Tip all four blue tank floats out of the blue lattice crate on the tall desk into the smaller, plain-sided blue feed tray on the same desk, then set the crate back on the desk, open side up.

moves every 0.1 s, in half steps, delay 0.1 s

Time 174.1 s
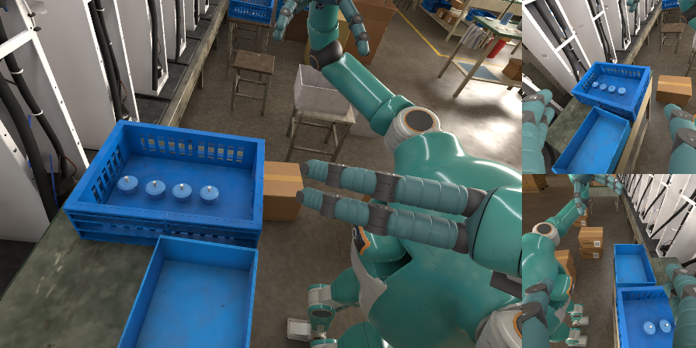C545 R530544376491551414400495507126t500425646i512574647m488574647e558580452 L531548297452550572587531538126t500575645i512426647m488426647e555575206

hold
Rt500498499i500503499m500503499
Rt500490494i500510495m500510495
Rt500481487i500520488m500520488
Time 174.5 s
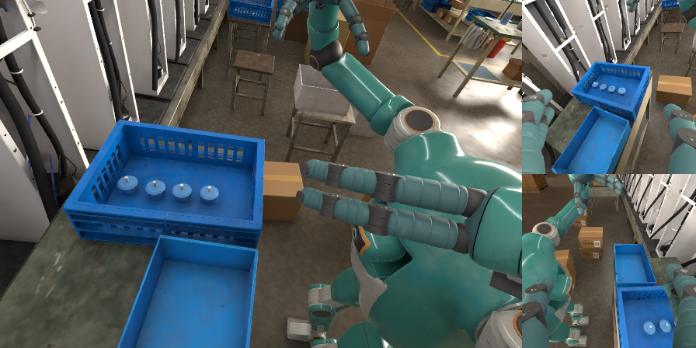C545 R530544376491551414400495507126t500423644i512576646m488576646e558580452 L531548297452550572587531538126t500575645i512426647m488426647e555575206

Rt500477483i500524484m500524484
Rt500481485i500520486m500520486
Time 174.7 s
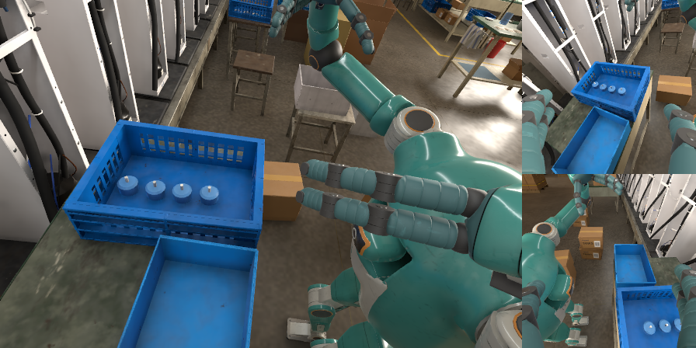C545 R530544376491551414400495507126t500409635i512590638m488590638e558580452 L531548297452550572587531538126t500575645i512426647m488426647e555575206

hold
hold
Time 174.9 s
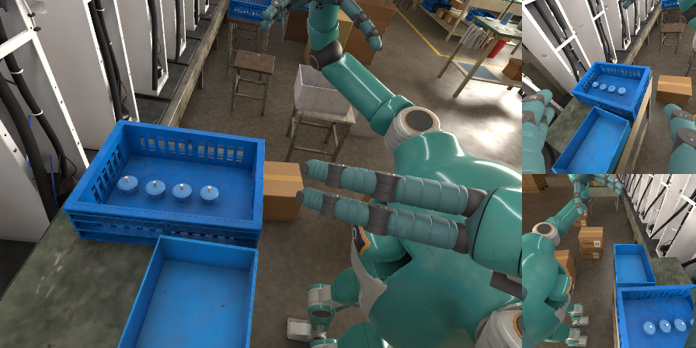C545 R530544376491551414400495507126t500399627i512600630m488600630e558580452 L531548297452550572587531538126t500575645i512426647m488426647e555575206

hold
R498502500t500501500i500499500m500499500 L498502502t500499500i500501500m500501500
R494508506498502492500t500505504i500494503m500494503 L494512508494504504500t500491500i500509500m500509500
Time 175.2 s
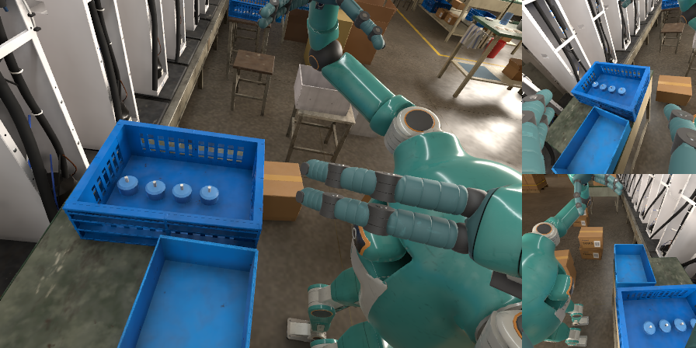C545 R530544376491551414400495507126t500398626i512602629m488602629e558580453 L531548297452550572587531538126t500575645i512426647m488426647e555575206

R488516512498504484500i500494503m500494503 L486526516488506508500t500488500i500512500m500512500
R479526523495508476500t500505504i500494503m500494503 L479540527480510513500t500489500i500511500m500511500
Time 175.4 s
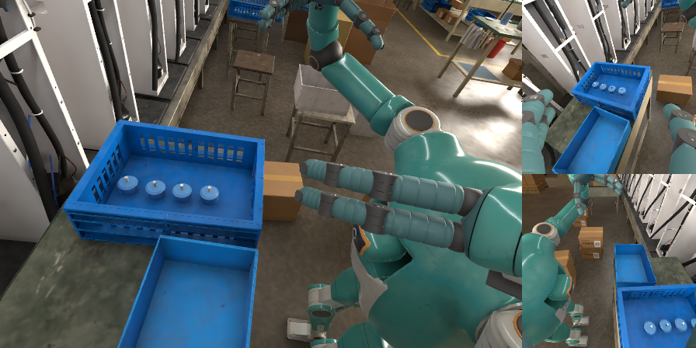C545 R530545377492550414400499508126t500400628i512596632m488596632e559582453 L531549298452551571587533535122t500570646i512431647m488431647e554576207

R471536529493510468500t500505504i500497502m500497502 L473552537474512517500t500493502i500504501m500504501
R463546537491514460500t500504504i500498501m500498501 L468568551469514523500t500502500i500502500m500502500
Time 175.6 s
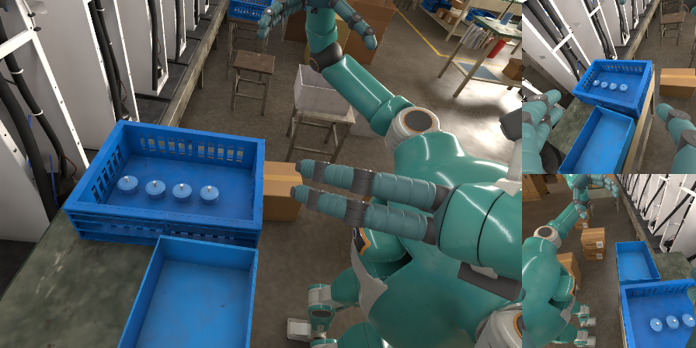C545 R527549379494549413401509512126t500403630i512593634m488593634e560585455 L528554301452554569587541529108t500563646i512438647m488438647e550577210

R459554543491516452500t500503503 L466580561465514525500t500501500
R457560545488518450500t500501500i500497502m500497502 L468586567463512523500t500500498
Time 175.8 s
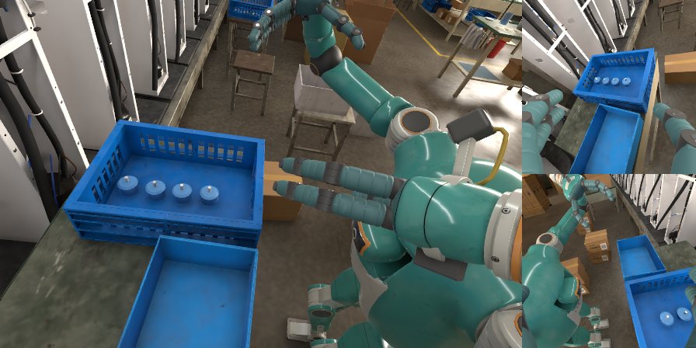C545 R523554383497547412405525516126t500406632i512592635m488592635e562589457 L524562307450558565584551518108t500564647i512439647m488439647e545577214

R457562547488518450500t500506504i500494504m500494504 L470584569465508523500t500495500i500504500m500504500
R455566549489520452500t500501501i500501500m500501500 L474584573465506521500t500481501i500514501m500514501
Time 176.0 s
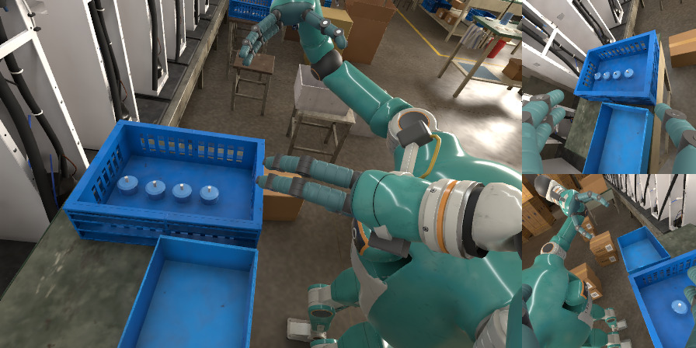C545 R519561388500543410412544521126t500407633i512591635m488591635e565593459 L521572314448562558580560507106t500563646i512439647m488439647e539577220

R455566549487522452500i500502499m500502499 L480582577466502517500t500495500i500503500m500503500
R453572549486524450500 L486582580468496511500t500503499i500496499m500496499
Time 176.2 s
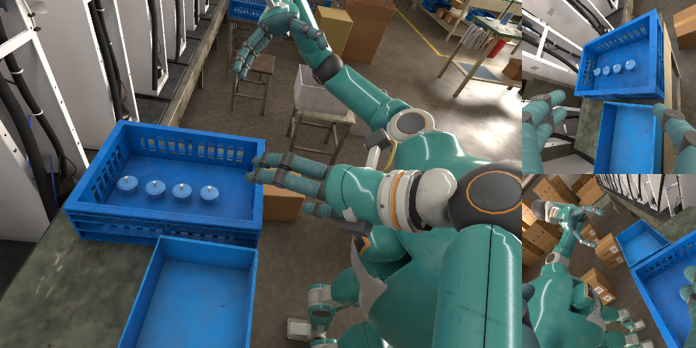C545 R514568394500539408424559525126t500409635i512589637m488589637e568597460 L518581322444565551575566497090t500554647i512446648m488446648e533576230

R455576549485524450500e526532513 L490578582470492507500i500492499m500492499
R455580549483524453500e528532513 L496574582474488503500
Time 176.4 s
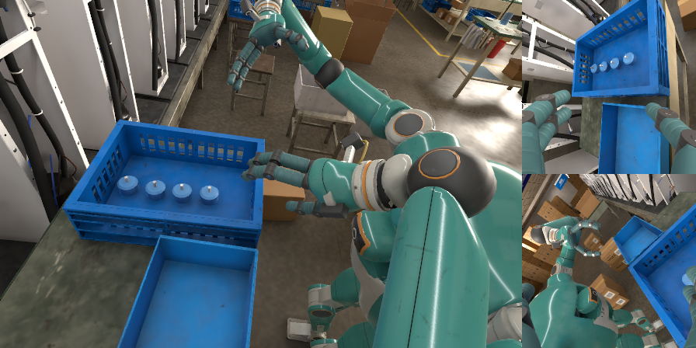C545 R509575399499534406439574527126t500408634i512591635m488591635e570601462 L517590330441569542572568491097t500557646i512443647m488443647e527574242

R457582547483524455500 L502568582476486501500e470476627
R461588543483524453500 L506560580478484495500t500501500e492450618
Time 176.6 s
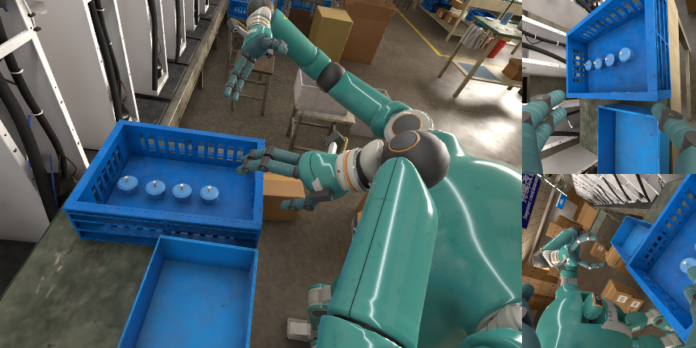C545 R504584404495527404456586527126t500408634i512592635m488592635e573604463 L517598339438572533572568488103t500561646i512440647m488440647e523572256

R465590541483524453500 L510554578482482491500e505446614
R469594537481522453500 L514550574486480486500e507468610
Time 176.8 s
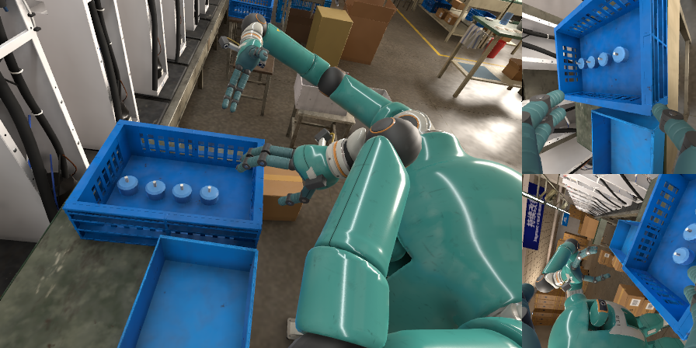C545 R500594409491522403474594524126t500408634i512592635m488592635e576608463 L517604347438575523575565487104t500561645i512440647m488440647e524566269

R471594531481522455500 L514546568488480484500e513478604
R477586523483518459500 L514536558490482484500e515486584
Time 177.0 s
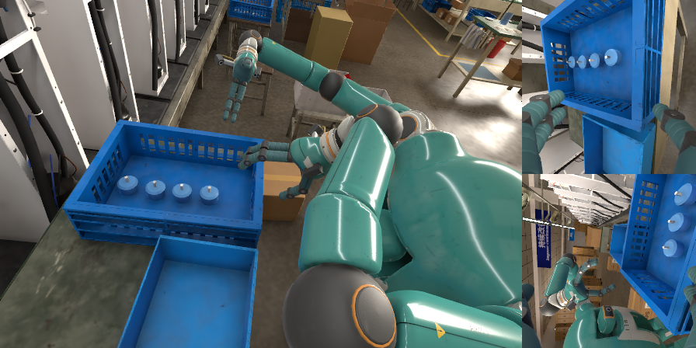C545 R497604413486517402493598518126t500408634i512592635m488592635e577613463 L519610355441580513579560489105t500562646i512440647m488440647e525564281

R484568514485514466500 L513524546494486486500
R490556506489510474500 L511520532496490488500
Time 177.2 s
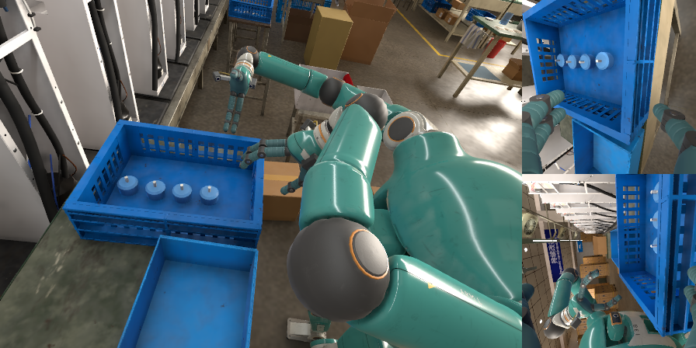C545 R495612415482513402509599511126t500408634i512592635m488592635e578616463 L521613361445583506583556493105t500562646i512440647m488440647e526563288

R494538504493506482500 L507514522498492492500
R496518502 L504506512
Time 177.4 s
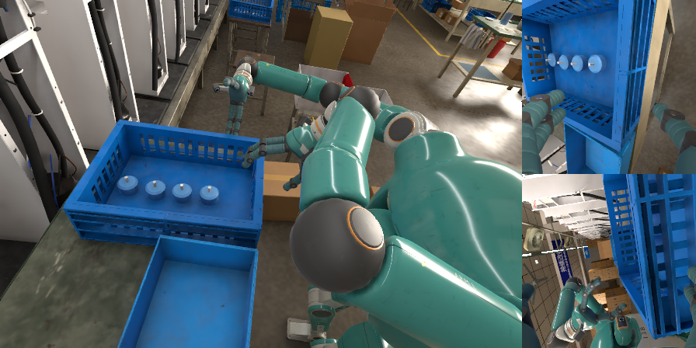C545 R494618416480511403517598507126t500408634i512592635m488592635e579618462 L522615364448585503585552495105t500562646i512440647m488440647e527564292

R498506500
R500500500500500500500
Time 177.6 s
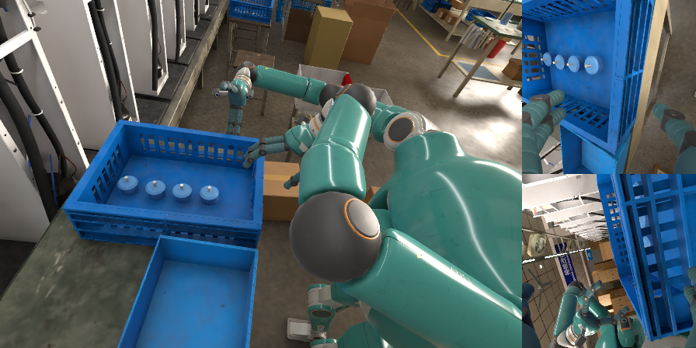C545 R493619416480510403520598506126t500408634i512592635m488592635e579619462 L522616365448586502585552496105t500562646i512440647m488440647e527564293

R500500500
L498502500t500495500i500504500m500504500
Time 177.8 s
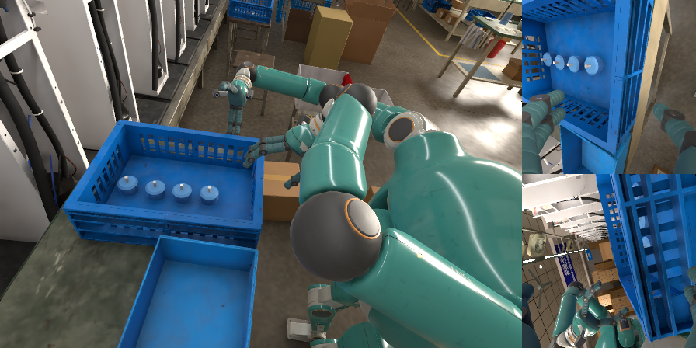C545 R493619416480510403520598506126t500408634i512592635m488592635e579619462 L522616365448586502585552496105t500562646i512440647m488440647e527564293

R500502500 L496516500t500487500i500512500m500512500
R500504498 L494532498
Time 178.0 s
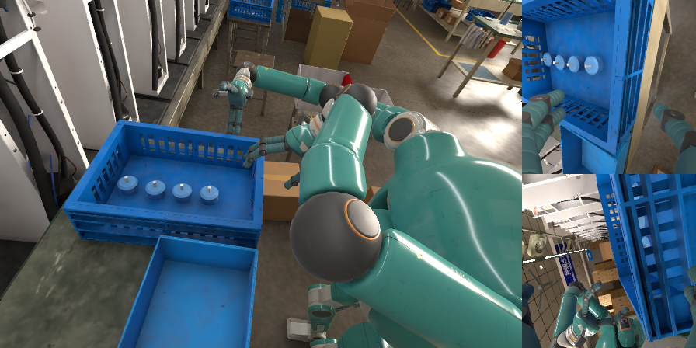C545 R493619416480510403520598506126t500408634i512592635m488592635e579619462 L522616365448586503585552496101t500559646i512442647m488442647e527565292

R500510498 L492552498i500512500m500512500
R500514498 L488566498t500496500i500512500m500512500
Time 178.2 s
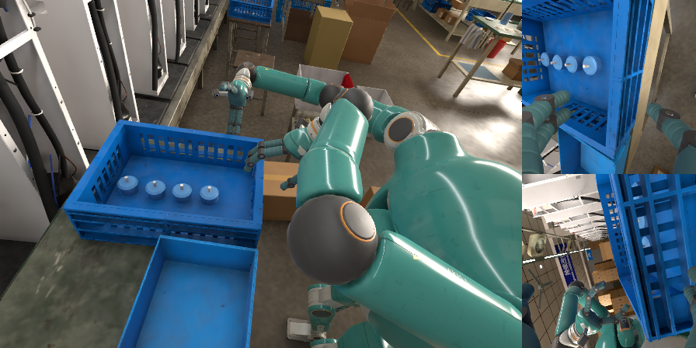C545 R493620416480510403520598506126t500408634i512592635m488592635e579619462 L521621364448585503585552496083t500550646i512450647m488450647e526568292

R498518500 L486572498t500497500i500512500m500512500
R498518498 L486570498t500495500i500512500m500512500
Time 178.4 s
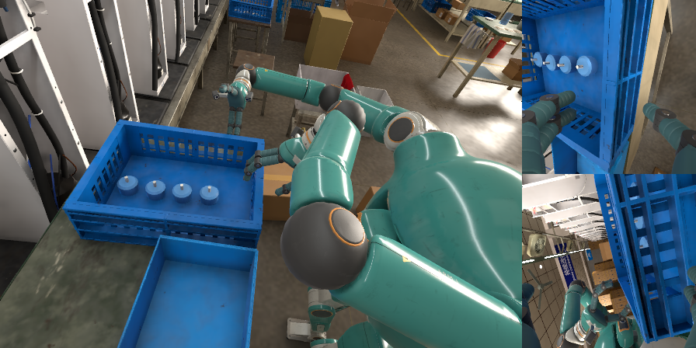C545 R493622416480510403520598506126t500408634i512592635m488592635e579620462 L520628364448586503585552496075t500549646i512457647m488457647e524572292

R500518498 L488556498t500492500i500512500m500512500
R500518498 L492540500t500491500i500512500m500512500
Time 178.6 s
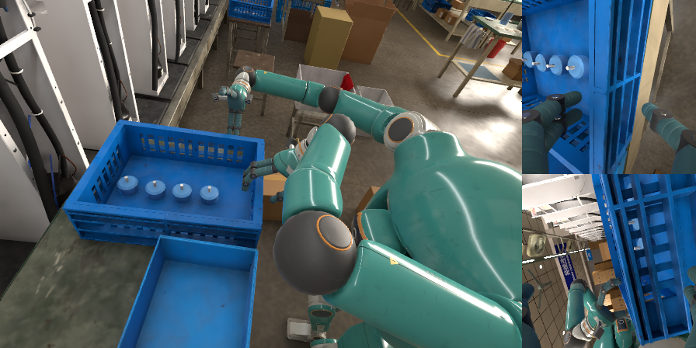C545 R493624415480510403520598506126t500408634i512592635m488592635e579621462 L518636364448586503586552496066t500546646i512463647m488463647e524576292

R498518498 L496522500t500490500i500512500m500512500
R498516500 Lt500488500i500512500m500512500
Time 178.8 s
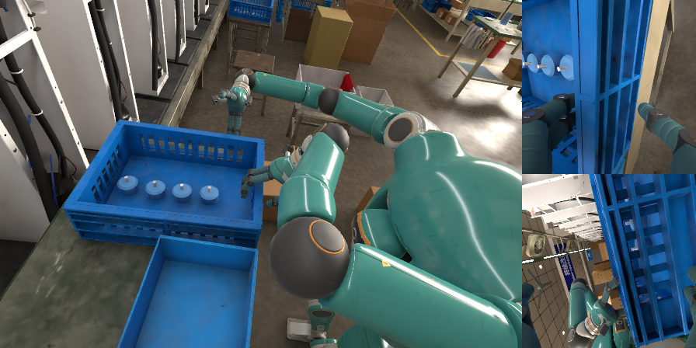C545 R493626415480510403520598506126t500408634i512592635m488592635e579622461 L518639364448586503586552496053t500541646i512470647m488470647e523577293

R500510500 Lt500488500i500512500m500512500
R500506498 Lt500488500i500512500m500512500
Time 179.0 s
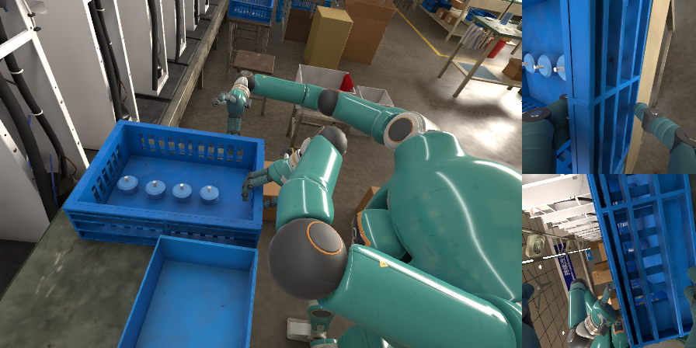C545 R493627415480510403520598506126t500408634i512592635m488592635e578623461 L518640364448586503585552496040t500534646i512477647m488477647e523577293

R500504498 Lt500488500i500506500m500506500
Lt500487500i500506500m500506500
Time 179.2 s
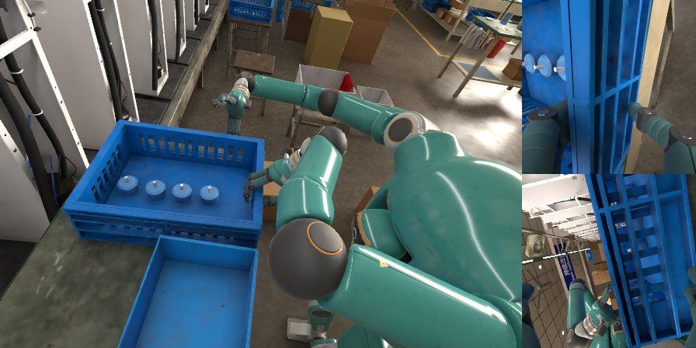C545 R493628415480510403520598506126t500408634i512592635m488592635e578623461 L518640364448586503585552496026t500527646i512484647m488484647e523577293

Lt500497499i500503499m500503499
Lt500496497i500505498m500505498
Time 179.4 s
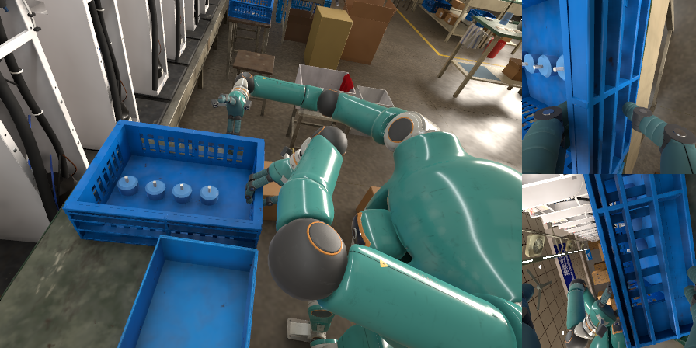C545 R493628415480510403520598506126t500408634i512592635m488592635e578623461 L518640364449586503586552496021t500523647i512485647m488485647e523577293

Lt500495497i500506497m500506497
Lt500490497i500509498m500509498
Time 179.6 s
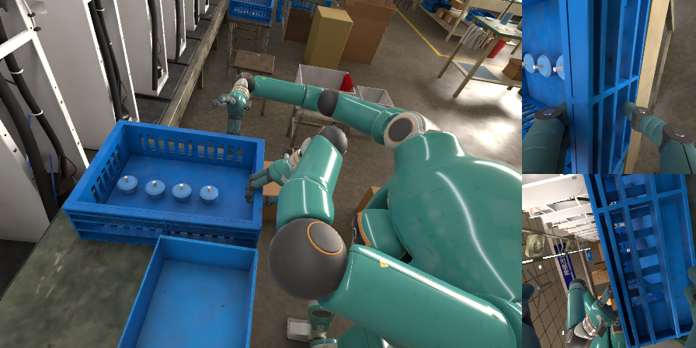C545 R493628415480510403520598506126t500408634i512592635m488592635e578623461 L518640364449586503586551496021t500524645i512486647m488486647e523578292

Lt500489497
Lt500488497i500509498m500509498
Lt500488497i500509497m500509497
Lt500487496i500510496m500510496
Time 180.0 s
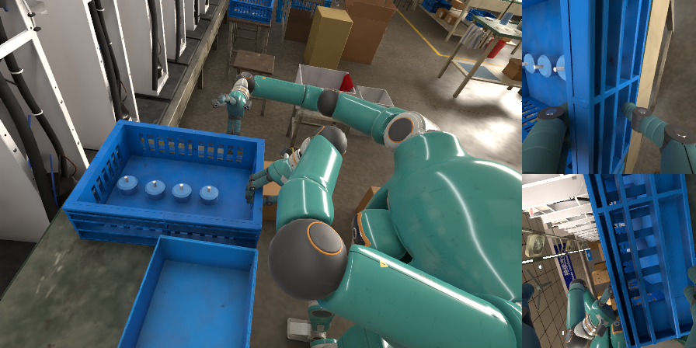C545 R493628415480510403520598506126t500408634i512592635m488592635e578623461 L518640364449586503586551496019t500523646i512488647m488488647e523577292

hold
L498492500500500498500t500485495i500511495m500511495
L496482500500500496500
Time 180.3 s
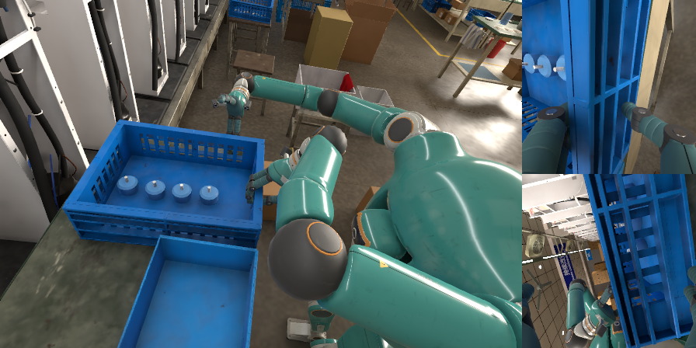C545 R493628415480510403520598506126t500408634i512592635m488592635e578623461 L518639364450586503586550496018t500523646i512488647m488488647e523577292

L492468500500500494500t500483494i500512495m500512495
L490456500500500490500
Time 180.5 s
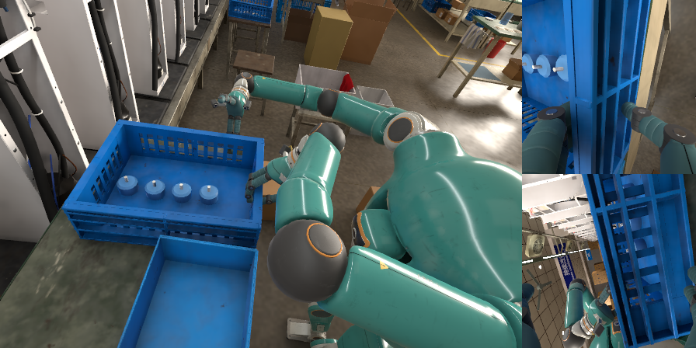C545 R493628415480510403520598506126t500408634i512592635m488592635e578623461 L517637364452588502588548495018t500523646i512488647m488488647e523576291

L490448500500500488500t500482494i500513495m500513495
L488448500500500488500t500481493i500513494m500513494
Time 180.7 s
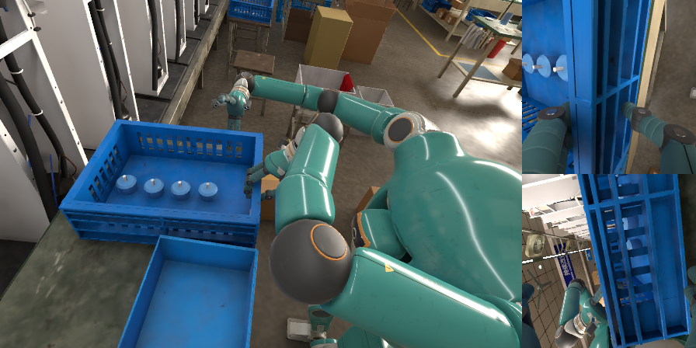C545 R493628415480510403520598506126t500408634i512592635m488592635e578623461 L516632364456590502590544495018t500523645i512488647m488488647e523574290

L488452500500500488500
L488456500500500490500t500481493i500515493m500515493
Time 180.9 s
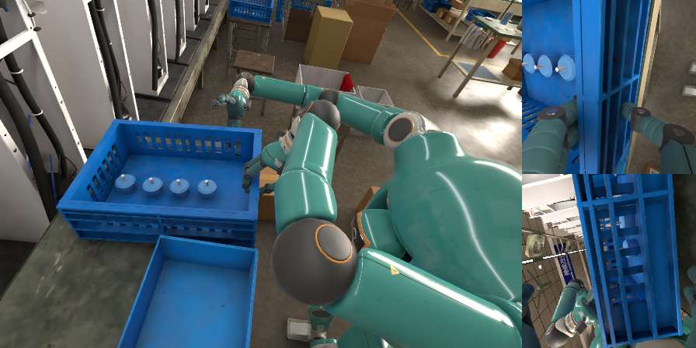C545 R493628415480510403520598506126t500408634i512592635m488592635e578623461 L514627364461592502592539495017t500522645i512488647m488488647e524572289

L490464500500500494500t500481493i500516493m500516493
L492474500500500496500t500480492i500517492m500517492
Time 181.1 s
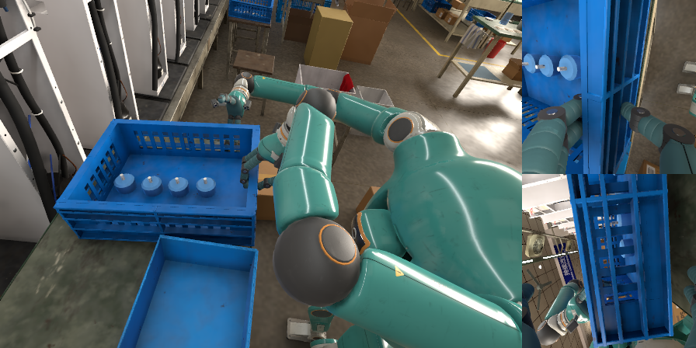C545 R493628415480510403520598506126t500408634i512592635m488592635e578623461 L513623364464593502593536495016t500521645i512488647m488488647e524571289

L496486500500500498500
Lt500479491i500518491m500518491
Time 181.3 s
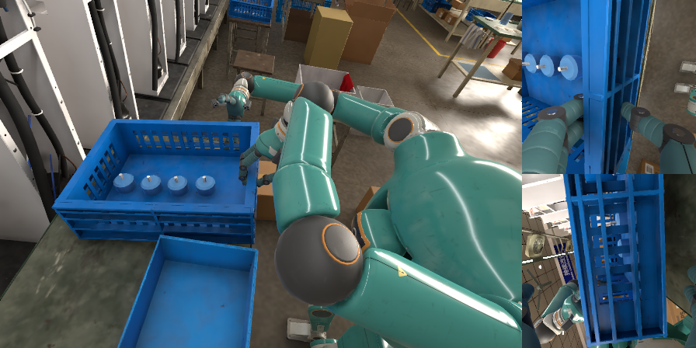C545 R493628415480510403520598506126t500408634i512592635m488592635e578623461 L513622364466594502594534495016t500521645i512488647m488488647e524571289

hold
Lt500478491i500520490m500520490
R500502496t500504503i500495504m500495504
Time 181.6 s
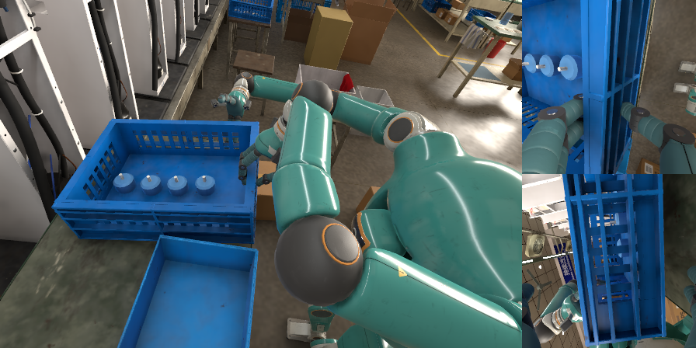C545 R493628415480510403520598506126t500408634i512592635m488592635e578623461 L513622364466594502594534495016t500521645i512488647m488488647e524571289

R497512478t500512509i500487509m500487509 Lt500476490i500521489m500521489
R495520460i500487509m500487509
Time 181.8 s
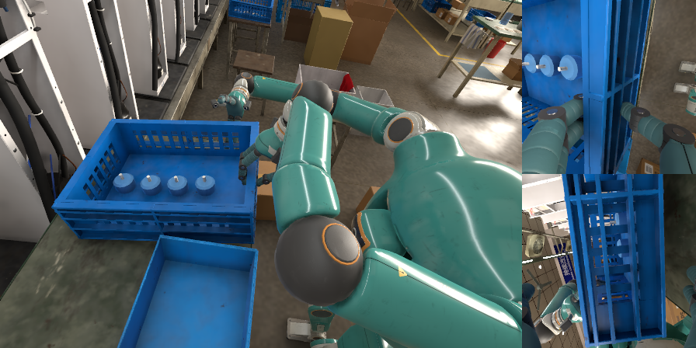C545 R492629413480510403520598506126t500411637i512588638m488588638e578624461 L513622364466594502594535495016t500521645i512488647m488488647e524571289

R495518456t500513508i500486508m500486508 Lt500475490i500522489m500522489
R495510462t500513505i500486505m500486505 Lt500474489i500523488m500523488
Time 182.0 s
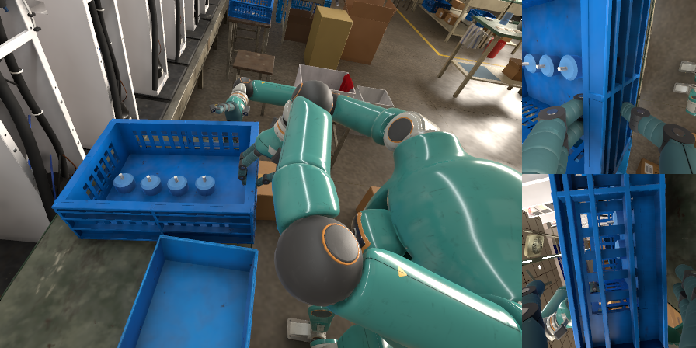C545 R492631408480510403520598506126t500419643i512579644m488579644e578626460 L513622364466594502594534495016t500521645i512488647m488488647e524571289

R497504478t500512503i500487503m500487503
R500498492i500489501m500501500 Lt500473488i500524487m500524487
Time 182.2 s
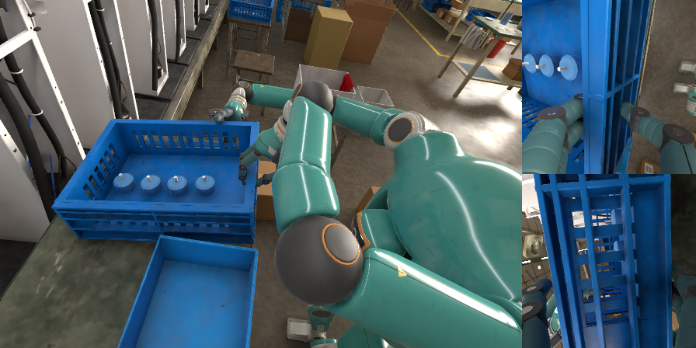C545 R491632406480510403520598506126t500428646i512571646m488573646e578626459 L512622364466594502594534495016t500521645i512488647m488488647e524571289

Rt500503500i500501500m500504499
Rt500502499 Lt500472487i500525486m500525486
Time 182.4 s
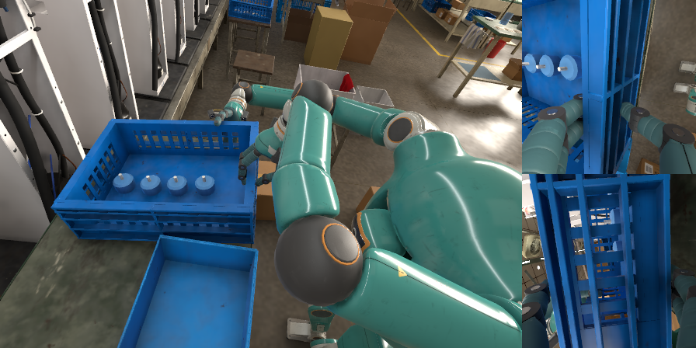C545 R491632405480510403520598506125t500431646i512570646m488576645e578626459 L512622364466594502594534495015t500521645i512488647m488488647e524571289

Rt500506500m500502499
Rt500510500 Lt500470486i500526486m500526486
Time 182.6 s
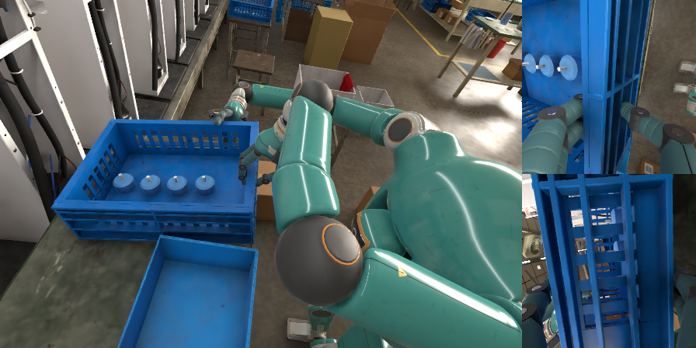C545 R491632405480510403520598506126t500433645i512574645m488578644e578626459 L512622364466594502594534495015t500521645i512488647m488488647e524571289

Rt500510500m500501500
Rm500501500
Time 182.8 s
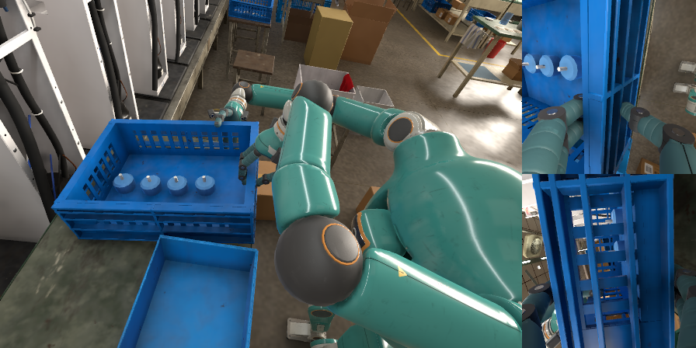C545 R491631405480510403519598506121t500439646i512574645m488579644e578626459 L513622364466594502594534495015t500521645i512488647m488488647e524571289

Rt500501502i500492503m500496502
Rt500512504i500480506m500483506
Rt500515503i500481506
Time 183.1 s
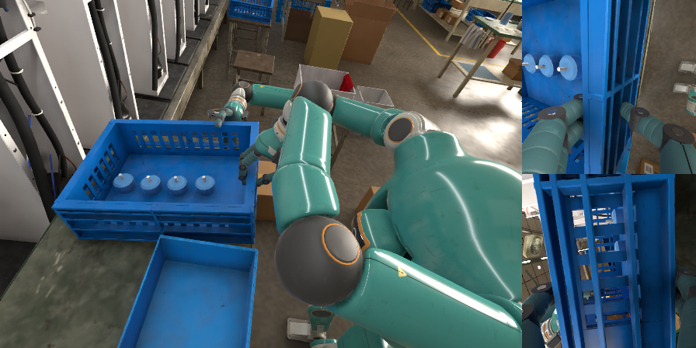C545 R491631405480510403519598506120t500439646i512574646m488579644e578626459 L513622364466594502594534495015t500520645i512488647m488488647e524571289

R500502500t500506500i500496501m500498501 Lt500471486i500527485m500527485
R500504500t500500498i500505498m500507497
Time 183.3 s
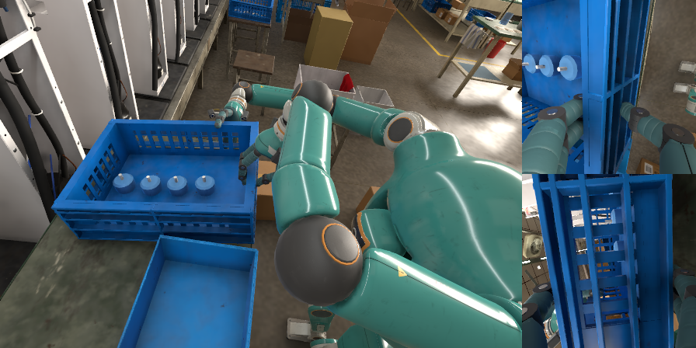C545 R491632406480510403519598506117t500439647i512571647m488575645e578626459 L513622364466594502594534495015t500520645i512488647m488488647e524571289

R502506500t500499499i500506498m500508496
R502506502m500506497 L502494500500500504500
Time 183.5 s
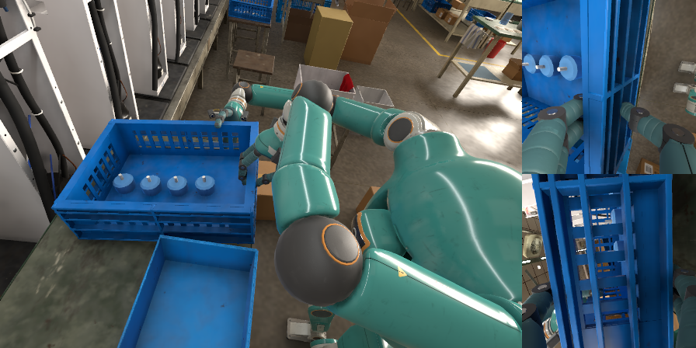C545 R491632406480510403519598506121t500438646i512574645m488579644e578626459 L513622364466594502594534495015t500521645i512488647m488488647e524571289

R502506502i500502500m500502499
R502506502m500498501
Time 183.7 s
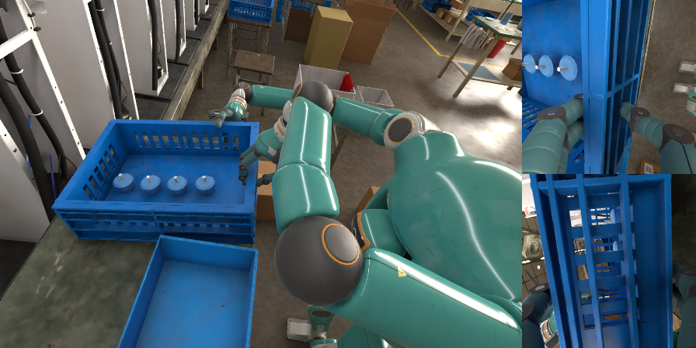C545 R492632406480510403519598506126t500436645i512577645m488582642e578627459 L513622365465594502594535495015t500521645i512488647m488488647e524571289

Rm500496503
Ri500499500m500494504
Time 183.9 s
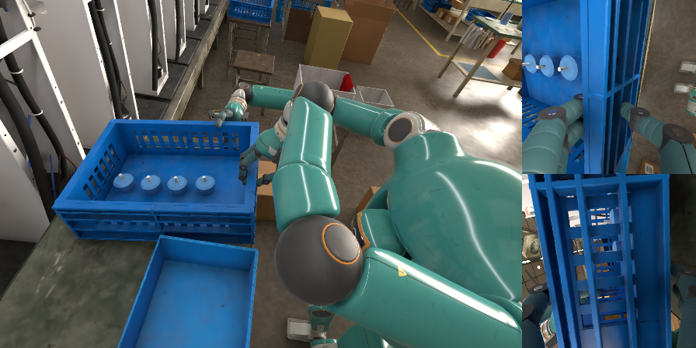C545 R492633406480510403519598506126t500435645i512577645m488581642e578627459 L513622364465594502594535495015t500521645i512488647m488488647e524571289

Rt500504501m500494503
Rt500505501
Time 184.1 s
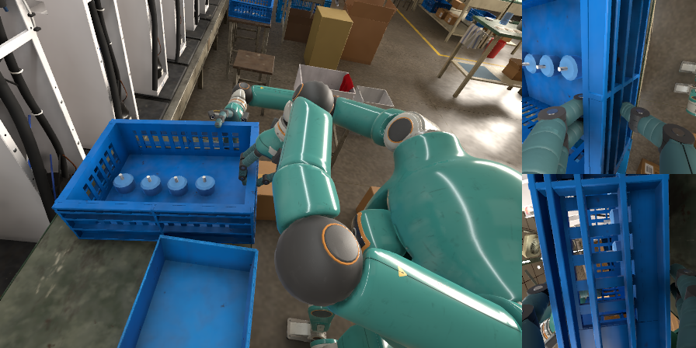C545 R492633406480510403519598506126t500434645i512576645m488578645e578627459 L513622364465594502594535495015t500521645i512488647m488488647e524571289

Rt500499501i500497502m500493502 L500494500
Rt500498501i500490502m500488501
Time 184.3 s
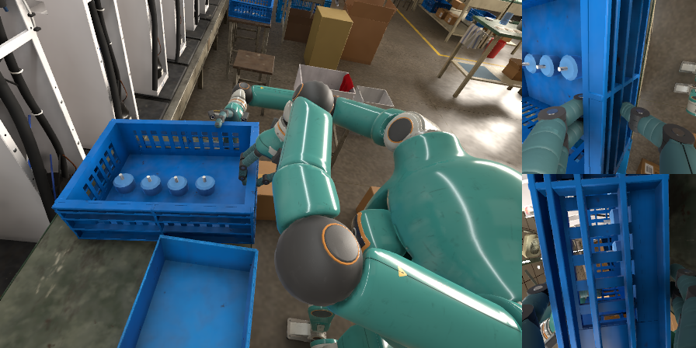C545 R492633406480510403519598506124t500434645i512576645m488575646e578627459 L513622364465594502594535495015t500521645i512488647m488488647e524571289

Rt500498500m500501499
Rt500499500i500487500
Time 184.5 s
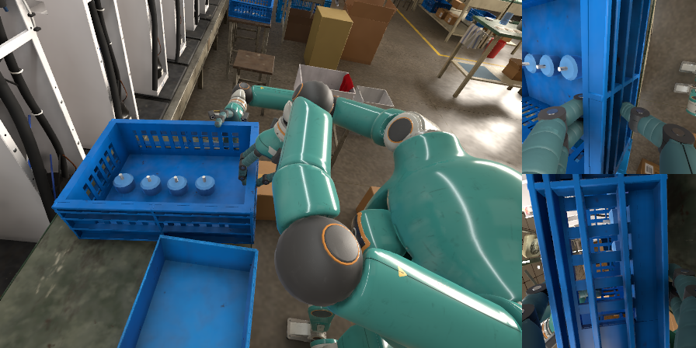C545 R492633406480510403519598506121t500431645i512568647m488569647e578627459 L513622364465594502594535495015t500521645i512488647m488488647e524571289

Ri500489499m500507499
R500500500t500501501i500502500m500496501
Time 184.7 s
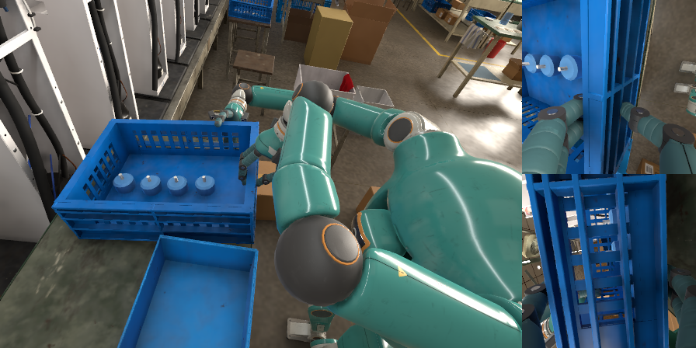C545 R492633406480510403520598506123t500430645i512564646m488575645e578627459 L512622364465594502594535495015t500521645i512488647m488488647e524571289

Rt500516504i500494503m500484504
Rt500531504i500482504m500473505
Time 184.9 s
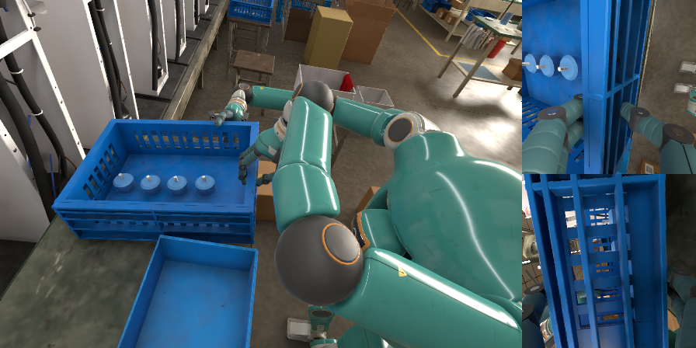C545 R492633406480510403519598506120t500431645i512566647m488570647e578627459 L512622364465594502594535495015t500521645i512488647m488488647e524571289

Rt500540502i500470503m500469504
Rt500537502i500469503
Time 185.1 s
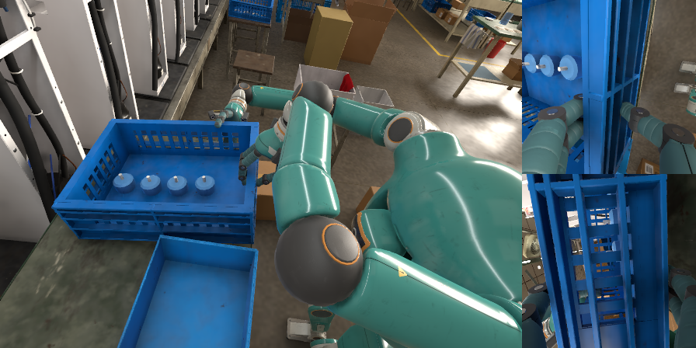C545 R492633406480510403519598506114t500435646i512565647m488566647e578627459 L513622364465594502594535495015t500521645i512488647m488488647e524571289

Rt500537501i500468502
Lt500471487i500527484m500527484
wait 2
R500492502500500502500 L500488500502500506500
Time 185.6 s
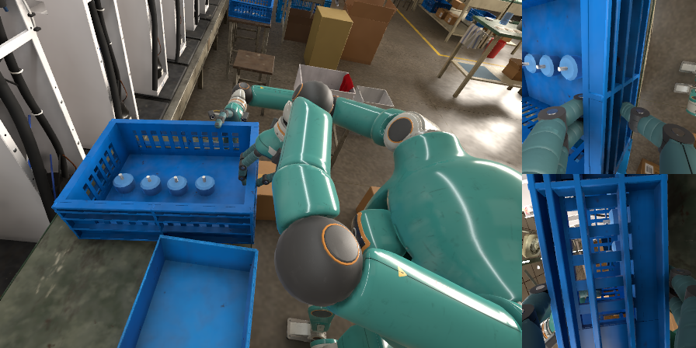C545 R492633406480511403519598507114t500435646i512565647m488566647e578627459 L513622364465594502594535495015t500521645i512488647m488488647e524571289

R498480504502502506500 L500484502504500510500
R494462506506500512500 L500478502508500514500
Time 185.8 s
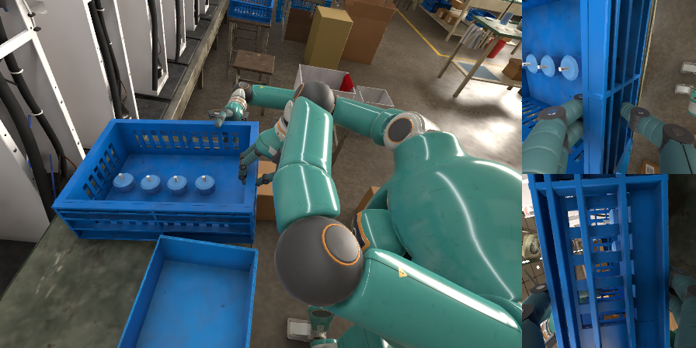C545 R491632406479511403519598507114t500436646i512566647m488567647e578626460 L512621365463593503593537496015t500521645i512488647m488488647e524570288

R492448506511500518500t500535502i500467503m500470504 L500472502510500516500
R490432504513500524500 L498466500513498520500
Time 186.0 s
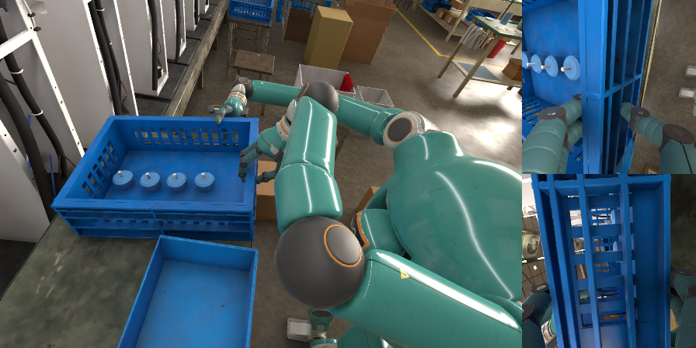C545 R490627407479515403516598511114t500436646i512566647m488567647e577623460 L512619365459591507591541497016t500521645i512488647m488488647e524569287

R490422502515498530500 L498462498515498524500
R488410500517496534500 L494460498519498527500
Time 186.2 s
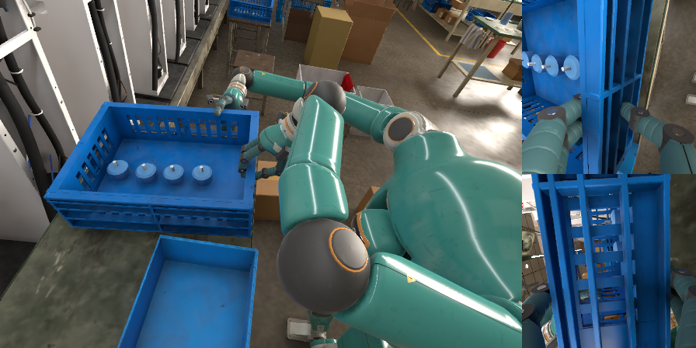C545 R489619407479519404510598517114t500436646i512567647m488568646e575618461 L511615365453587511588547500016t500521645i512488647m488488647e524567285

R484402496519496535500 L490458496521496531500
R484400488521496537500 L486458492523494531500t500472488i500528483m500528483
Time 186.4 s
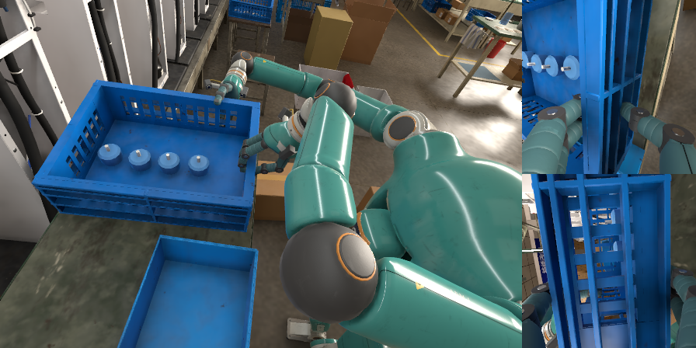C545 R487609407478525406500597525114t500437646i512567646m488568646e573612461 L510611365445581518583555506016t500521645i512488647m488488647e525565282

R483402482521494537500 L486458490523494531500
R483406476521492535500 L484460486523494531500
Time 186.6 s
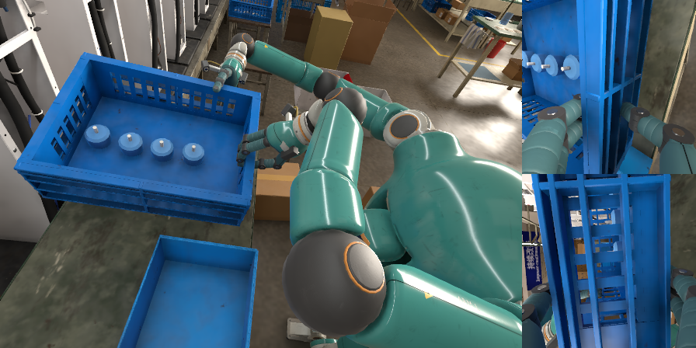C545 R485599406477531408490594534114t500436646i512567646m488568646e569606460 L508607365437574523577562512016t500521645i512488647m488488647e525564279

R483406470521490535500 L479462483523492531500
R483410460521490533500 L477466477523490531500
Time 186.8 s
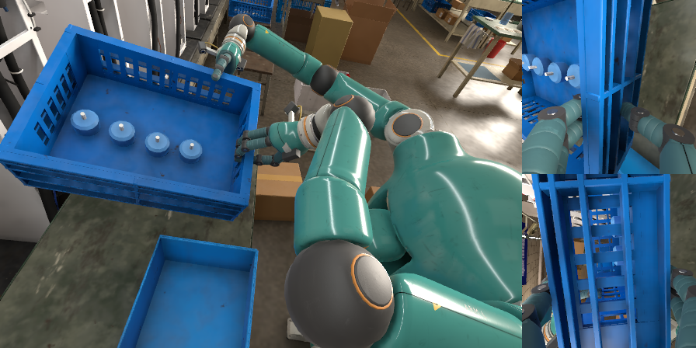C545 R483589403476537410480589542114t500436646i512567647m488568646e564600458 L506603363429565528571568520016t500521645i512488647m488488647e525563275

R483414451523488533500 L477468471525490529500
R482418441523486531500i500465503m500469504 L477472465525490527500
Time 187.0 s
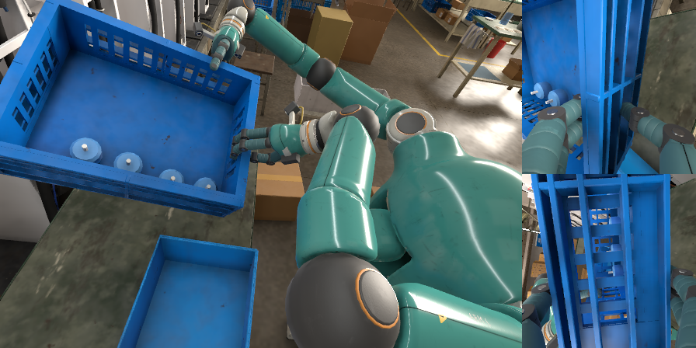C545 R480580398475543413471582549114t500436646i512567647m488568646e558594454 L504600361423556532564572528016t500521645i512488647m488488647e524563271

R484422432523486529500 L475474459525488525500
R486430424525484527500 L477478455527488519500
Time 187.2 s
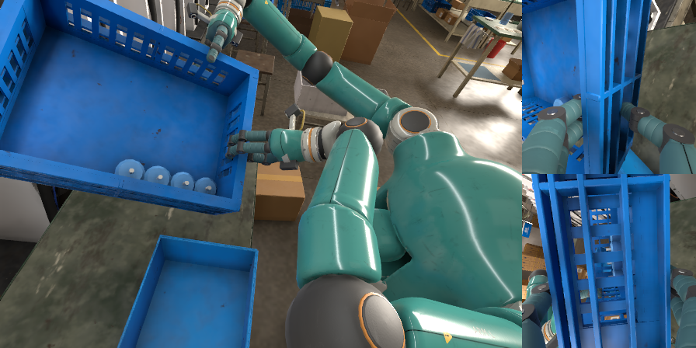C545 R478572391475549416462574555114t500436646i512566647m488568646e552588449 L501597357418546534557573537016t500521645i512488647m488488647e524565266

R488436418525484523500 L478482451526490515500
R489444412525484521500 L478486447524492509500
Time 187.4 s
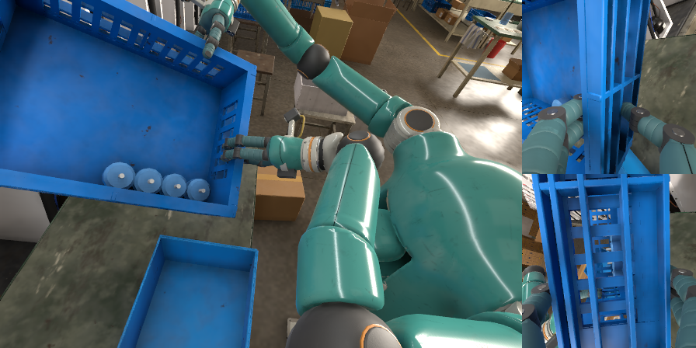C545 R476566382475555421455566560114t500436646i512566647m488567646e547581442 L499595352416539536553571546015t500521645i512489647m488489647e524567260

R493450408525482521500 L478488445524496503500
R497452406525482521500 L478490445526500499500
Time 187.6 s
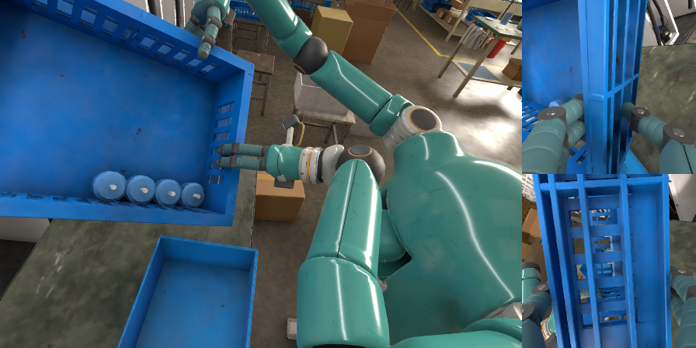C545 R475561373476562425448557564114t500436646i512566647m488567646e542574434 L497594347415536539553566553015t500522645i512490646m488490646e525569252

R501456404525482521500 L478492443526506497500
R507462404525484521500 L476496441524510497500i500525486m500523487
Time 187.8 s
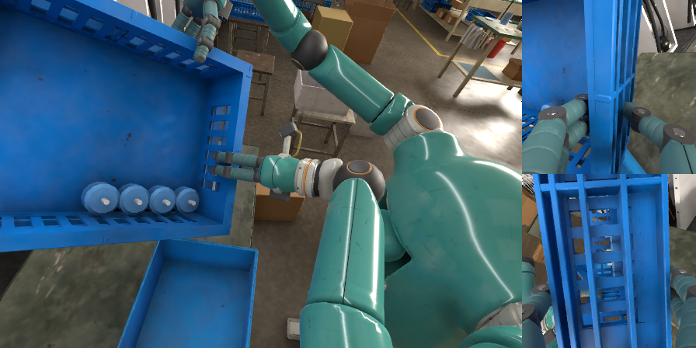C545 R474556363475568431442547566114t500436646i512566647m488567646e539567425 L495593342417533545556559558014t500524646i512492645m488493645e527573242

R511466406525484523500 L476500441522512499500t500468486i500523487
R516472417521488521500 L478502449518514501500t500467485i500521488m500519489
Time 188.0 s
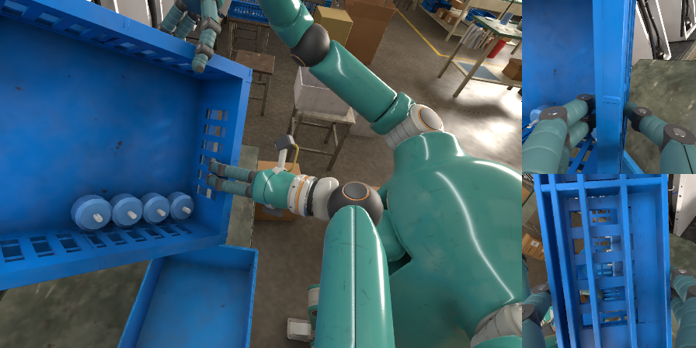C545 R474553353473573437436535568114t500436646i512566647m488567646e537562417 L493593336420530553560553560014t500525647i512494644m488495644e532577231

R518480435517490520500 L483504459514516502500
R515486458510492516500 L487504470508512502500i500518490m500517491
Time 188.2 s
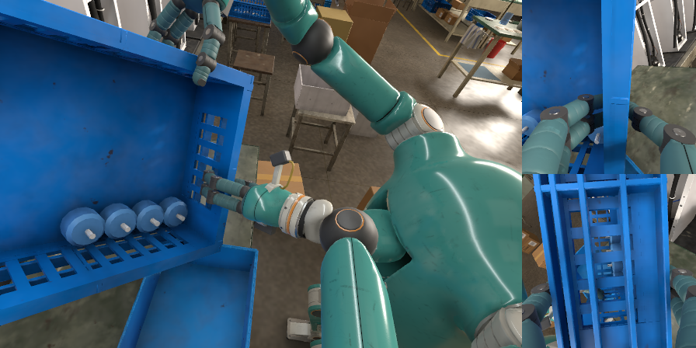C545 R476551345470576442432526569114t500436646i512566647m488567646e537558412 L492593332424526560564550559013t500526647i512495643m488496642e537580222

R513490474506494512500 L489502480504508502500
R510494490 L492502488502504502500
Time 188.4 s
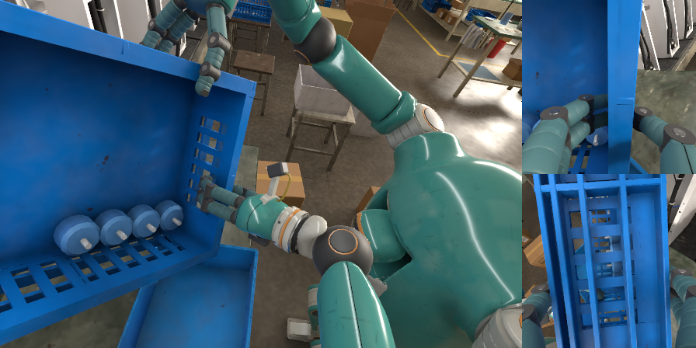C545 R477551341468576444430521569114t500436646i512566647m488567646e537557410 L492593331426525563566549558013t500526647i512496642m488497642e540581219

R506494500500496504500 Lt500464483i500517492m500514493
hold
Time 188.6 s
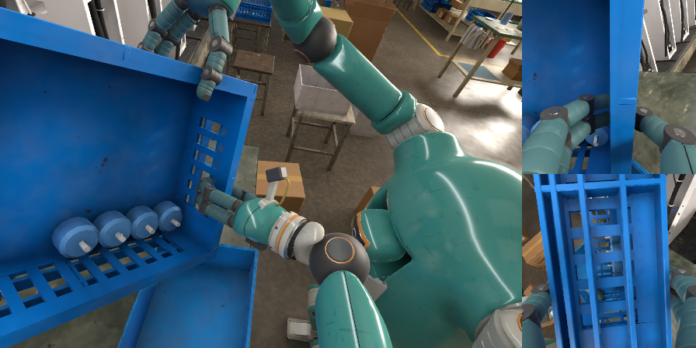C545 R477551341467577445430520569114t500436646i512566647m488567646e537557409 L491593330427523564566549557013t500526647i512496642m488497642e540582218

hold
R508494492502496504500 L494502488500502500500
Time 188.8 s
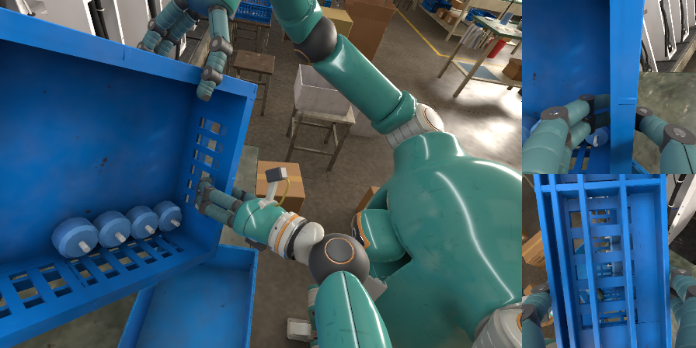C545 R477550341467577445430520569114t500436646i512566647m488567646e537557409 L491593330427523564566549557013t500526647i512496642m488497642e540582218

R513494478506496508500 L493506480504508500500i500516493
R521494459510496512500 L495508470508514500500
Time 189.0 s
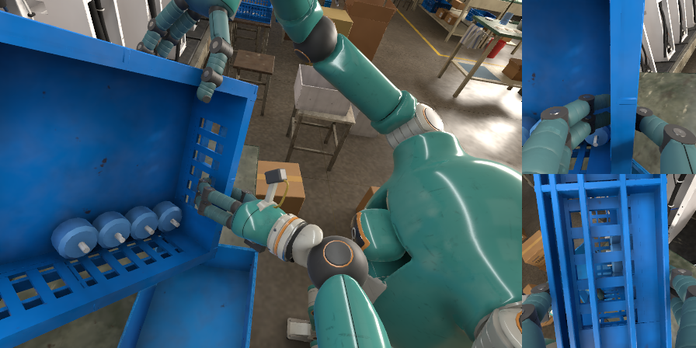C545 R477550338466577447430517569114t500436646i512566647m488567646e537556407 L491594329429522567568548556012t500526647i512496642m488497642e542583215

R526498447514496514500 L497512464508518500500t500464482i500515493m500513494
R530500449514498514500 L497516464508520502500
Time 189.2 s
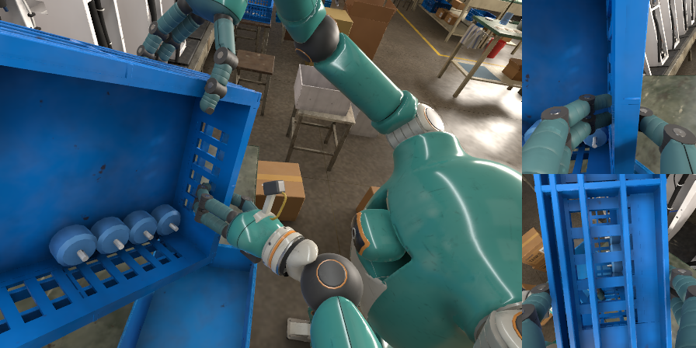C545 R480551333463579451429510570114t500436646i512566647m488567646e537554404 L492595326434519572571545553012t500527647i512497642m488498641e547584211

R531502457514500514500 L497518470508522502500t500463482m500511496e541524465
R531500469514502514500 L497516480506522504500e527532477
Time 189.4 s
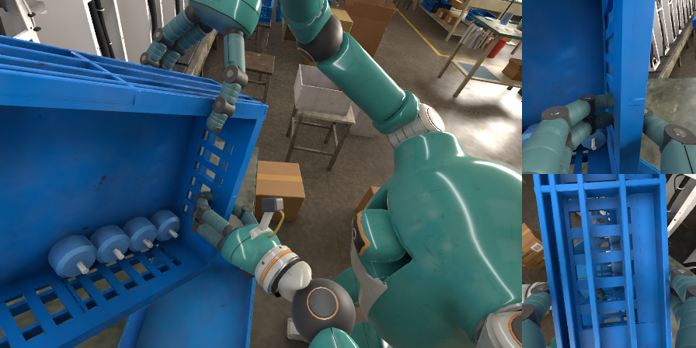C545 R482551328459580456430504571114t500436646i512566647m488567646e537552402 L492596323440516578575544549012t500527647i512497641m488499641e551587207

R533498475512504516500 L500512488506522506500e520530483
R541494477513504518500 L504508488506522508500t500462481i500513495m500510496e520520485
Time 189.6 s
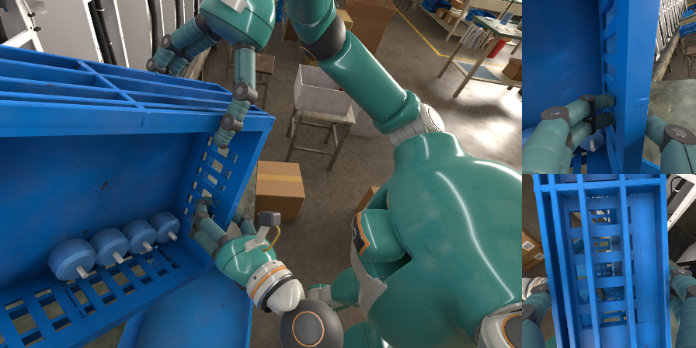C545 R485552324455580461432497573114t500436646i512566647m488567647e538551400 L492597322446512583578544545012t500527647i512497641m488498641e553591205

R547488473515504518500 L510502486506522510500e522510485
R551488466517504518500 L511502482508520512500
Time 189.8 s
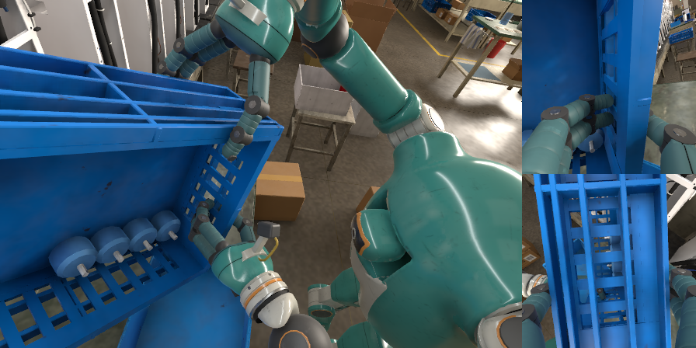C545 R489551321449579467435490575114t500436646i512566647m488567647e539548398 L494597321451507587579546540013t500527647i512496642m488498642e556594203

R549494465517504518500 L513504482508520512500
R549496463517504520500 L514506484508518512500
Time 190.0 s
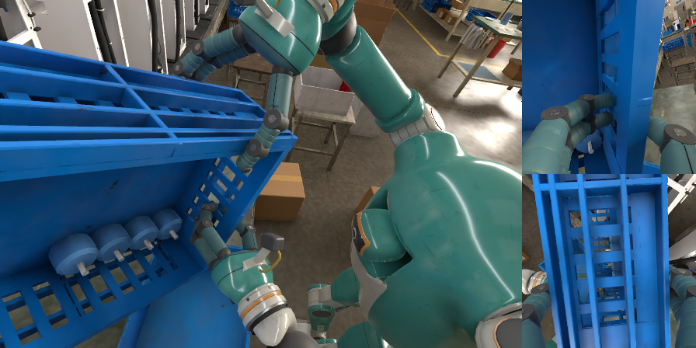C545 R494551317444578473438482576114t500436646i512566647m488567647e541545395 L495596320456500590579548538013t500527647i512496642m488497642e558597202

R549496463519506519500 L514506486510518514500e514506492
R551500458519506517500 L516508488510518516500i500514494m500511496
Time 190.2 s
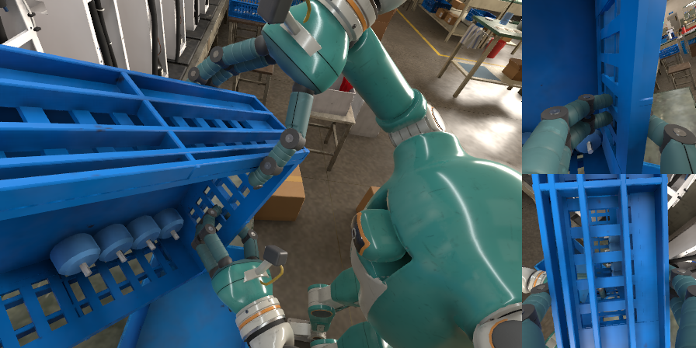C545 R498551313438576479442474578114t500435646i512566647m488566647e543542391 L497596318461494592578551537014t500527647i512495643m488497642e560601201

R549500459519504517500 L514506484510514516500
R545502463519502517500 L514508486508514512500
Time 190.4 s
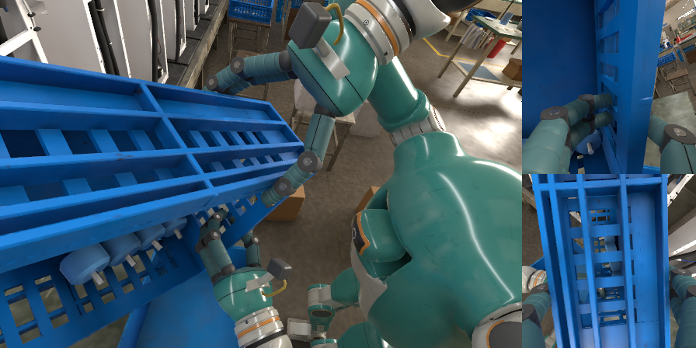C545 R502552309433573486447467578114t500435646i512566647m488566647e545540385 L499596316465486593576553537014t500526647i512495643m488496643e561605200

R537502469514502514500 L510508490506512510500
R527502479512502510500 L506508494504510508500e498486500
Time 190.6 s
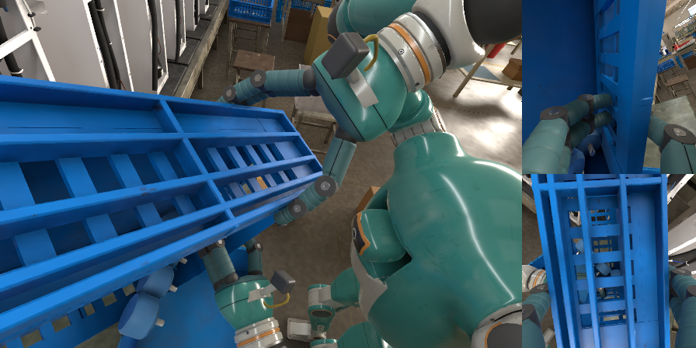C545 R505553305430571491450461577114t500435646i512565647m488566647e546538381 L500597315468481593575555537014t500526647i512495643m488496643e563607200

R522500485510500508500 L502506496502508506500t500462480i500514495m500511496e496480500
R516496492506498506500 L500504496
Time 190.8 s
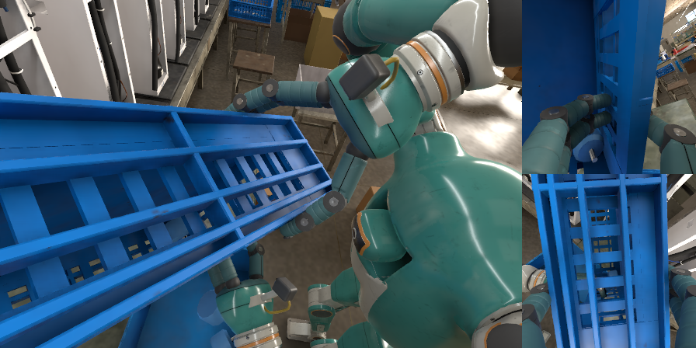C545 R507553304428569493452458577114t500435646i512565647m488566647e548537378 L501597315470477593574555538014t500526647i512495643m488496643e563607200

hold
L498504500494506500500
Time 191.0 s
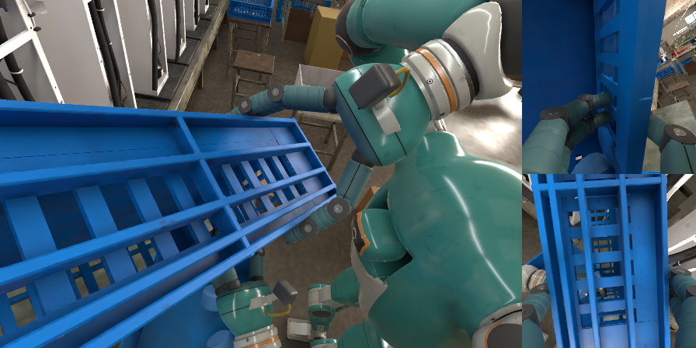C545 R507553303428569494452457577114t500435646i512565647m488566647e548537377 L501597314470477593574556538014t500525647i512494643m488495643e563607200

hold
hold
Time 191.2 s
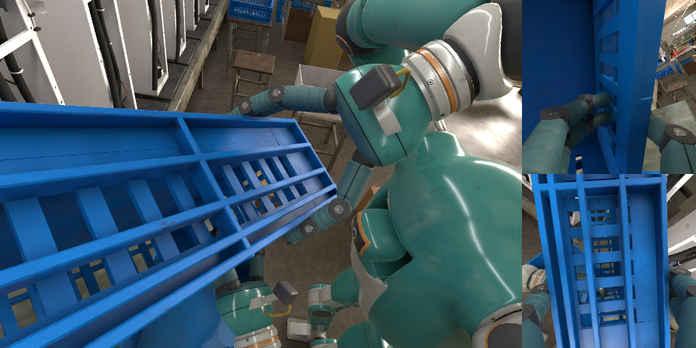C545 R507553303428569494452457577114t500435646i512565647m488566647e548537377 L501597314471477593574556537014t500525647i512494644m488495643e563607200

hold
hold
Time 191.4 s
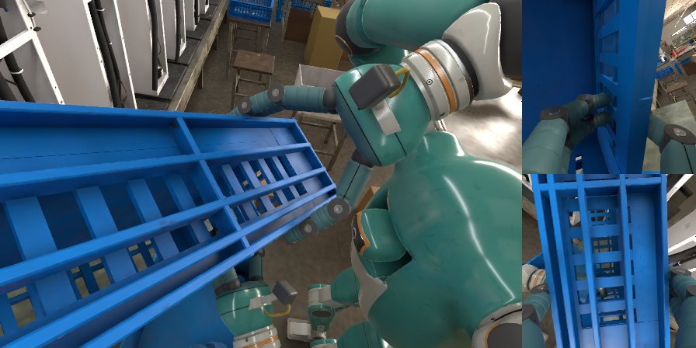C545 R507553303428569494452457577114t500435646i512565647m488566647e548537377 L501597314471477593574556537014t500525647i512494644m488495643e563607200

hold
hold
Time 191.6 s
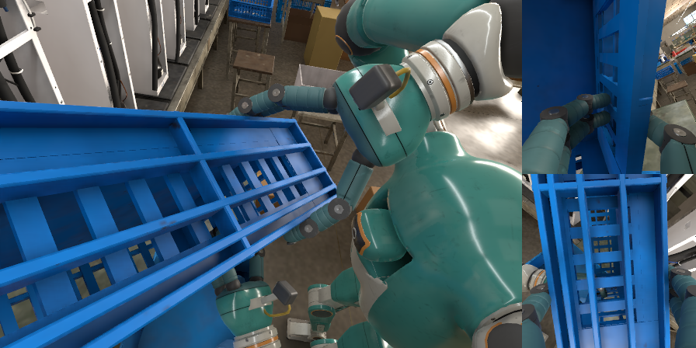C545 R507553303428569494452457577114t500435646i512565647m488566647e548537377 L501597314471477593574556537014t500525646i512494644m488495643e563607200

hold
Lt500463480i500514495m500511497
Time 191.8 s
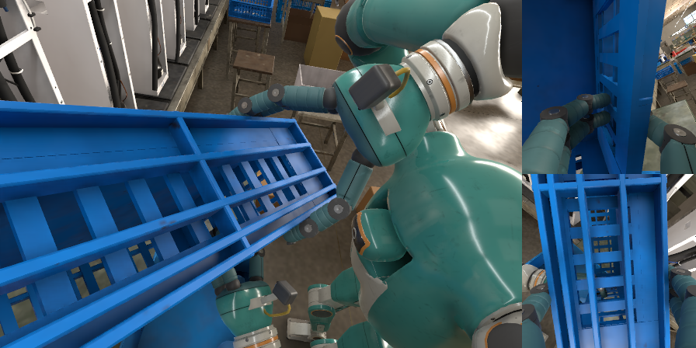C545 R507553303428569494452457577114t500435646i512565647m488566647e548537377 L501597314471477593574556537014t500525646i512494644m488495643e563607200

hold
hold
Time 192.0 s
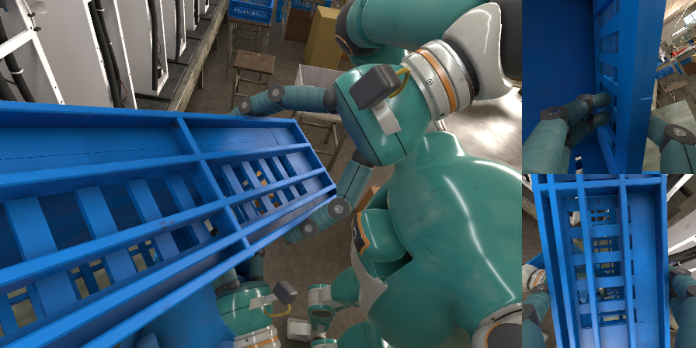C545 R507553303428569494452457577114t500435646i512565647m488566647e548537377 L501597314471477593574556537014t500525646i512493644m488494644e563607200

hold
hold
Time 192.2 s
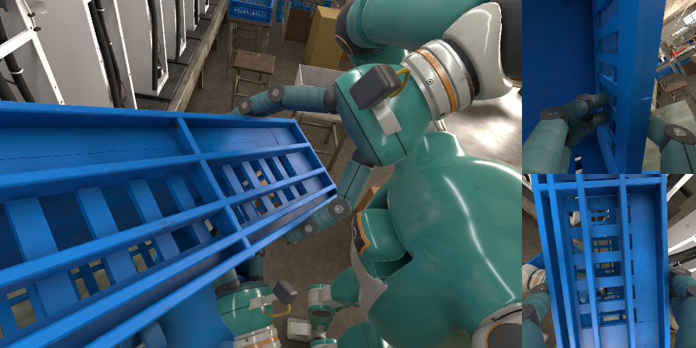C545 R507553303428569493452457577114t500435646i512565647m488566647e548537377 L501597314471477593574556537014t500525646i512493644m488494644e563606200

hold
R498490512500496498500 L494500502492502498500
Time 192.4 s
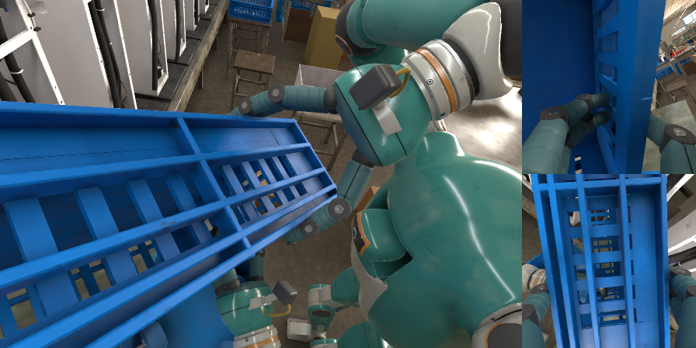C545 R507553303428569493452457577114t500435646i512565647m488566647e548537377 L501597314471477593574556537014t500525646i512493644m488494644e563606200

R489486522496494496500 L490500506490498494500
R479484535492492492500 L486498512486496488500
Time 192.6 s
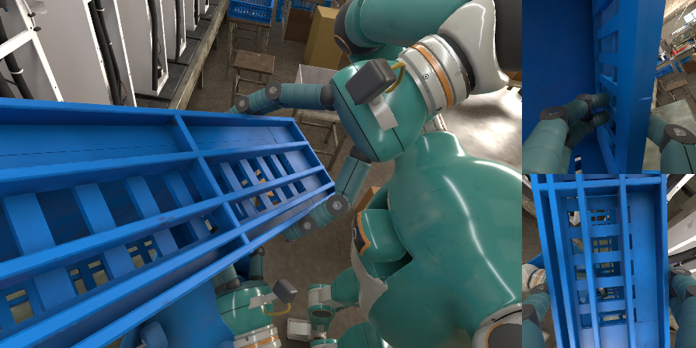C545 R506553305429570491450460577114t500435646i512565647m488566647e547538380 L500597315469480593575555537014t500524646i512493644m488494645e562606200

R469484545488488486500 L482498515482494485500
R456484555483486482500 L476498517477490481500
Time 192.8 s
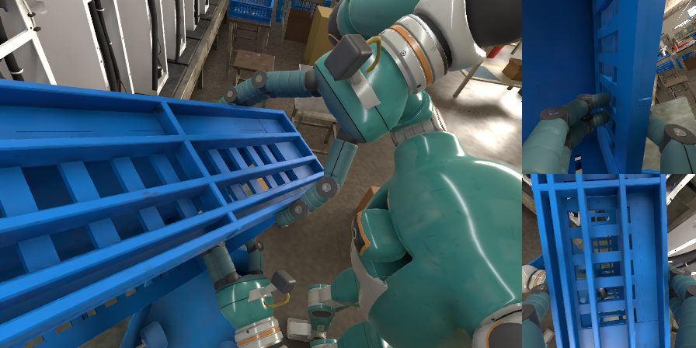C545 R502552309433573485446467577114t500435646i512565647m488566647e545540386 L499596317465486593577553537014t500524646i512493644m488494645e561603200

R448488562481484481500 L475498521475488479500t500463479m500512495
R442492564479484479500 L475500521477482477500
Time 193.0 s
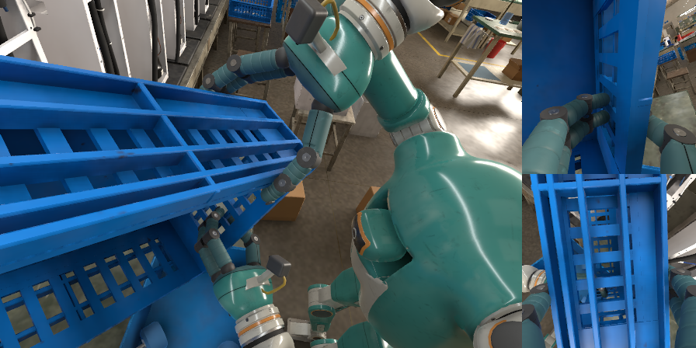C545 R496551315440576476440477577114t500435646i512565647m488566647e542543393 L496596319459497591579550537014t500524646i512493644m488494645e559599201

R442496562479482479500 L477502519481478479500
R446500554481484479500t500535501i500467502m500469504 L482502517483476482500
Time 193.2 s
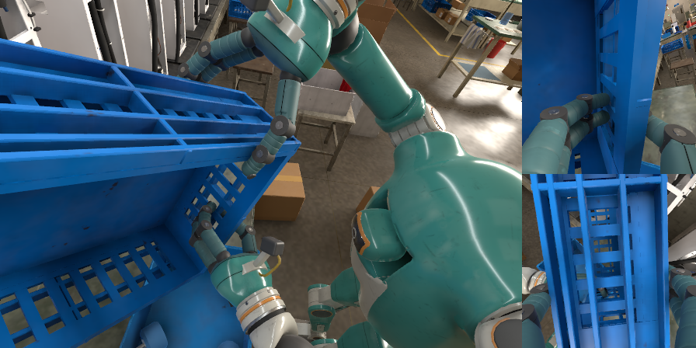C545 R490551321448579466434489574114t500435646i512565647m488566647e540548398 L494597321451506587579546541014t500524646i512493645m488494645e556599203

R451498547481486481500 L486498510484472484500e467490523
R459494545479488481500 L494490508486470486500
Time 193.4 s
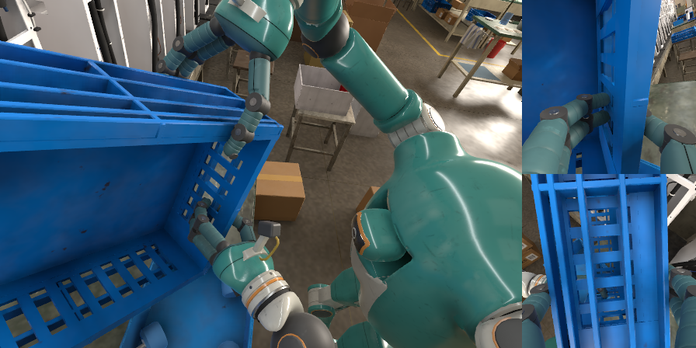C545 R484551325456580459430499572114t500435646i512565647m488566647e538551401 L492597323443513581577544547013t500523645i512492645m488493645e552599206

R467490549479490481500 L500484510486468488500
R474490559477494481500 L507480518484468490500i500517493m500514494
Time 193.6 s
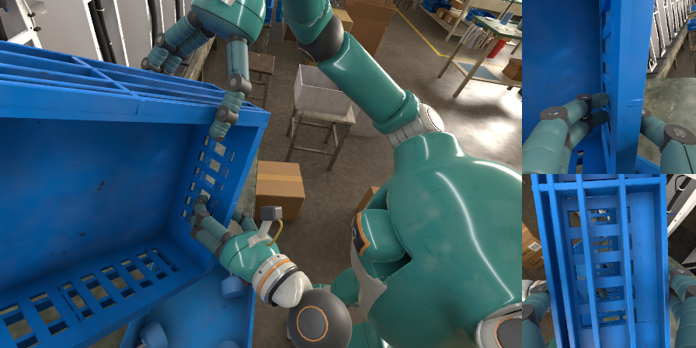C545 R480551330464580451429510569114t500435646i512565647m488566647e537553402 L492595324435520573573544553013t500522645i512491646m488492646e547599209

R476498571475498479500 L509480526482468493500
R479506585475500477500 L511484538480470495500i500519491m500517492
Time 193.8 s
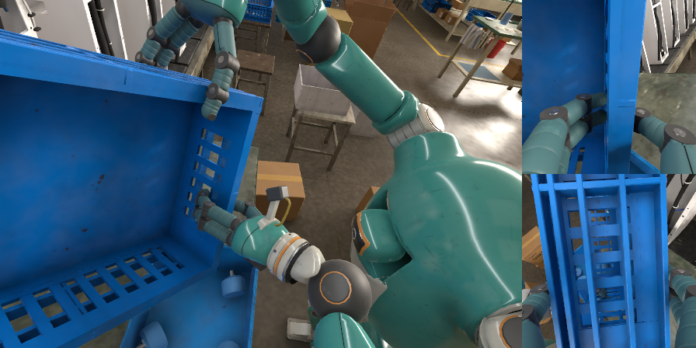C545 R478551336470578445430522568114t500435646i512565647m488566647e536555405 L494594326427526564567546558013t500520644i512490647m488491646e540596216

R483512597473504479500 L513486546478472499500
R491520604471506481500 L516488552474476501500t500468483i500521489m500519490
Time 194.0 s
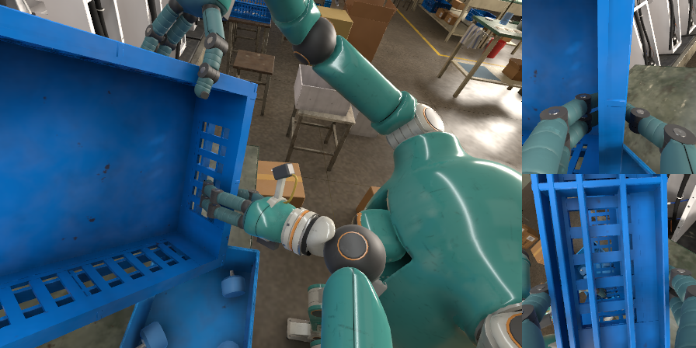C545 R475552345475574438434534567114t500435646i512565647m488566647e536559411 L495593331422531554562550561012t500519643i512489647m488490647e532593227

R499526608471508481500 L518490553472480503500
R505530608471508483500 L518492553472484505500t500470485i500524488m500522489
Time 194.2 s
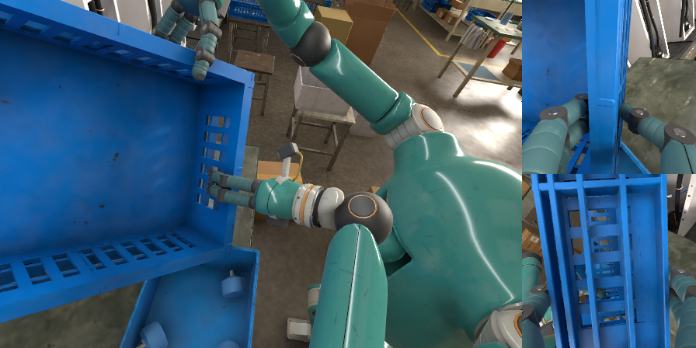C545 R475555356478569431440546566113t500435646i512565647m488566647e537564420 L497592337418535545557557559012t500517642i512488648m488489648e525588240

R509536606472508485500 L516496552474488507500t500472486i500525487m500523488
R513542602472508489500 L516500552472492507500i500526486m500525487
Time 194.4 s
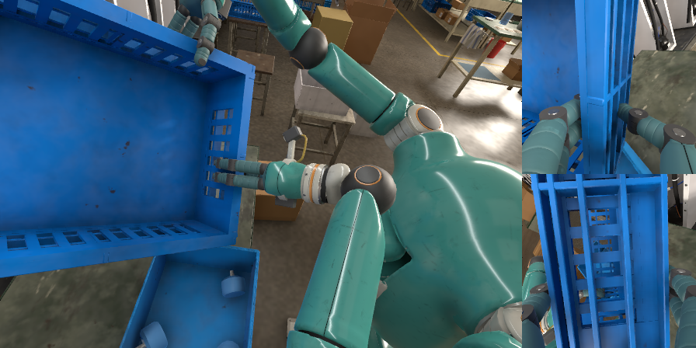C545 R475558366479563425447557563113t500435646i512565647m488566647e540571429 L499592343416538539554563556012t500516641i512487649m488487649e522584251

R517548600472510491500 L516502552472496505500i500528484m500526485e492446582
R521554597472510489500 L517502549472502499500t500475489m500527485e502436566
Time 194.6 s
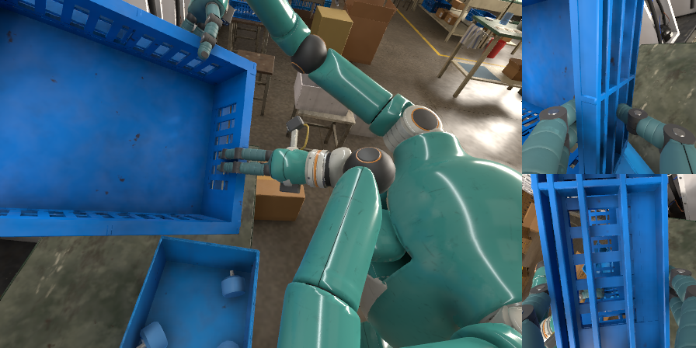C545 R476563376478556420453566559113t500435646i512565647m488566647e544579439 L501593349415540534553569549011t500515640i512487649m488487649e521579260

R523558593472508487500 L517504545472504495500e506450560
R523568583472508485500 L517508541472506489500e504470556
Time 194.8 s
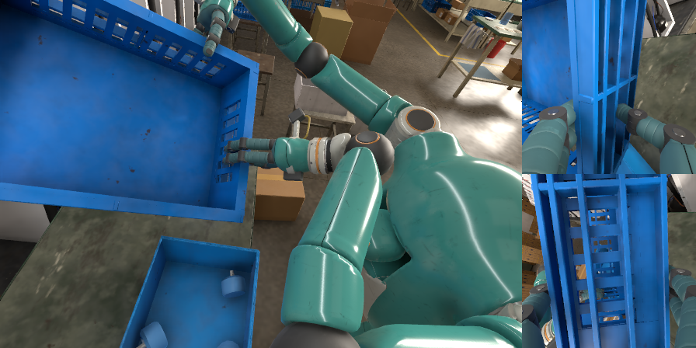C545 R479569386477549416460574554113t500435646i512565647m488566647e550586446 L503595354418547532557572540011t500515640i512486649m488487649e522573266

R520574573473508483500 L517512538474506485500t500477490i500529483m500528484e504480552
R518584563475506479500 L515518532475506481500e503488548
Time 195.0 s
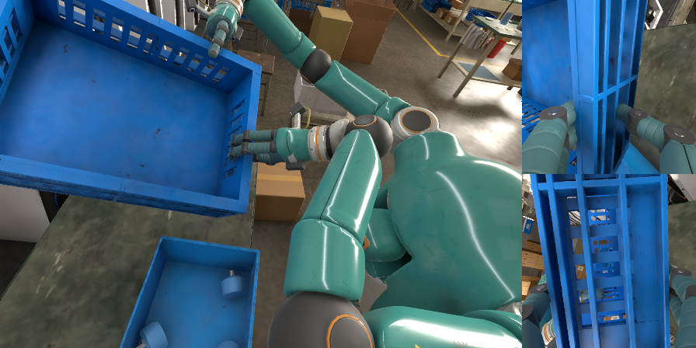C545 R481576394477542412468582548113t500435646i512565647m488566647e556593452 L505597358423556530564571530012t500515640i512487649m488487649e522571271

R518584555475506477500 L517518528475506481500e503490544
R519586543475504477500e547554531 L515520522477504481500e503494540
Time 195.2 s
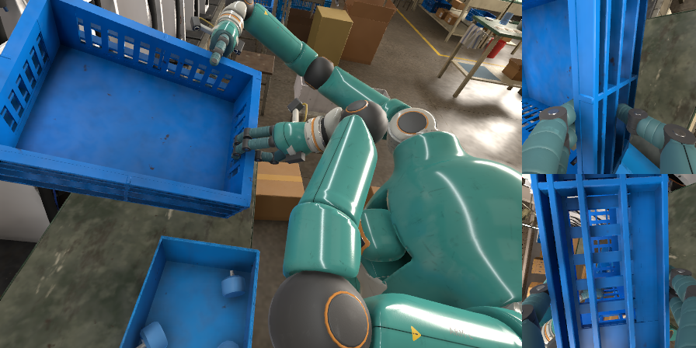C545 R482585399478536409478589541113t500435646i512565647m488566647e561599456 L507600361430566527571567521012t500515640i512487649m488487649e522571275

R519592535477504477500 L515524518477504479500t500477491i500530482m500529483e503498540
R519594527477504477500 L512524514477504479500e505500538
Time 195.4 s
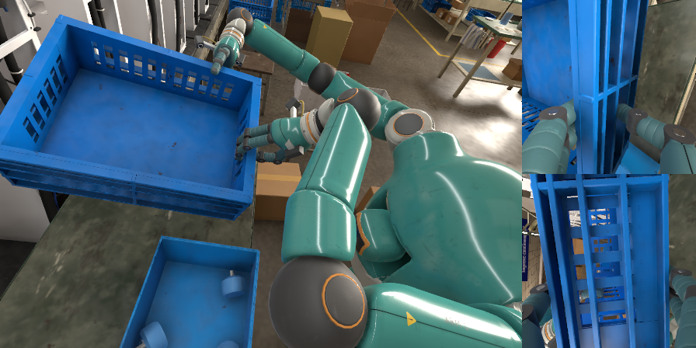C545 R484594403479531407488594533113t500435646i512565647m488566647e566604459 L508603363438575523578561514012t500515640i512487649m488487649e522571279

R519596521477504477500 L512526512477504479500e505500536
R520598515477502477500 L512530508477502479500e507492532
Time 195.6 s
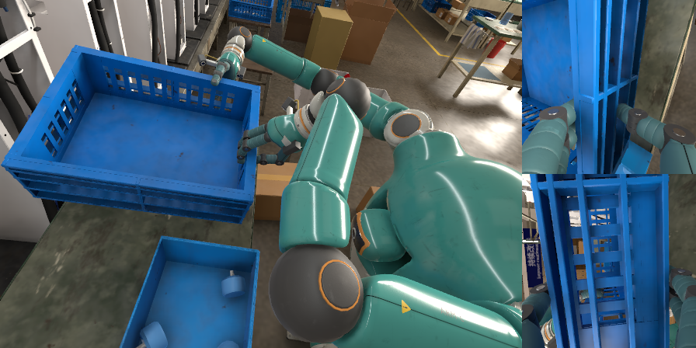C545 R486603405479525405499597525113t500435646i512565647m488566647e570609460 L510606364447583518584553507012t500516641i512487649m488487649e523572282

R522600509477502477500 L510532506477502479500t500478492e509484530
R520588503479502481500 L508526504481502483500e509488526
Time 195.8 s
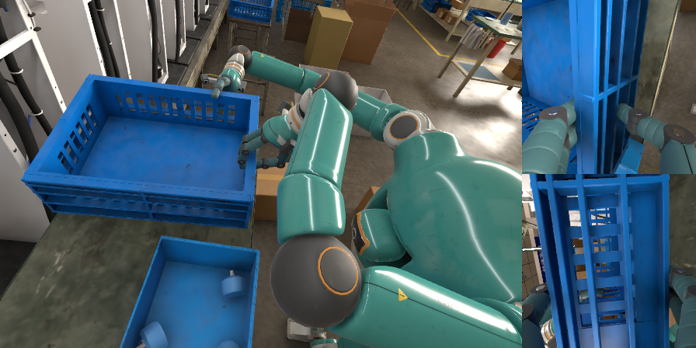C545 R488614406480519404511598517113t500435646i512565647m488566647e573615461 L511611365456589511590544501012t500516641i512487649m488487649e523571285

R518578499484502484500 L506526502484500484500e505502524
R514564496486500488500 L506522500486500488500e503506522
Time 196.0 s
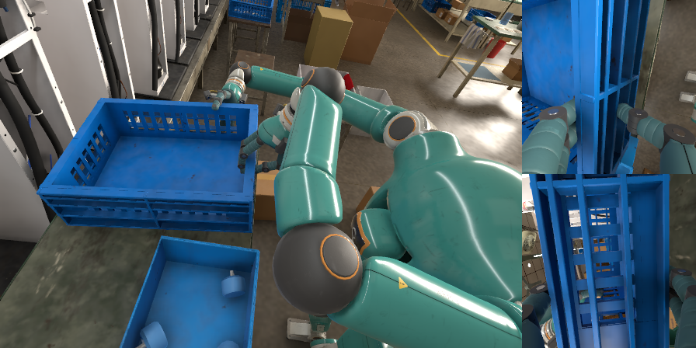C545 R489623406481514403519598510113t500435646i512565647m488566647e575620460 L512614365464593505593536498012t500516641i512487649m488487649e524571288

R512552496488500492500 L504518498488500492500e502506516
R510536496492500496500 L504510500492500496500t500478492i500530481m500530482e504496510
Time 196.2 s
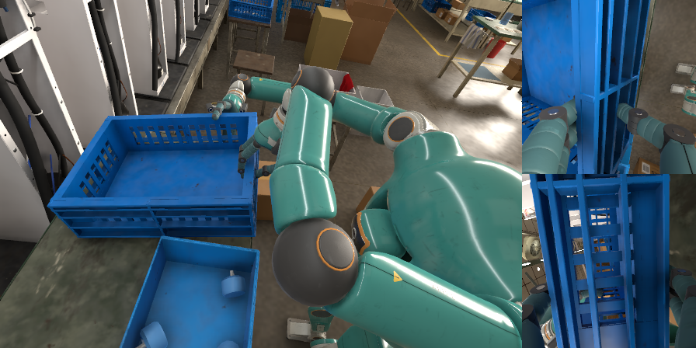C545 R491628405481510402525597505113t500435646i512565647m488566647e576624460 L512617364470595501595530496012t500516641i512487649m488487649e524573290

R508528498494500498500 L504504500496500500500e504488506
R506524498 L502504500498500502500e502492502
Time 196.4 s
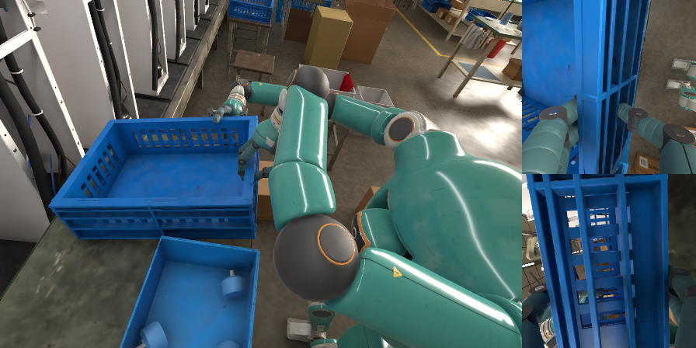C545 R492630405481508402523597504114t500434645i512564647m488565647e577625459 L513618364471596499596529495013t500517642i512487648m488487649e524572291

Ri500470503m500471504 Le502494502
hold
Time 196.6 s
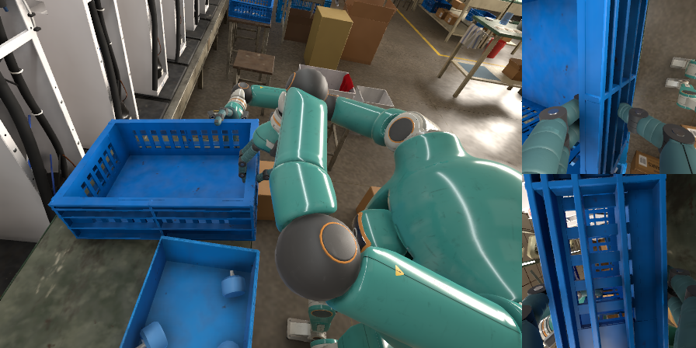C545 R491631405481508402522598503114t500433645i512564647m488565647e577626459 L512619364471596498596529495013t500517642i512488648m488487648e524572291

hold
R502510502t500527503i500478502m500479503
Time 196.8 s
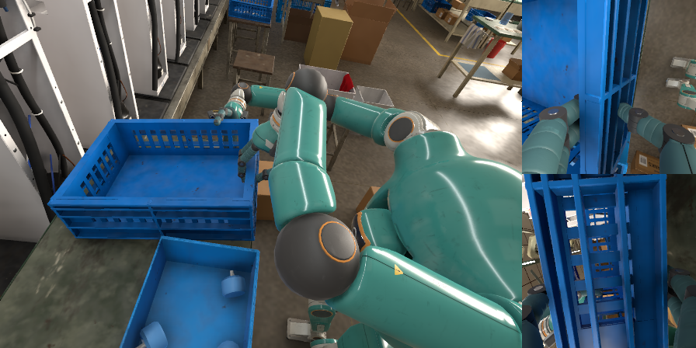C545 R491631405481508402522598503114t500433645i512564647m488565647e577626459 L512619364471596498596529495013t500517642i512488648m488487648e524572291

Rt500509502i500492502m500493502
R502508504t500499500i500501500m500501500
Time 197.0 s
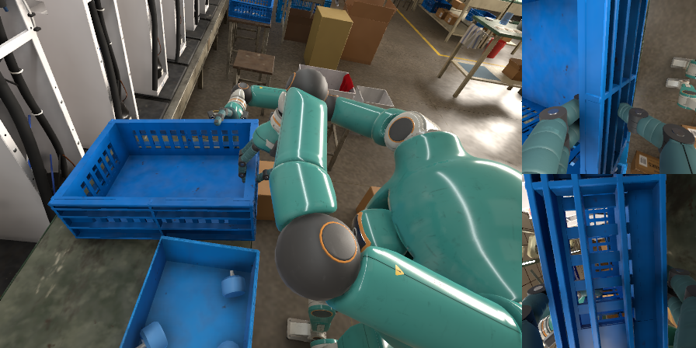C545 R492631405481508402522598503115t500432644i512563647m488565647e577626459 L512619364471596498596529495013t500517642i512488648m488487648e524572291

R502506506t500499500i500503500m500502500
R502504508t500499501i500504500m500504500 Lt500478492i500530481m500530481
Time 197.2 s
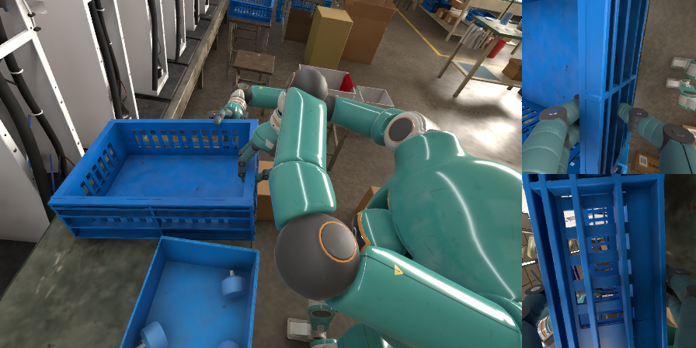C545 R492632405481508402523597503119t500429644i512565647m488566647e577626459 L512619364471596498596529495013t500517642i512488648m488487648e524572291

R502504510t500498501i500505500m500504500
R504504514t500491499i500512497m500512496
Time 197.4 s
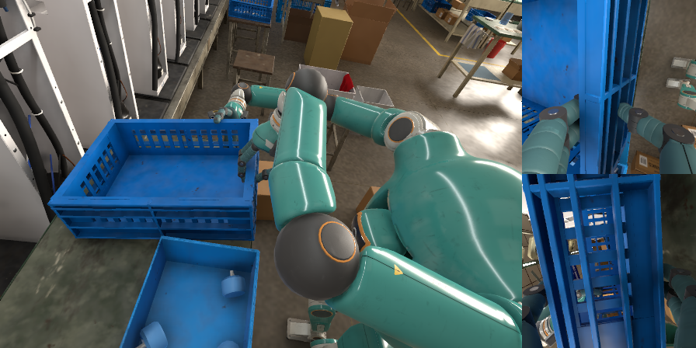C545 R492632406481508402524597503125t500426644i512568647m488569647e577626459 L512619364471596498596529495013t500517643i512488648m488488648e524572291

R507502520t500482491i500519491m500520490
R507500524t500478485i500522487m500523487
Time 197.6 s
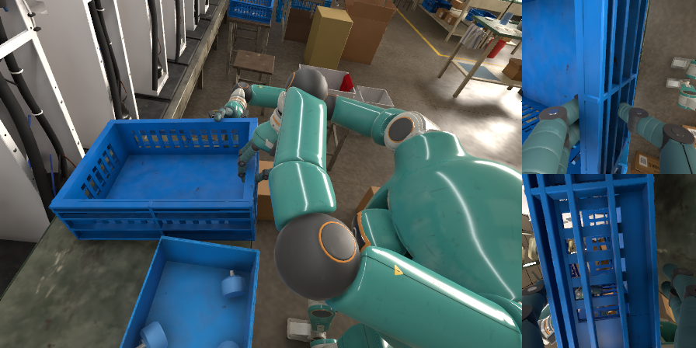C545 R492632408481508402525597503126t500418642i512576645m488577644e578626459 L512619364471596498596529495013t500517643i512488648m488487648e524572291

R505498526m500516490
R507498530t500493494i500510493 L504502500
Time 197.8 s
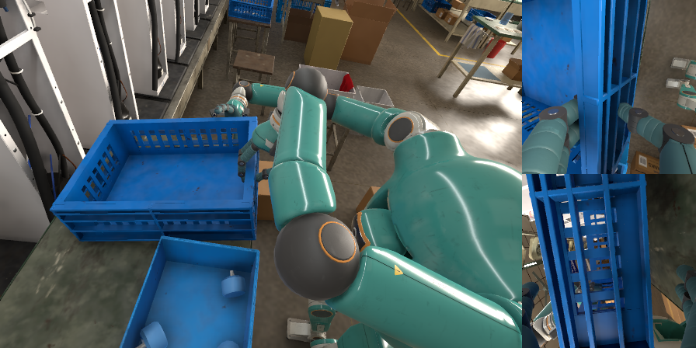C545 R493632411481508402525597503126t500405632i512589637m488590637e578625460 L512619364471596498596529496013t500517643i512488648m488487648e524572291

R507492536t500500501 L508510500500500506500t500479493i500531480m500531480
R509466536508500498500i500502499 L512524500500500510500
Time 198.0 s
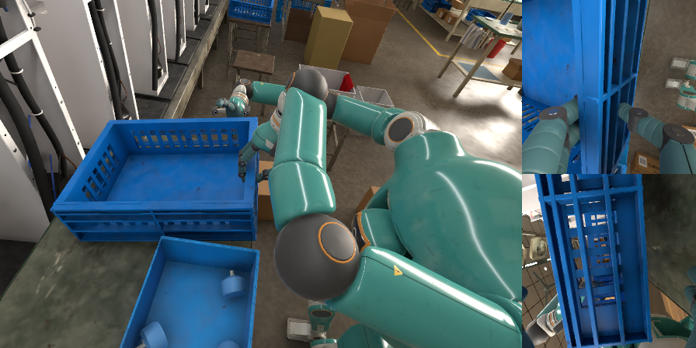C545 R494631415481508402525597503126t500404631i512592634m488593635e578624460 L513620364471596499596529496013t500517643i512488648m488488648e524573291

R509436534516500498500t500502502 L516534500500500512500
R509422536520500497500 L518542499500500514500
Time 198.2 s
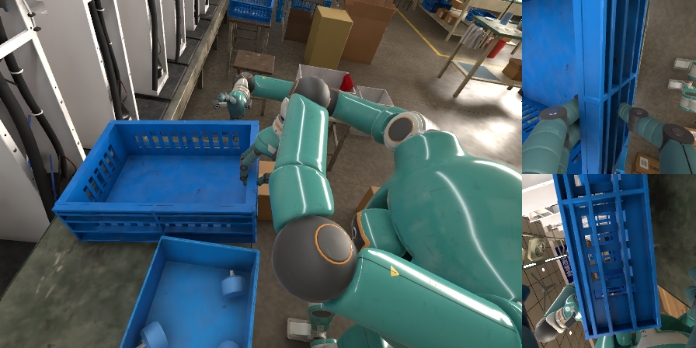C545 R494625419481514403526596508126t500405632i512593634m488593634e579619462 L514624364468595499595532496013t500518643i512488648m488488648e524574290

R507424540518500495500 L518544499500500514500
R503428546516500496500 L516542500500500514500
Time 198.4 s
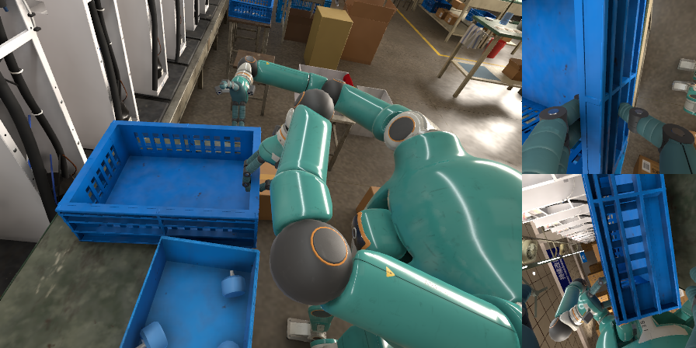C545 R495617423481521404528595515126t500406633i512593634m488593634e579612464 L516630364464593499593536496013t500518643i512488648m488488648e523576291

R501434548514500498500 L512538500500500512500
R499442544512500498500 L510528500500500510500
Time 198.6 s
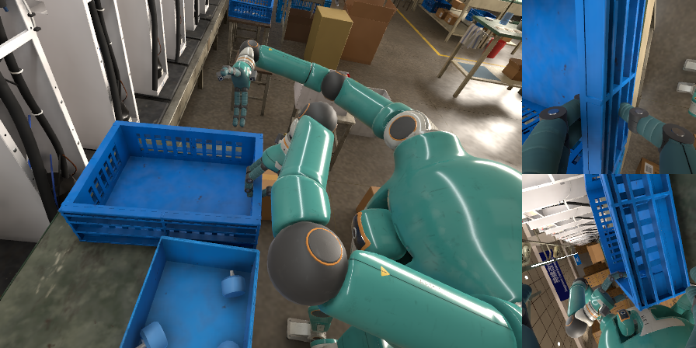C545 R495610429481526405529594520126t500406633i512593634m488593634e577606464 L517634364461592499592539496013t500518643i512488648m488488648e523578291

R499452538510498498500 L508518500500500508500
R499466528 L504508500500500506500
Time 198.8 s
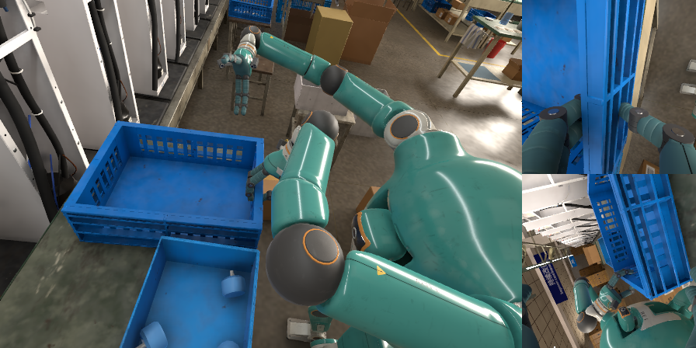C545 R495604433482530406530592524126t500406633i512593634m488593634e574602463 L518637364459591499591541496013t500518643i512488648m488488648e523579292

R499476520504500500500 L502502500
R500490510
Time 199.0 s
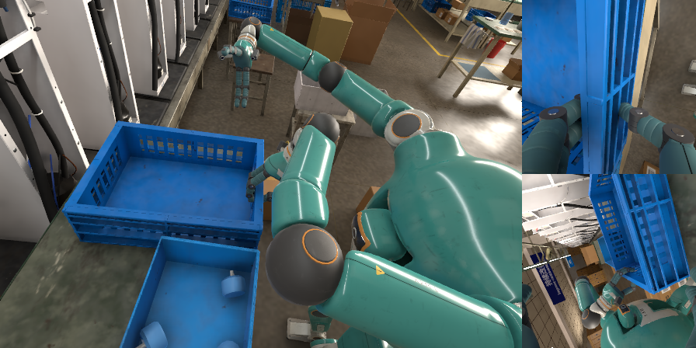C545 R495602435482531407530592525126t500406633i512593634m488593634e573601463 L518637364459591500591541496013t500518643i512488648m488488648e523579292

hold
Li500531480m500531480
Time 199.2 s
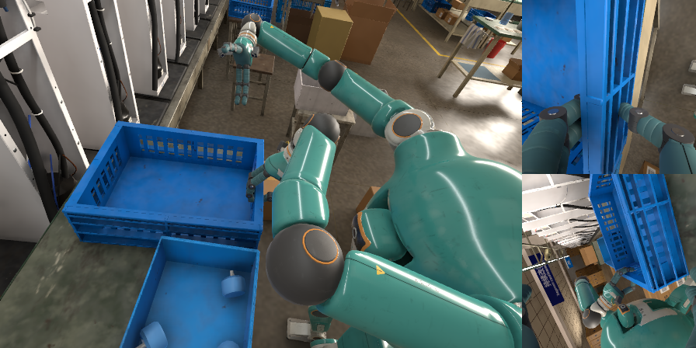C545 R495601436482532407530592525126t500406633i512593634m488593634e573600463 L518637364459591499591541496013t500518643i512488648m488488648e523579292

hold
L500504500500500500500t500484495i500524487m500524487
Lt500494499i500509496m500509496
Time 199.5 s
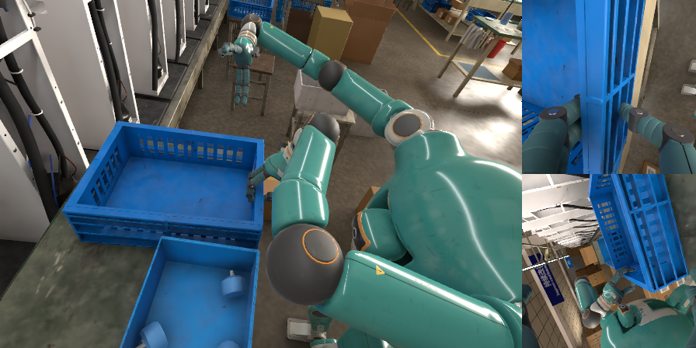C545 R495601436482532407530592525126t500406633i512593634m488593634e573600463 L518637364460592499591540496013t500518643i512488648m488488648e523580292

L500502500t500501500i500499500m500499500
L500500500t500502500i500498500m500498500
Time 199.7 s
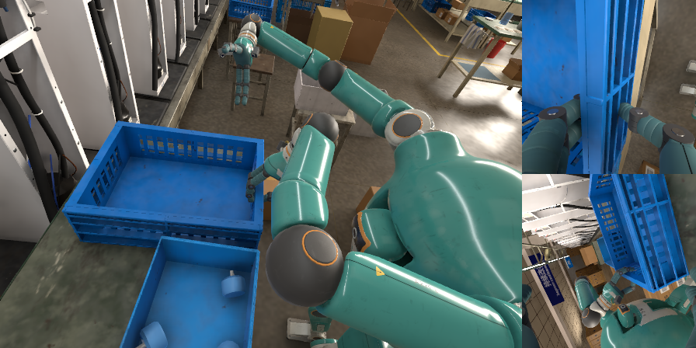C545 R495601436482532407530592525126t500406633i512593634m488593634e573600463 L518637364460592500592540496015t500518643i512486648m488486648e523580292

L500496500t500504500i500498499m500498499
L502484500t500504500i500497499m500497499
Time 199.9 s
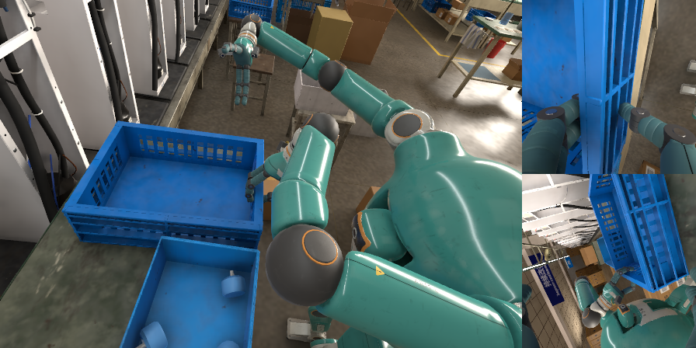C545 R495602436482532407530592525126t500406633i512593634m488593634e573600463 L518637364460591499591540496019t500520643i512485648m488485648e523579292

L504468498500500502500t500515501i500483498m500482498
L506450496498500504500t500523502i500475498m500475498
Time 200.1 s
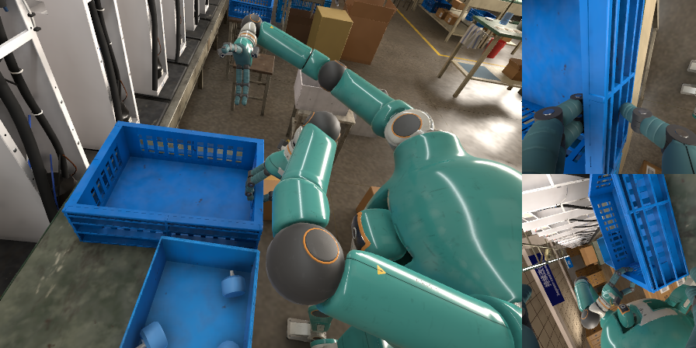C545 R495601436482532407530592525126t500406633i512593634m488593634e573600463 L518634364459591499591541496026t500525644i512481647m488481648e523578292

L508436492t500528502i500472499m500472499
L506422484498500504500t500526501i500473500m500473500e514436488
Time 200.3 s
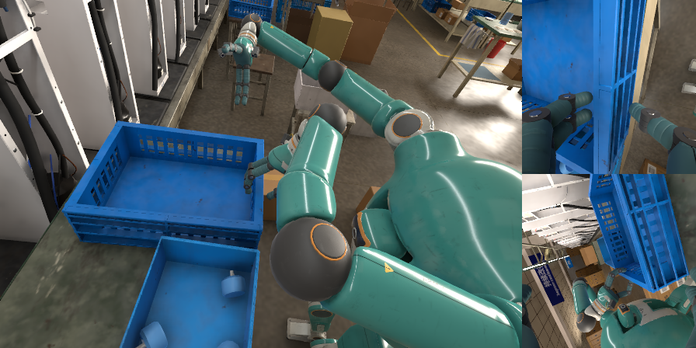C545 R495601436482532407530592525126t500406633i512593634m488593634e573600463 L519627363458591499590542496061t500541645i512464647m488464647e524573291

L505410474498500504500t500530500i500473500m500474500e519418477
L505406464498500504500t500526500i500473500m500473500e525412465
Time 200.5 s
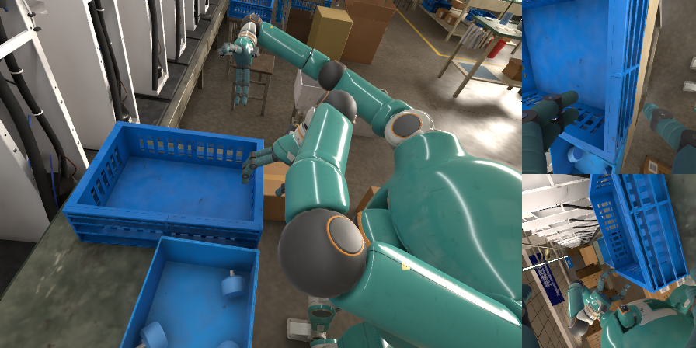C545 R495602436482532407530592525126t500406633i512593634m488593634e573601463 L520618360456590498590544495092t500558646i512448647m488448647e526564289

L505410454498500504500t500517499i500478499m500478499e527422457
L500416444498500504500e522438443
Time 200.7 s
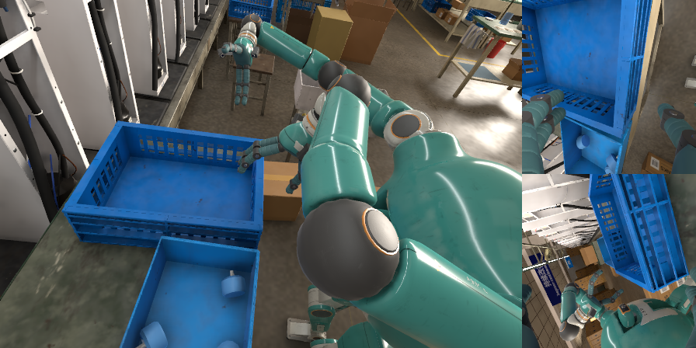C545 R495601436482532407530592525126t500406633i512593634m488593634e573600463 L520608355454589497589546495125t500573646i512431647m488431647e529556284

L498426434496500504500t500502500e524444437
L494436426496498504500t500501500e528446425
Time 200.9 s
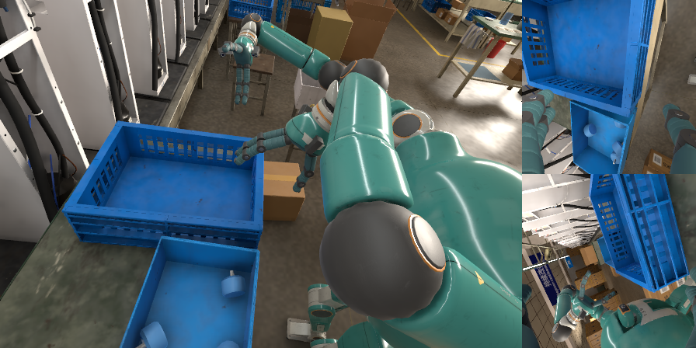C545 R495602436482532407530592525126t500406633i512593634m488593634e573601463 L520600348453588497588547495126t500574645i512426646m488426646e531550277

L492436420498498504500e528456421
L491448414498500504500e520478417
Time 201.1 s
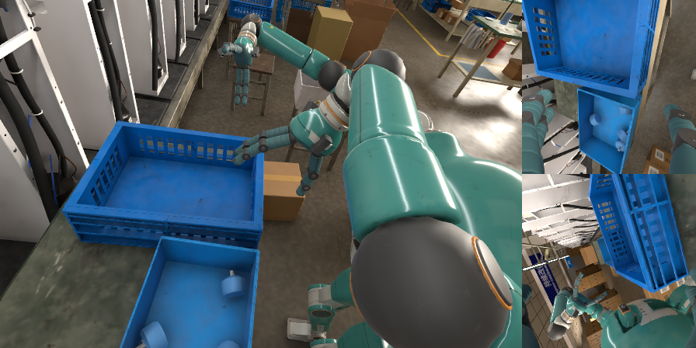C545 R495601436482532407530592525126t500406633i512593634m488593634e573601463 L519593340452587496588548495126t500575646i512426646m488426646e534545268

L489454410496500504500e523486413
L487462408e535480409
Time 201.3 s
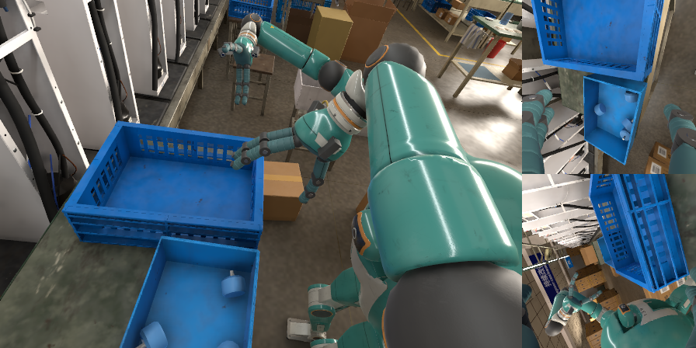C545 R495601436482532407530592525126t500406633i512593634m488593634e573600463 L518587330450586495587550494126t500575645i512426646m488426646e537543259

L487470410498498502500e539484415
L490472418498500504500
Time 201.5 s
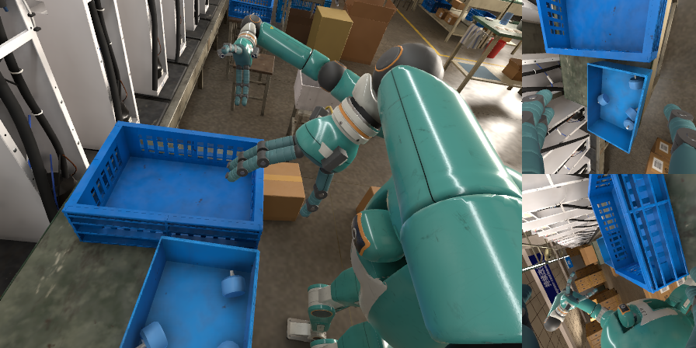C545 R495601436482532407530592525126t500406633i512593634m488593634e573600463 L516584320449586495586550494126t500575645i512426646m488426646e541541249

L490482430
L490488448498500502500
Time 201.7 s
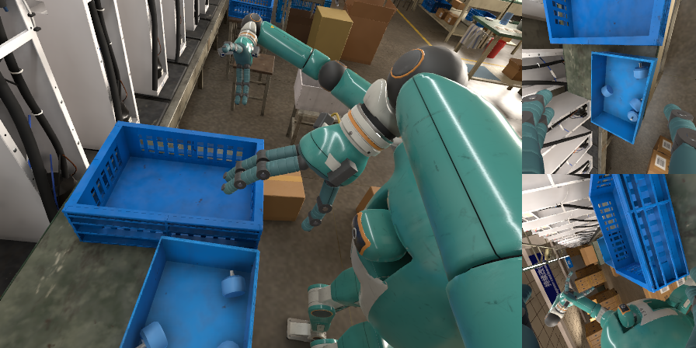C545 R495601436482532407530592525126t500406633i512593634m488593634e573600463 L515582312449586494586551494126t500575645i512426646m488426646e544542241

L493492464
L497496482
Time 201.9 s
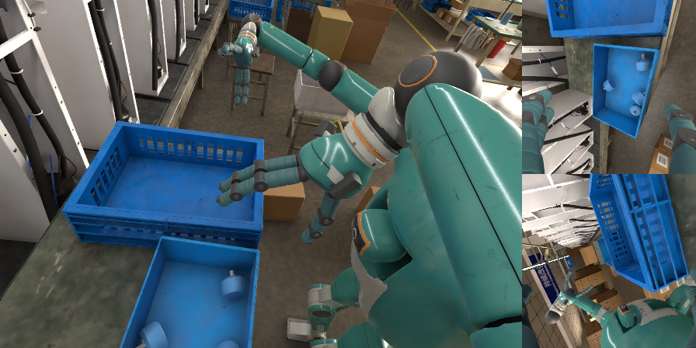C545 R495601436482532407530592525126t500406633i512593634m488593634e573600463 L514581308448585494585552493126t500575645i512426646m488426646e545543238

hold
hold
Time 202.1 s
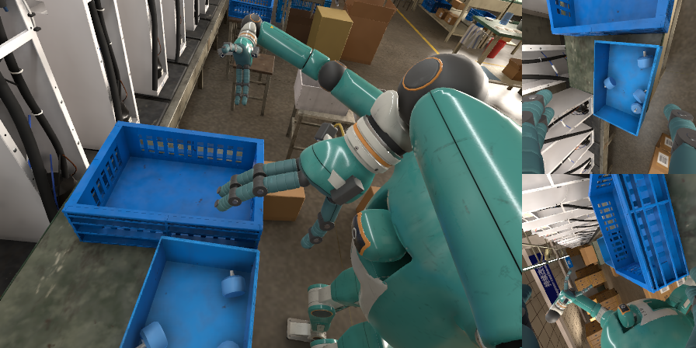C545 R495601436482532407530592525126t500406633i512593634m488593634e573600463 L514581308448585494585552493126t500575645i512426646m488426646e545544237

hold
hold
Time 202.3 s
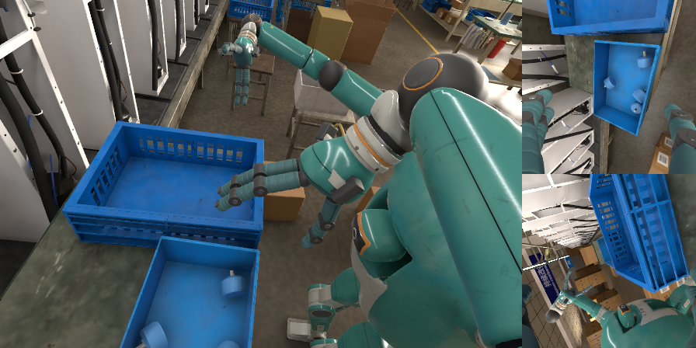C545 R495601436482532407530592525126t500406633i512593634m488593634e573600463 L514581308448585494585552493126t500575645i512426646m488426646e545544237

hold
hold
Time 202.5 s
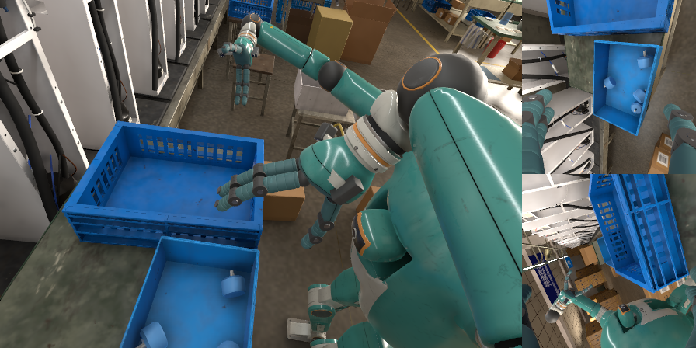C545 R495601436482532407530592525126t500406633i512593634m488593634e573600463 L514581308448585494585552493126t500575645i512426646m488426646e545543237

hold
hold
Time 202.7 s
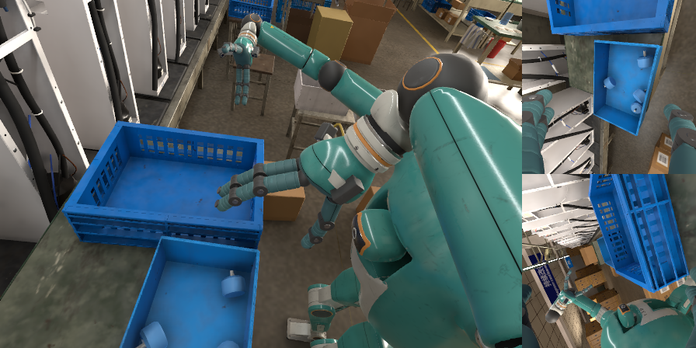C545 R495601436482532407530592525126t500406633i512593634m488593634e573600463 L514581308448585494585552493126t500575645i512426646m488426646e545543237

hold
hold
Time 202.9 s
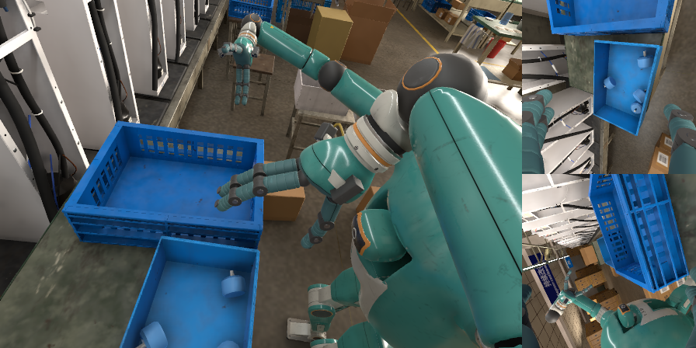C545 R495601436482532407530592525126t500406633i512593634m488593634e573600463 L514581308448585494585552493126t500575645i512426646m488426646e545543237

done
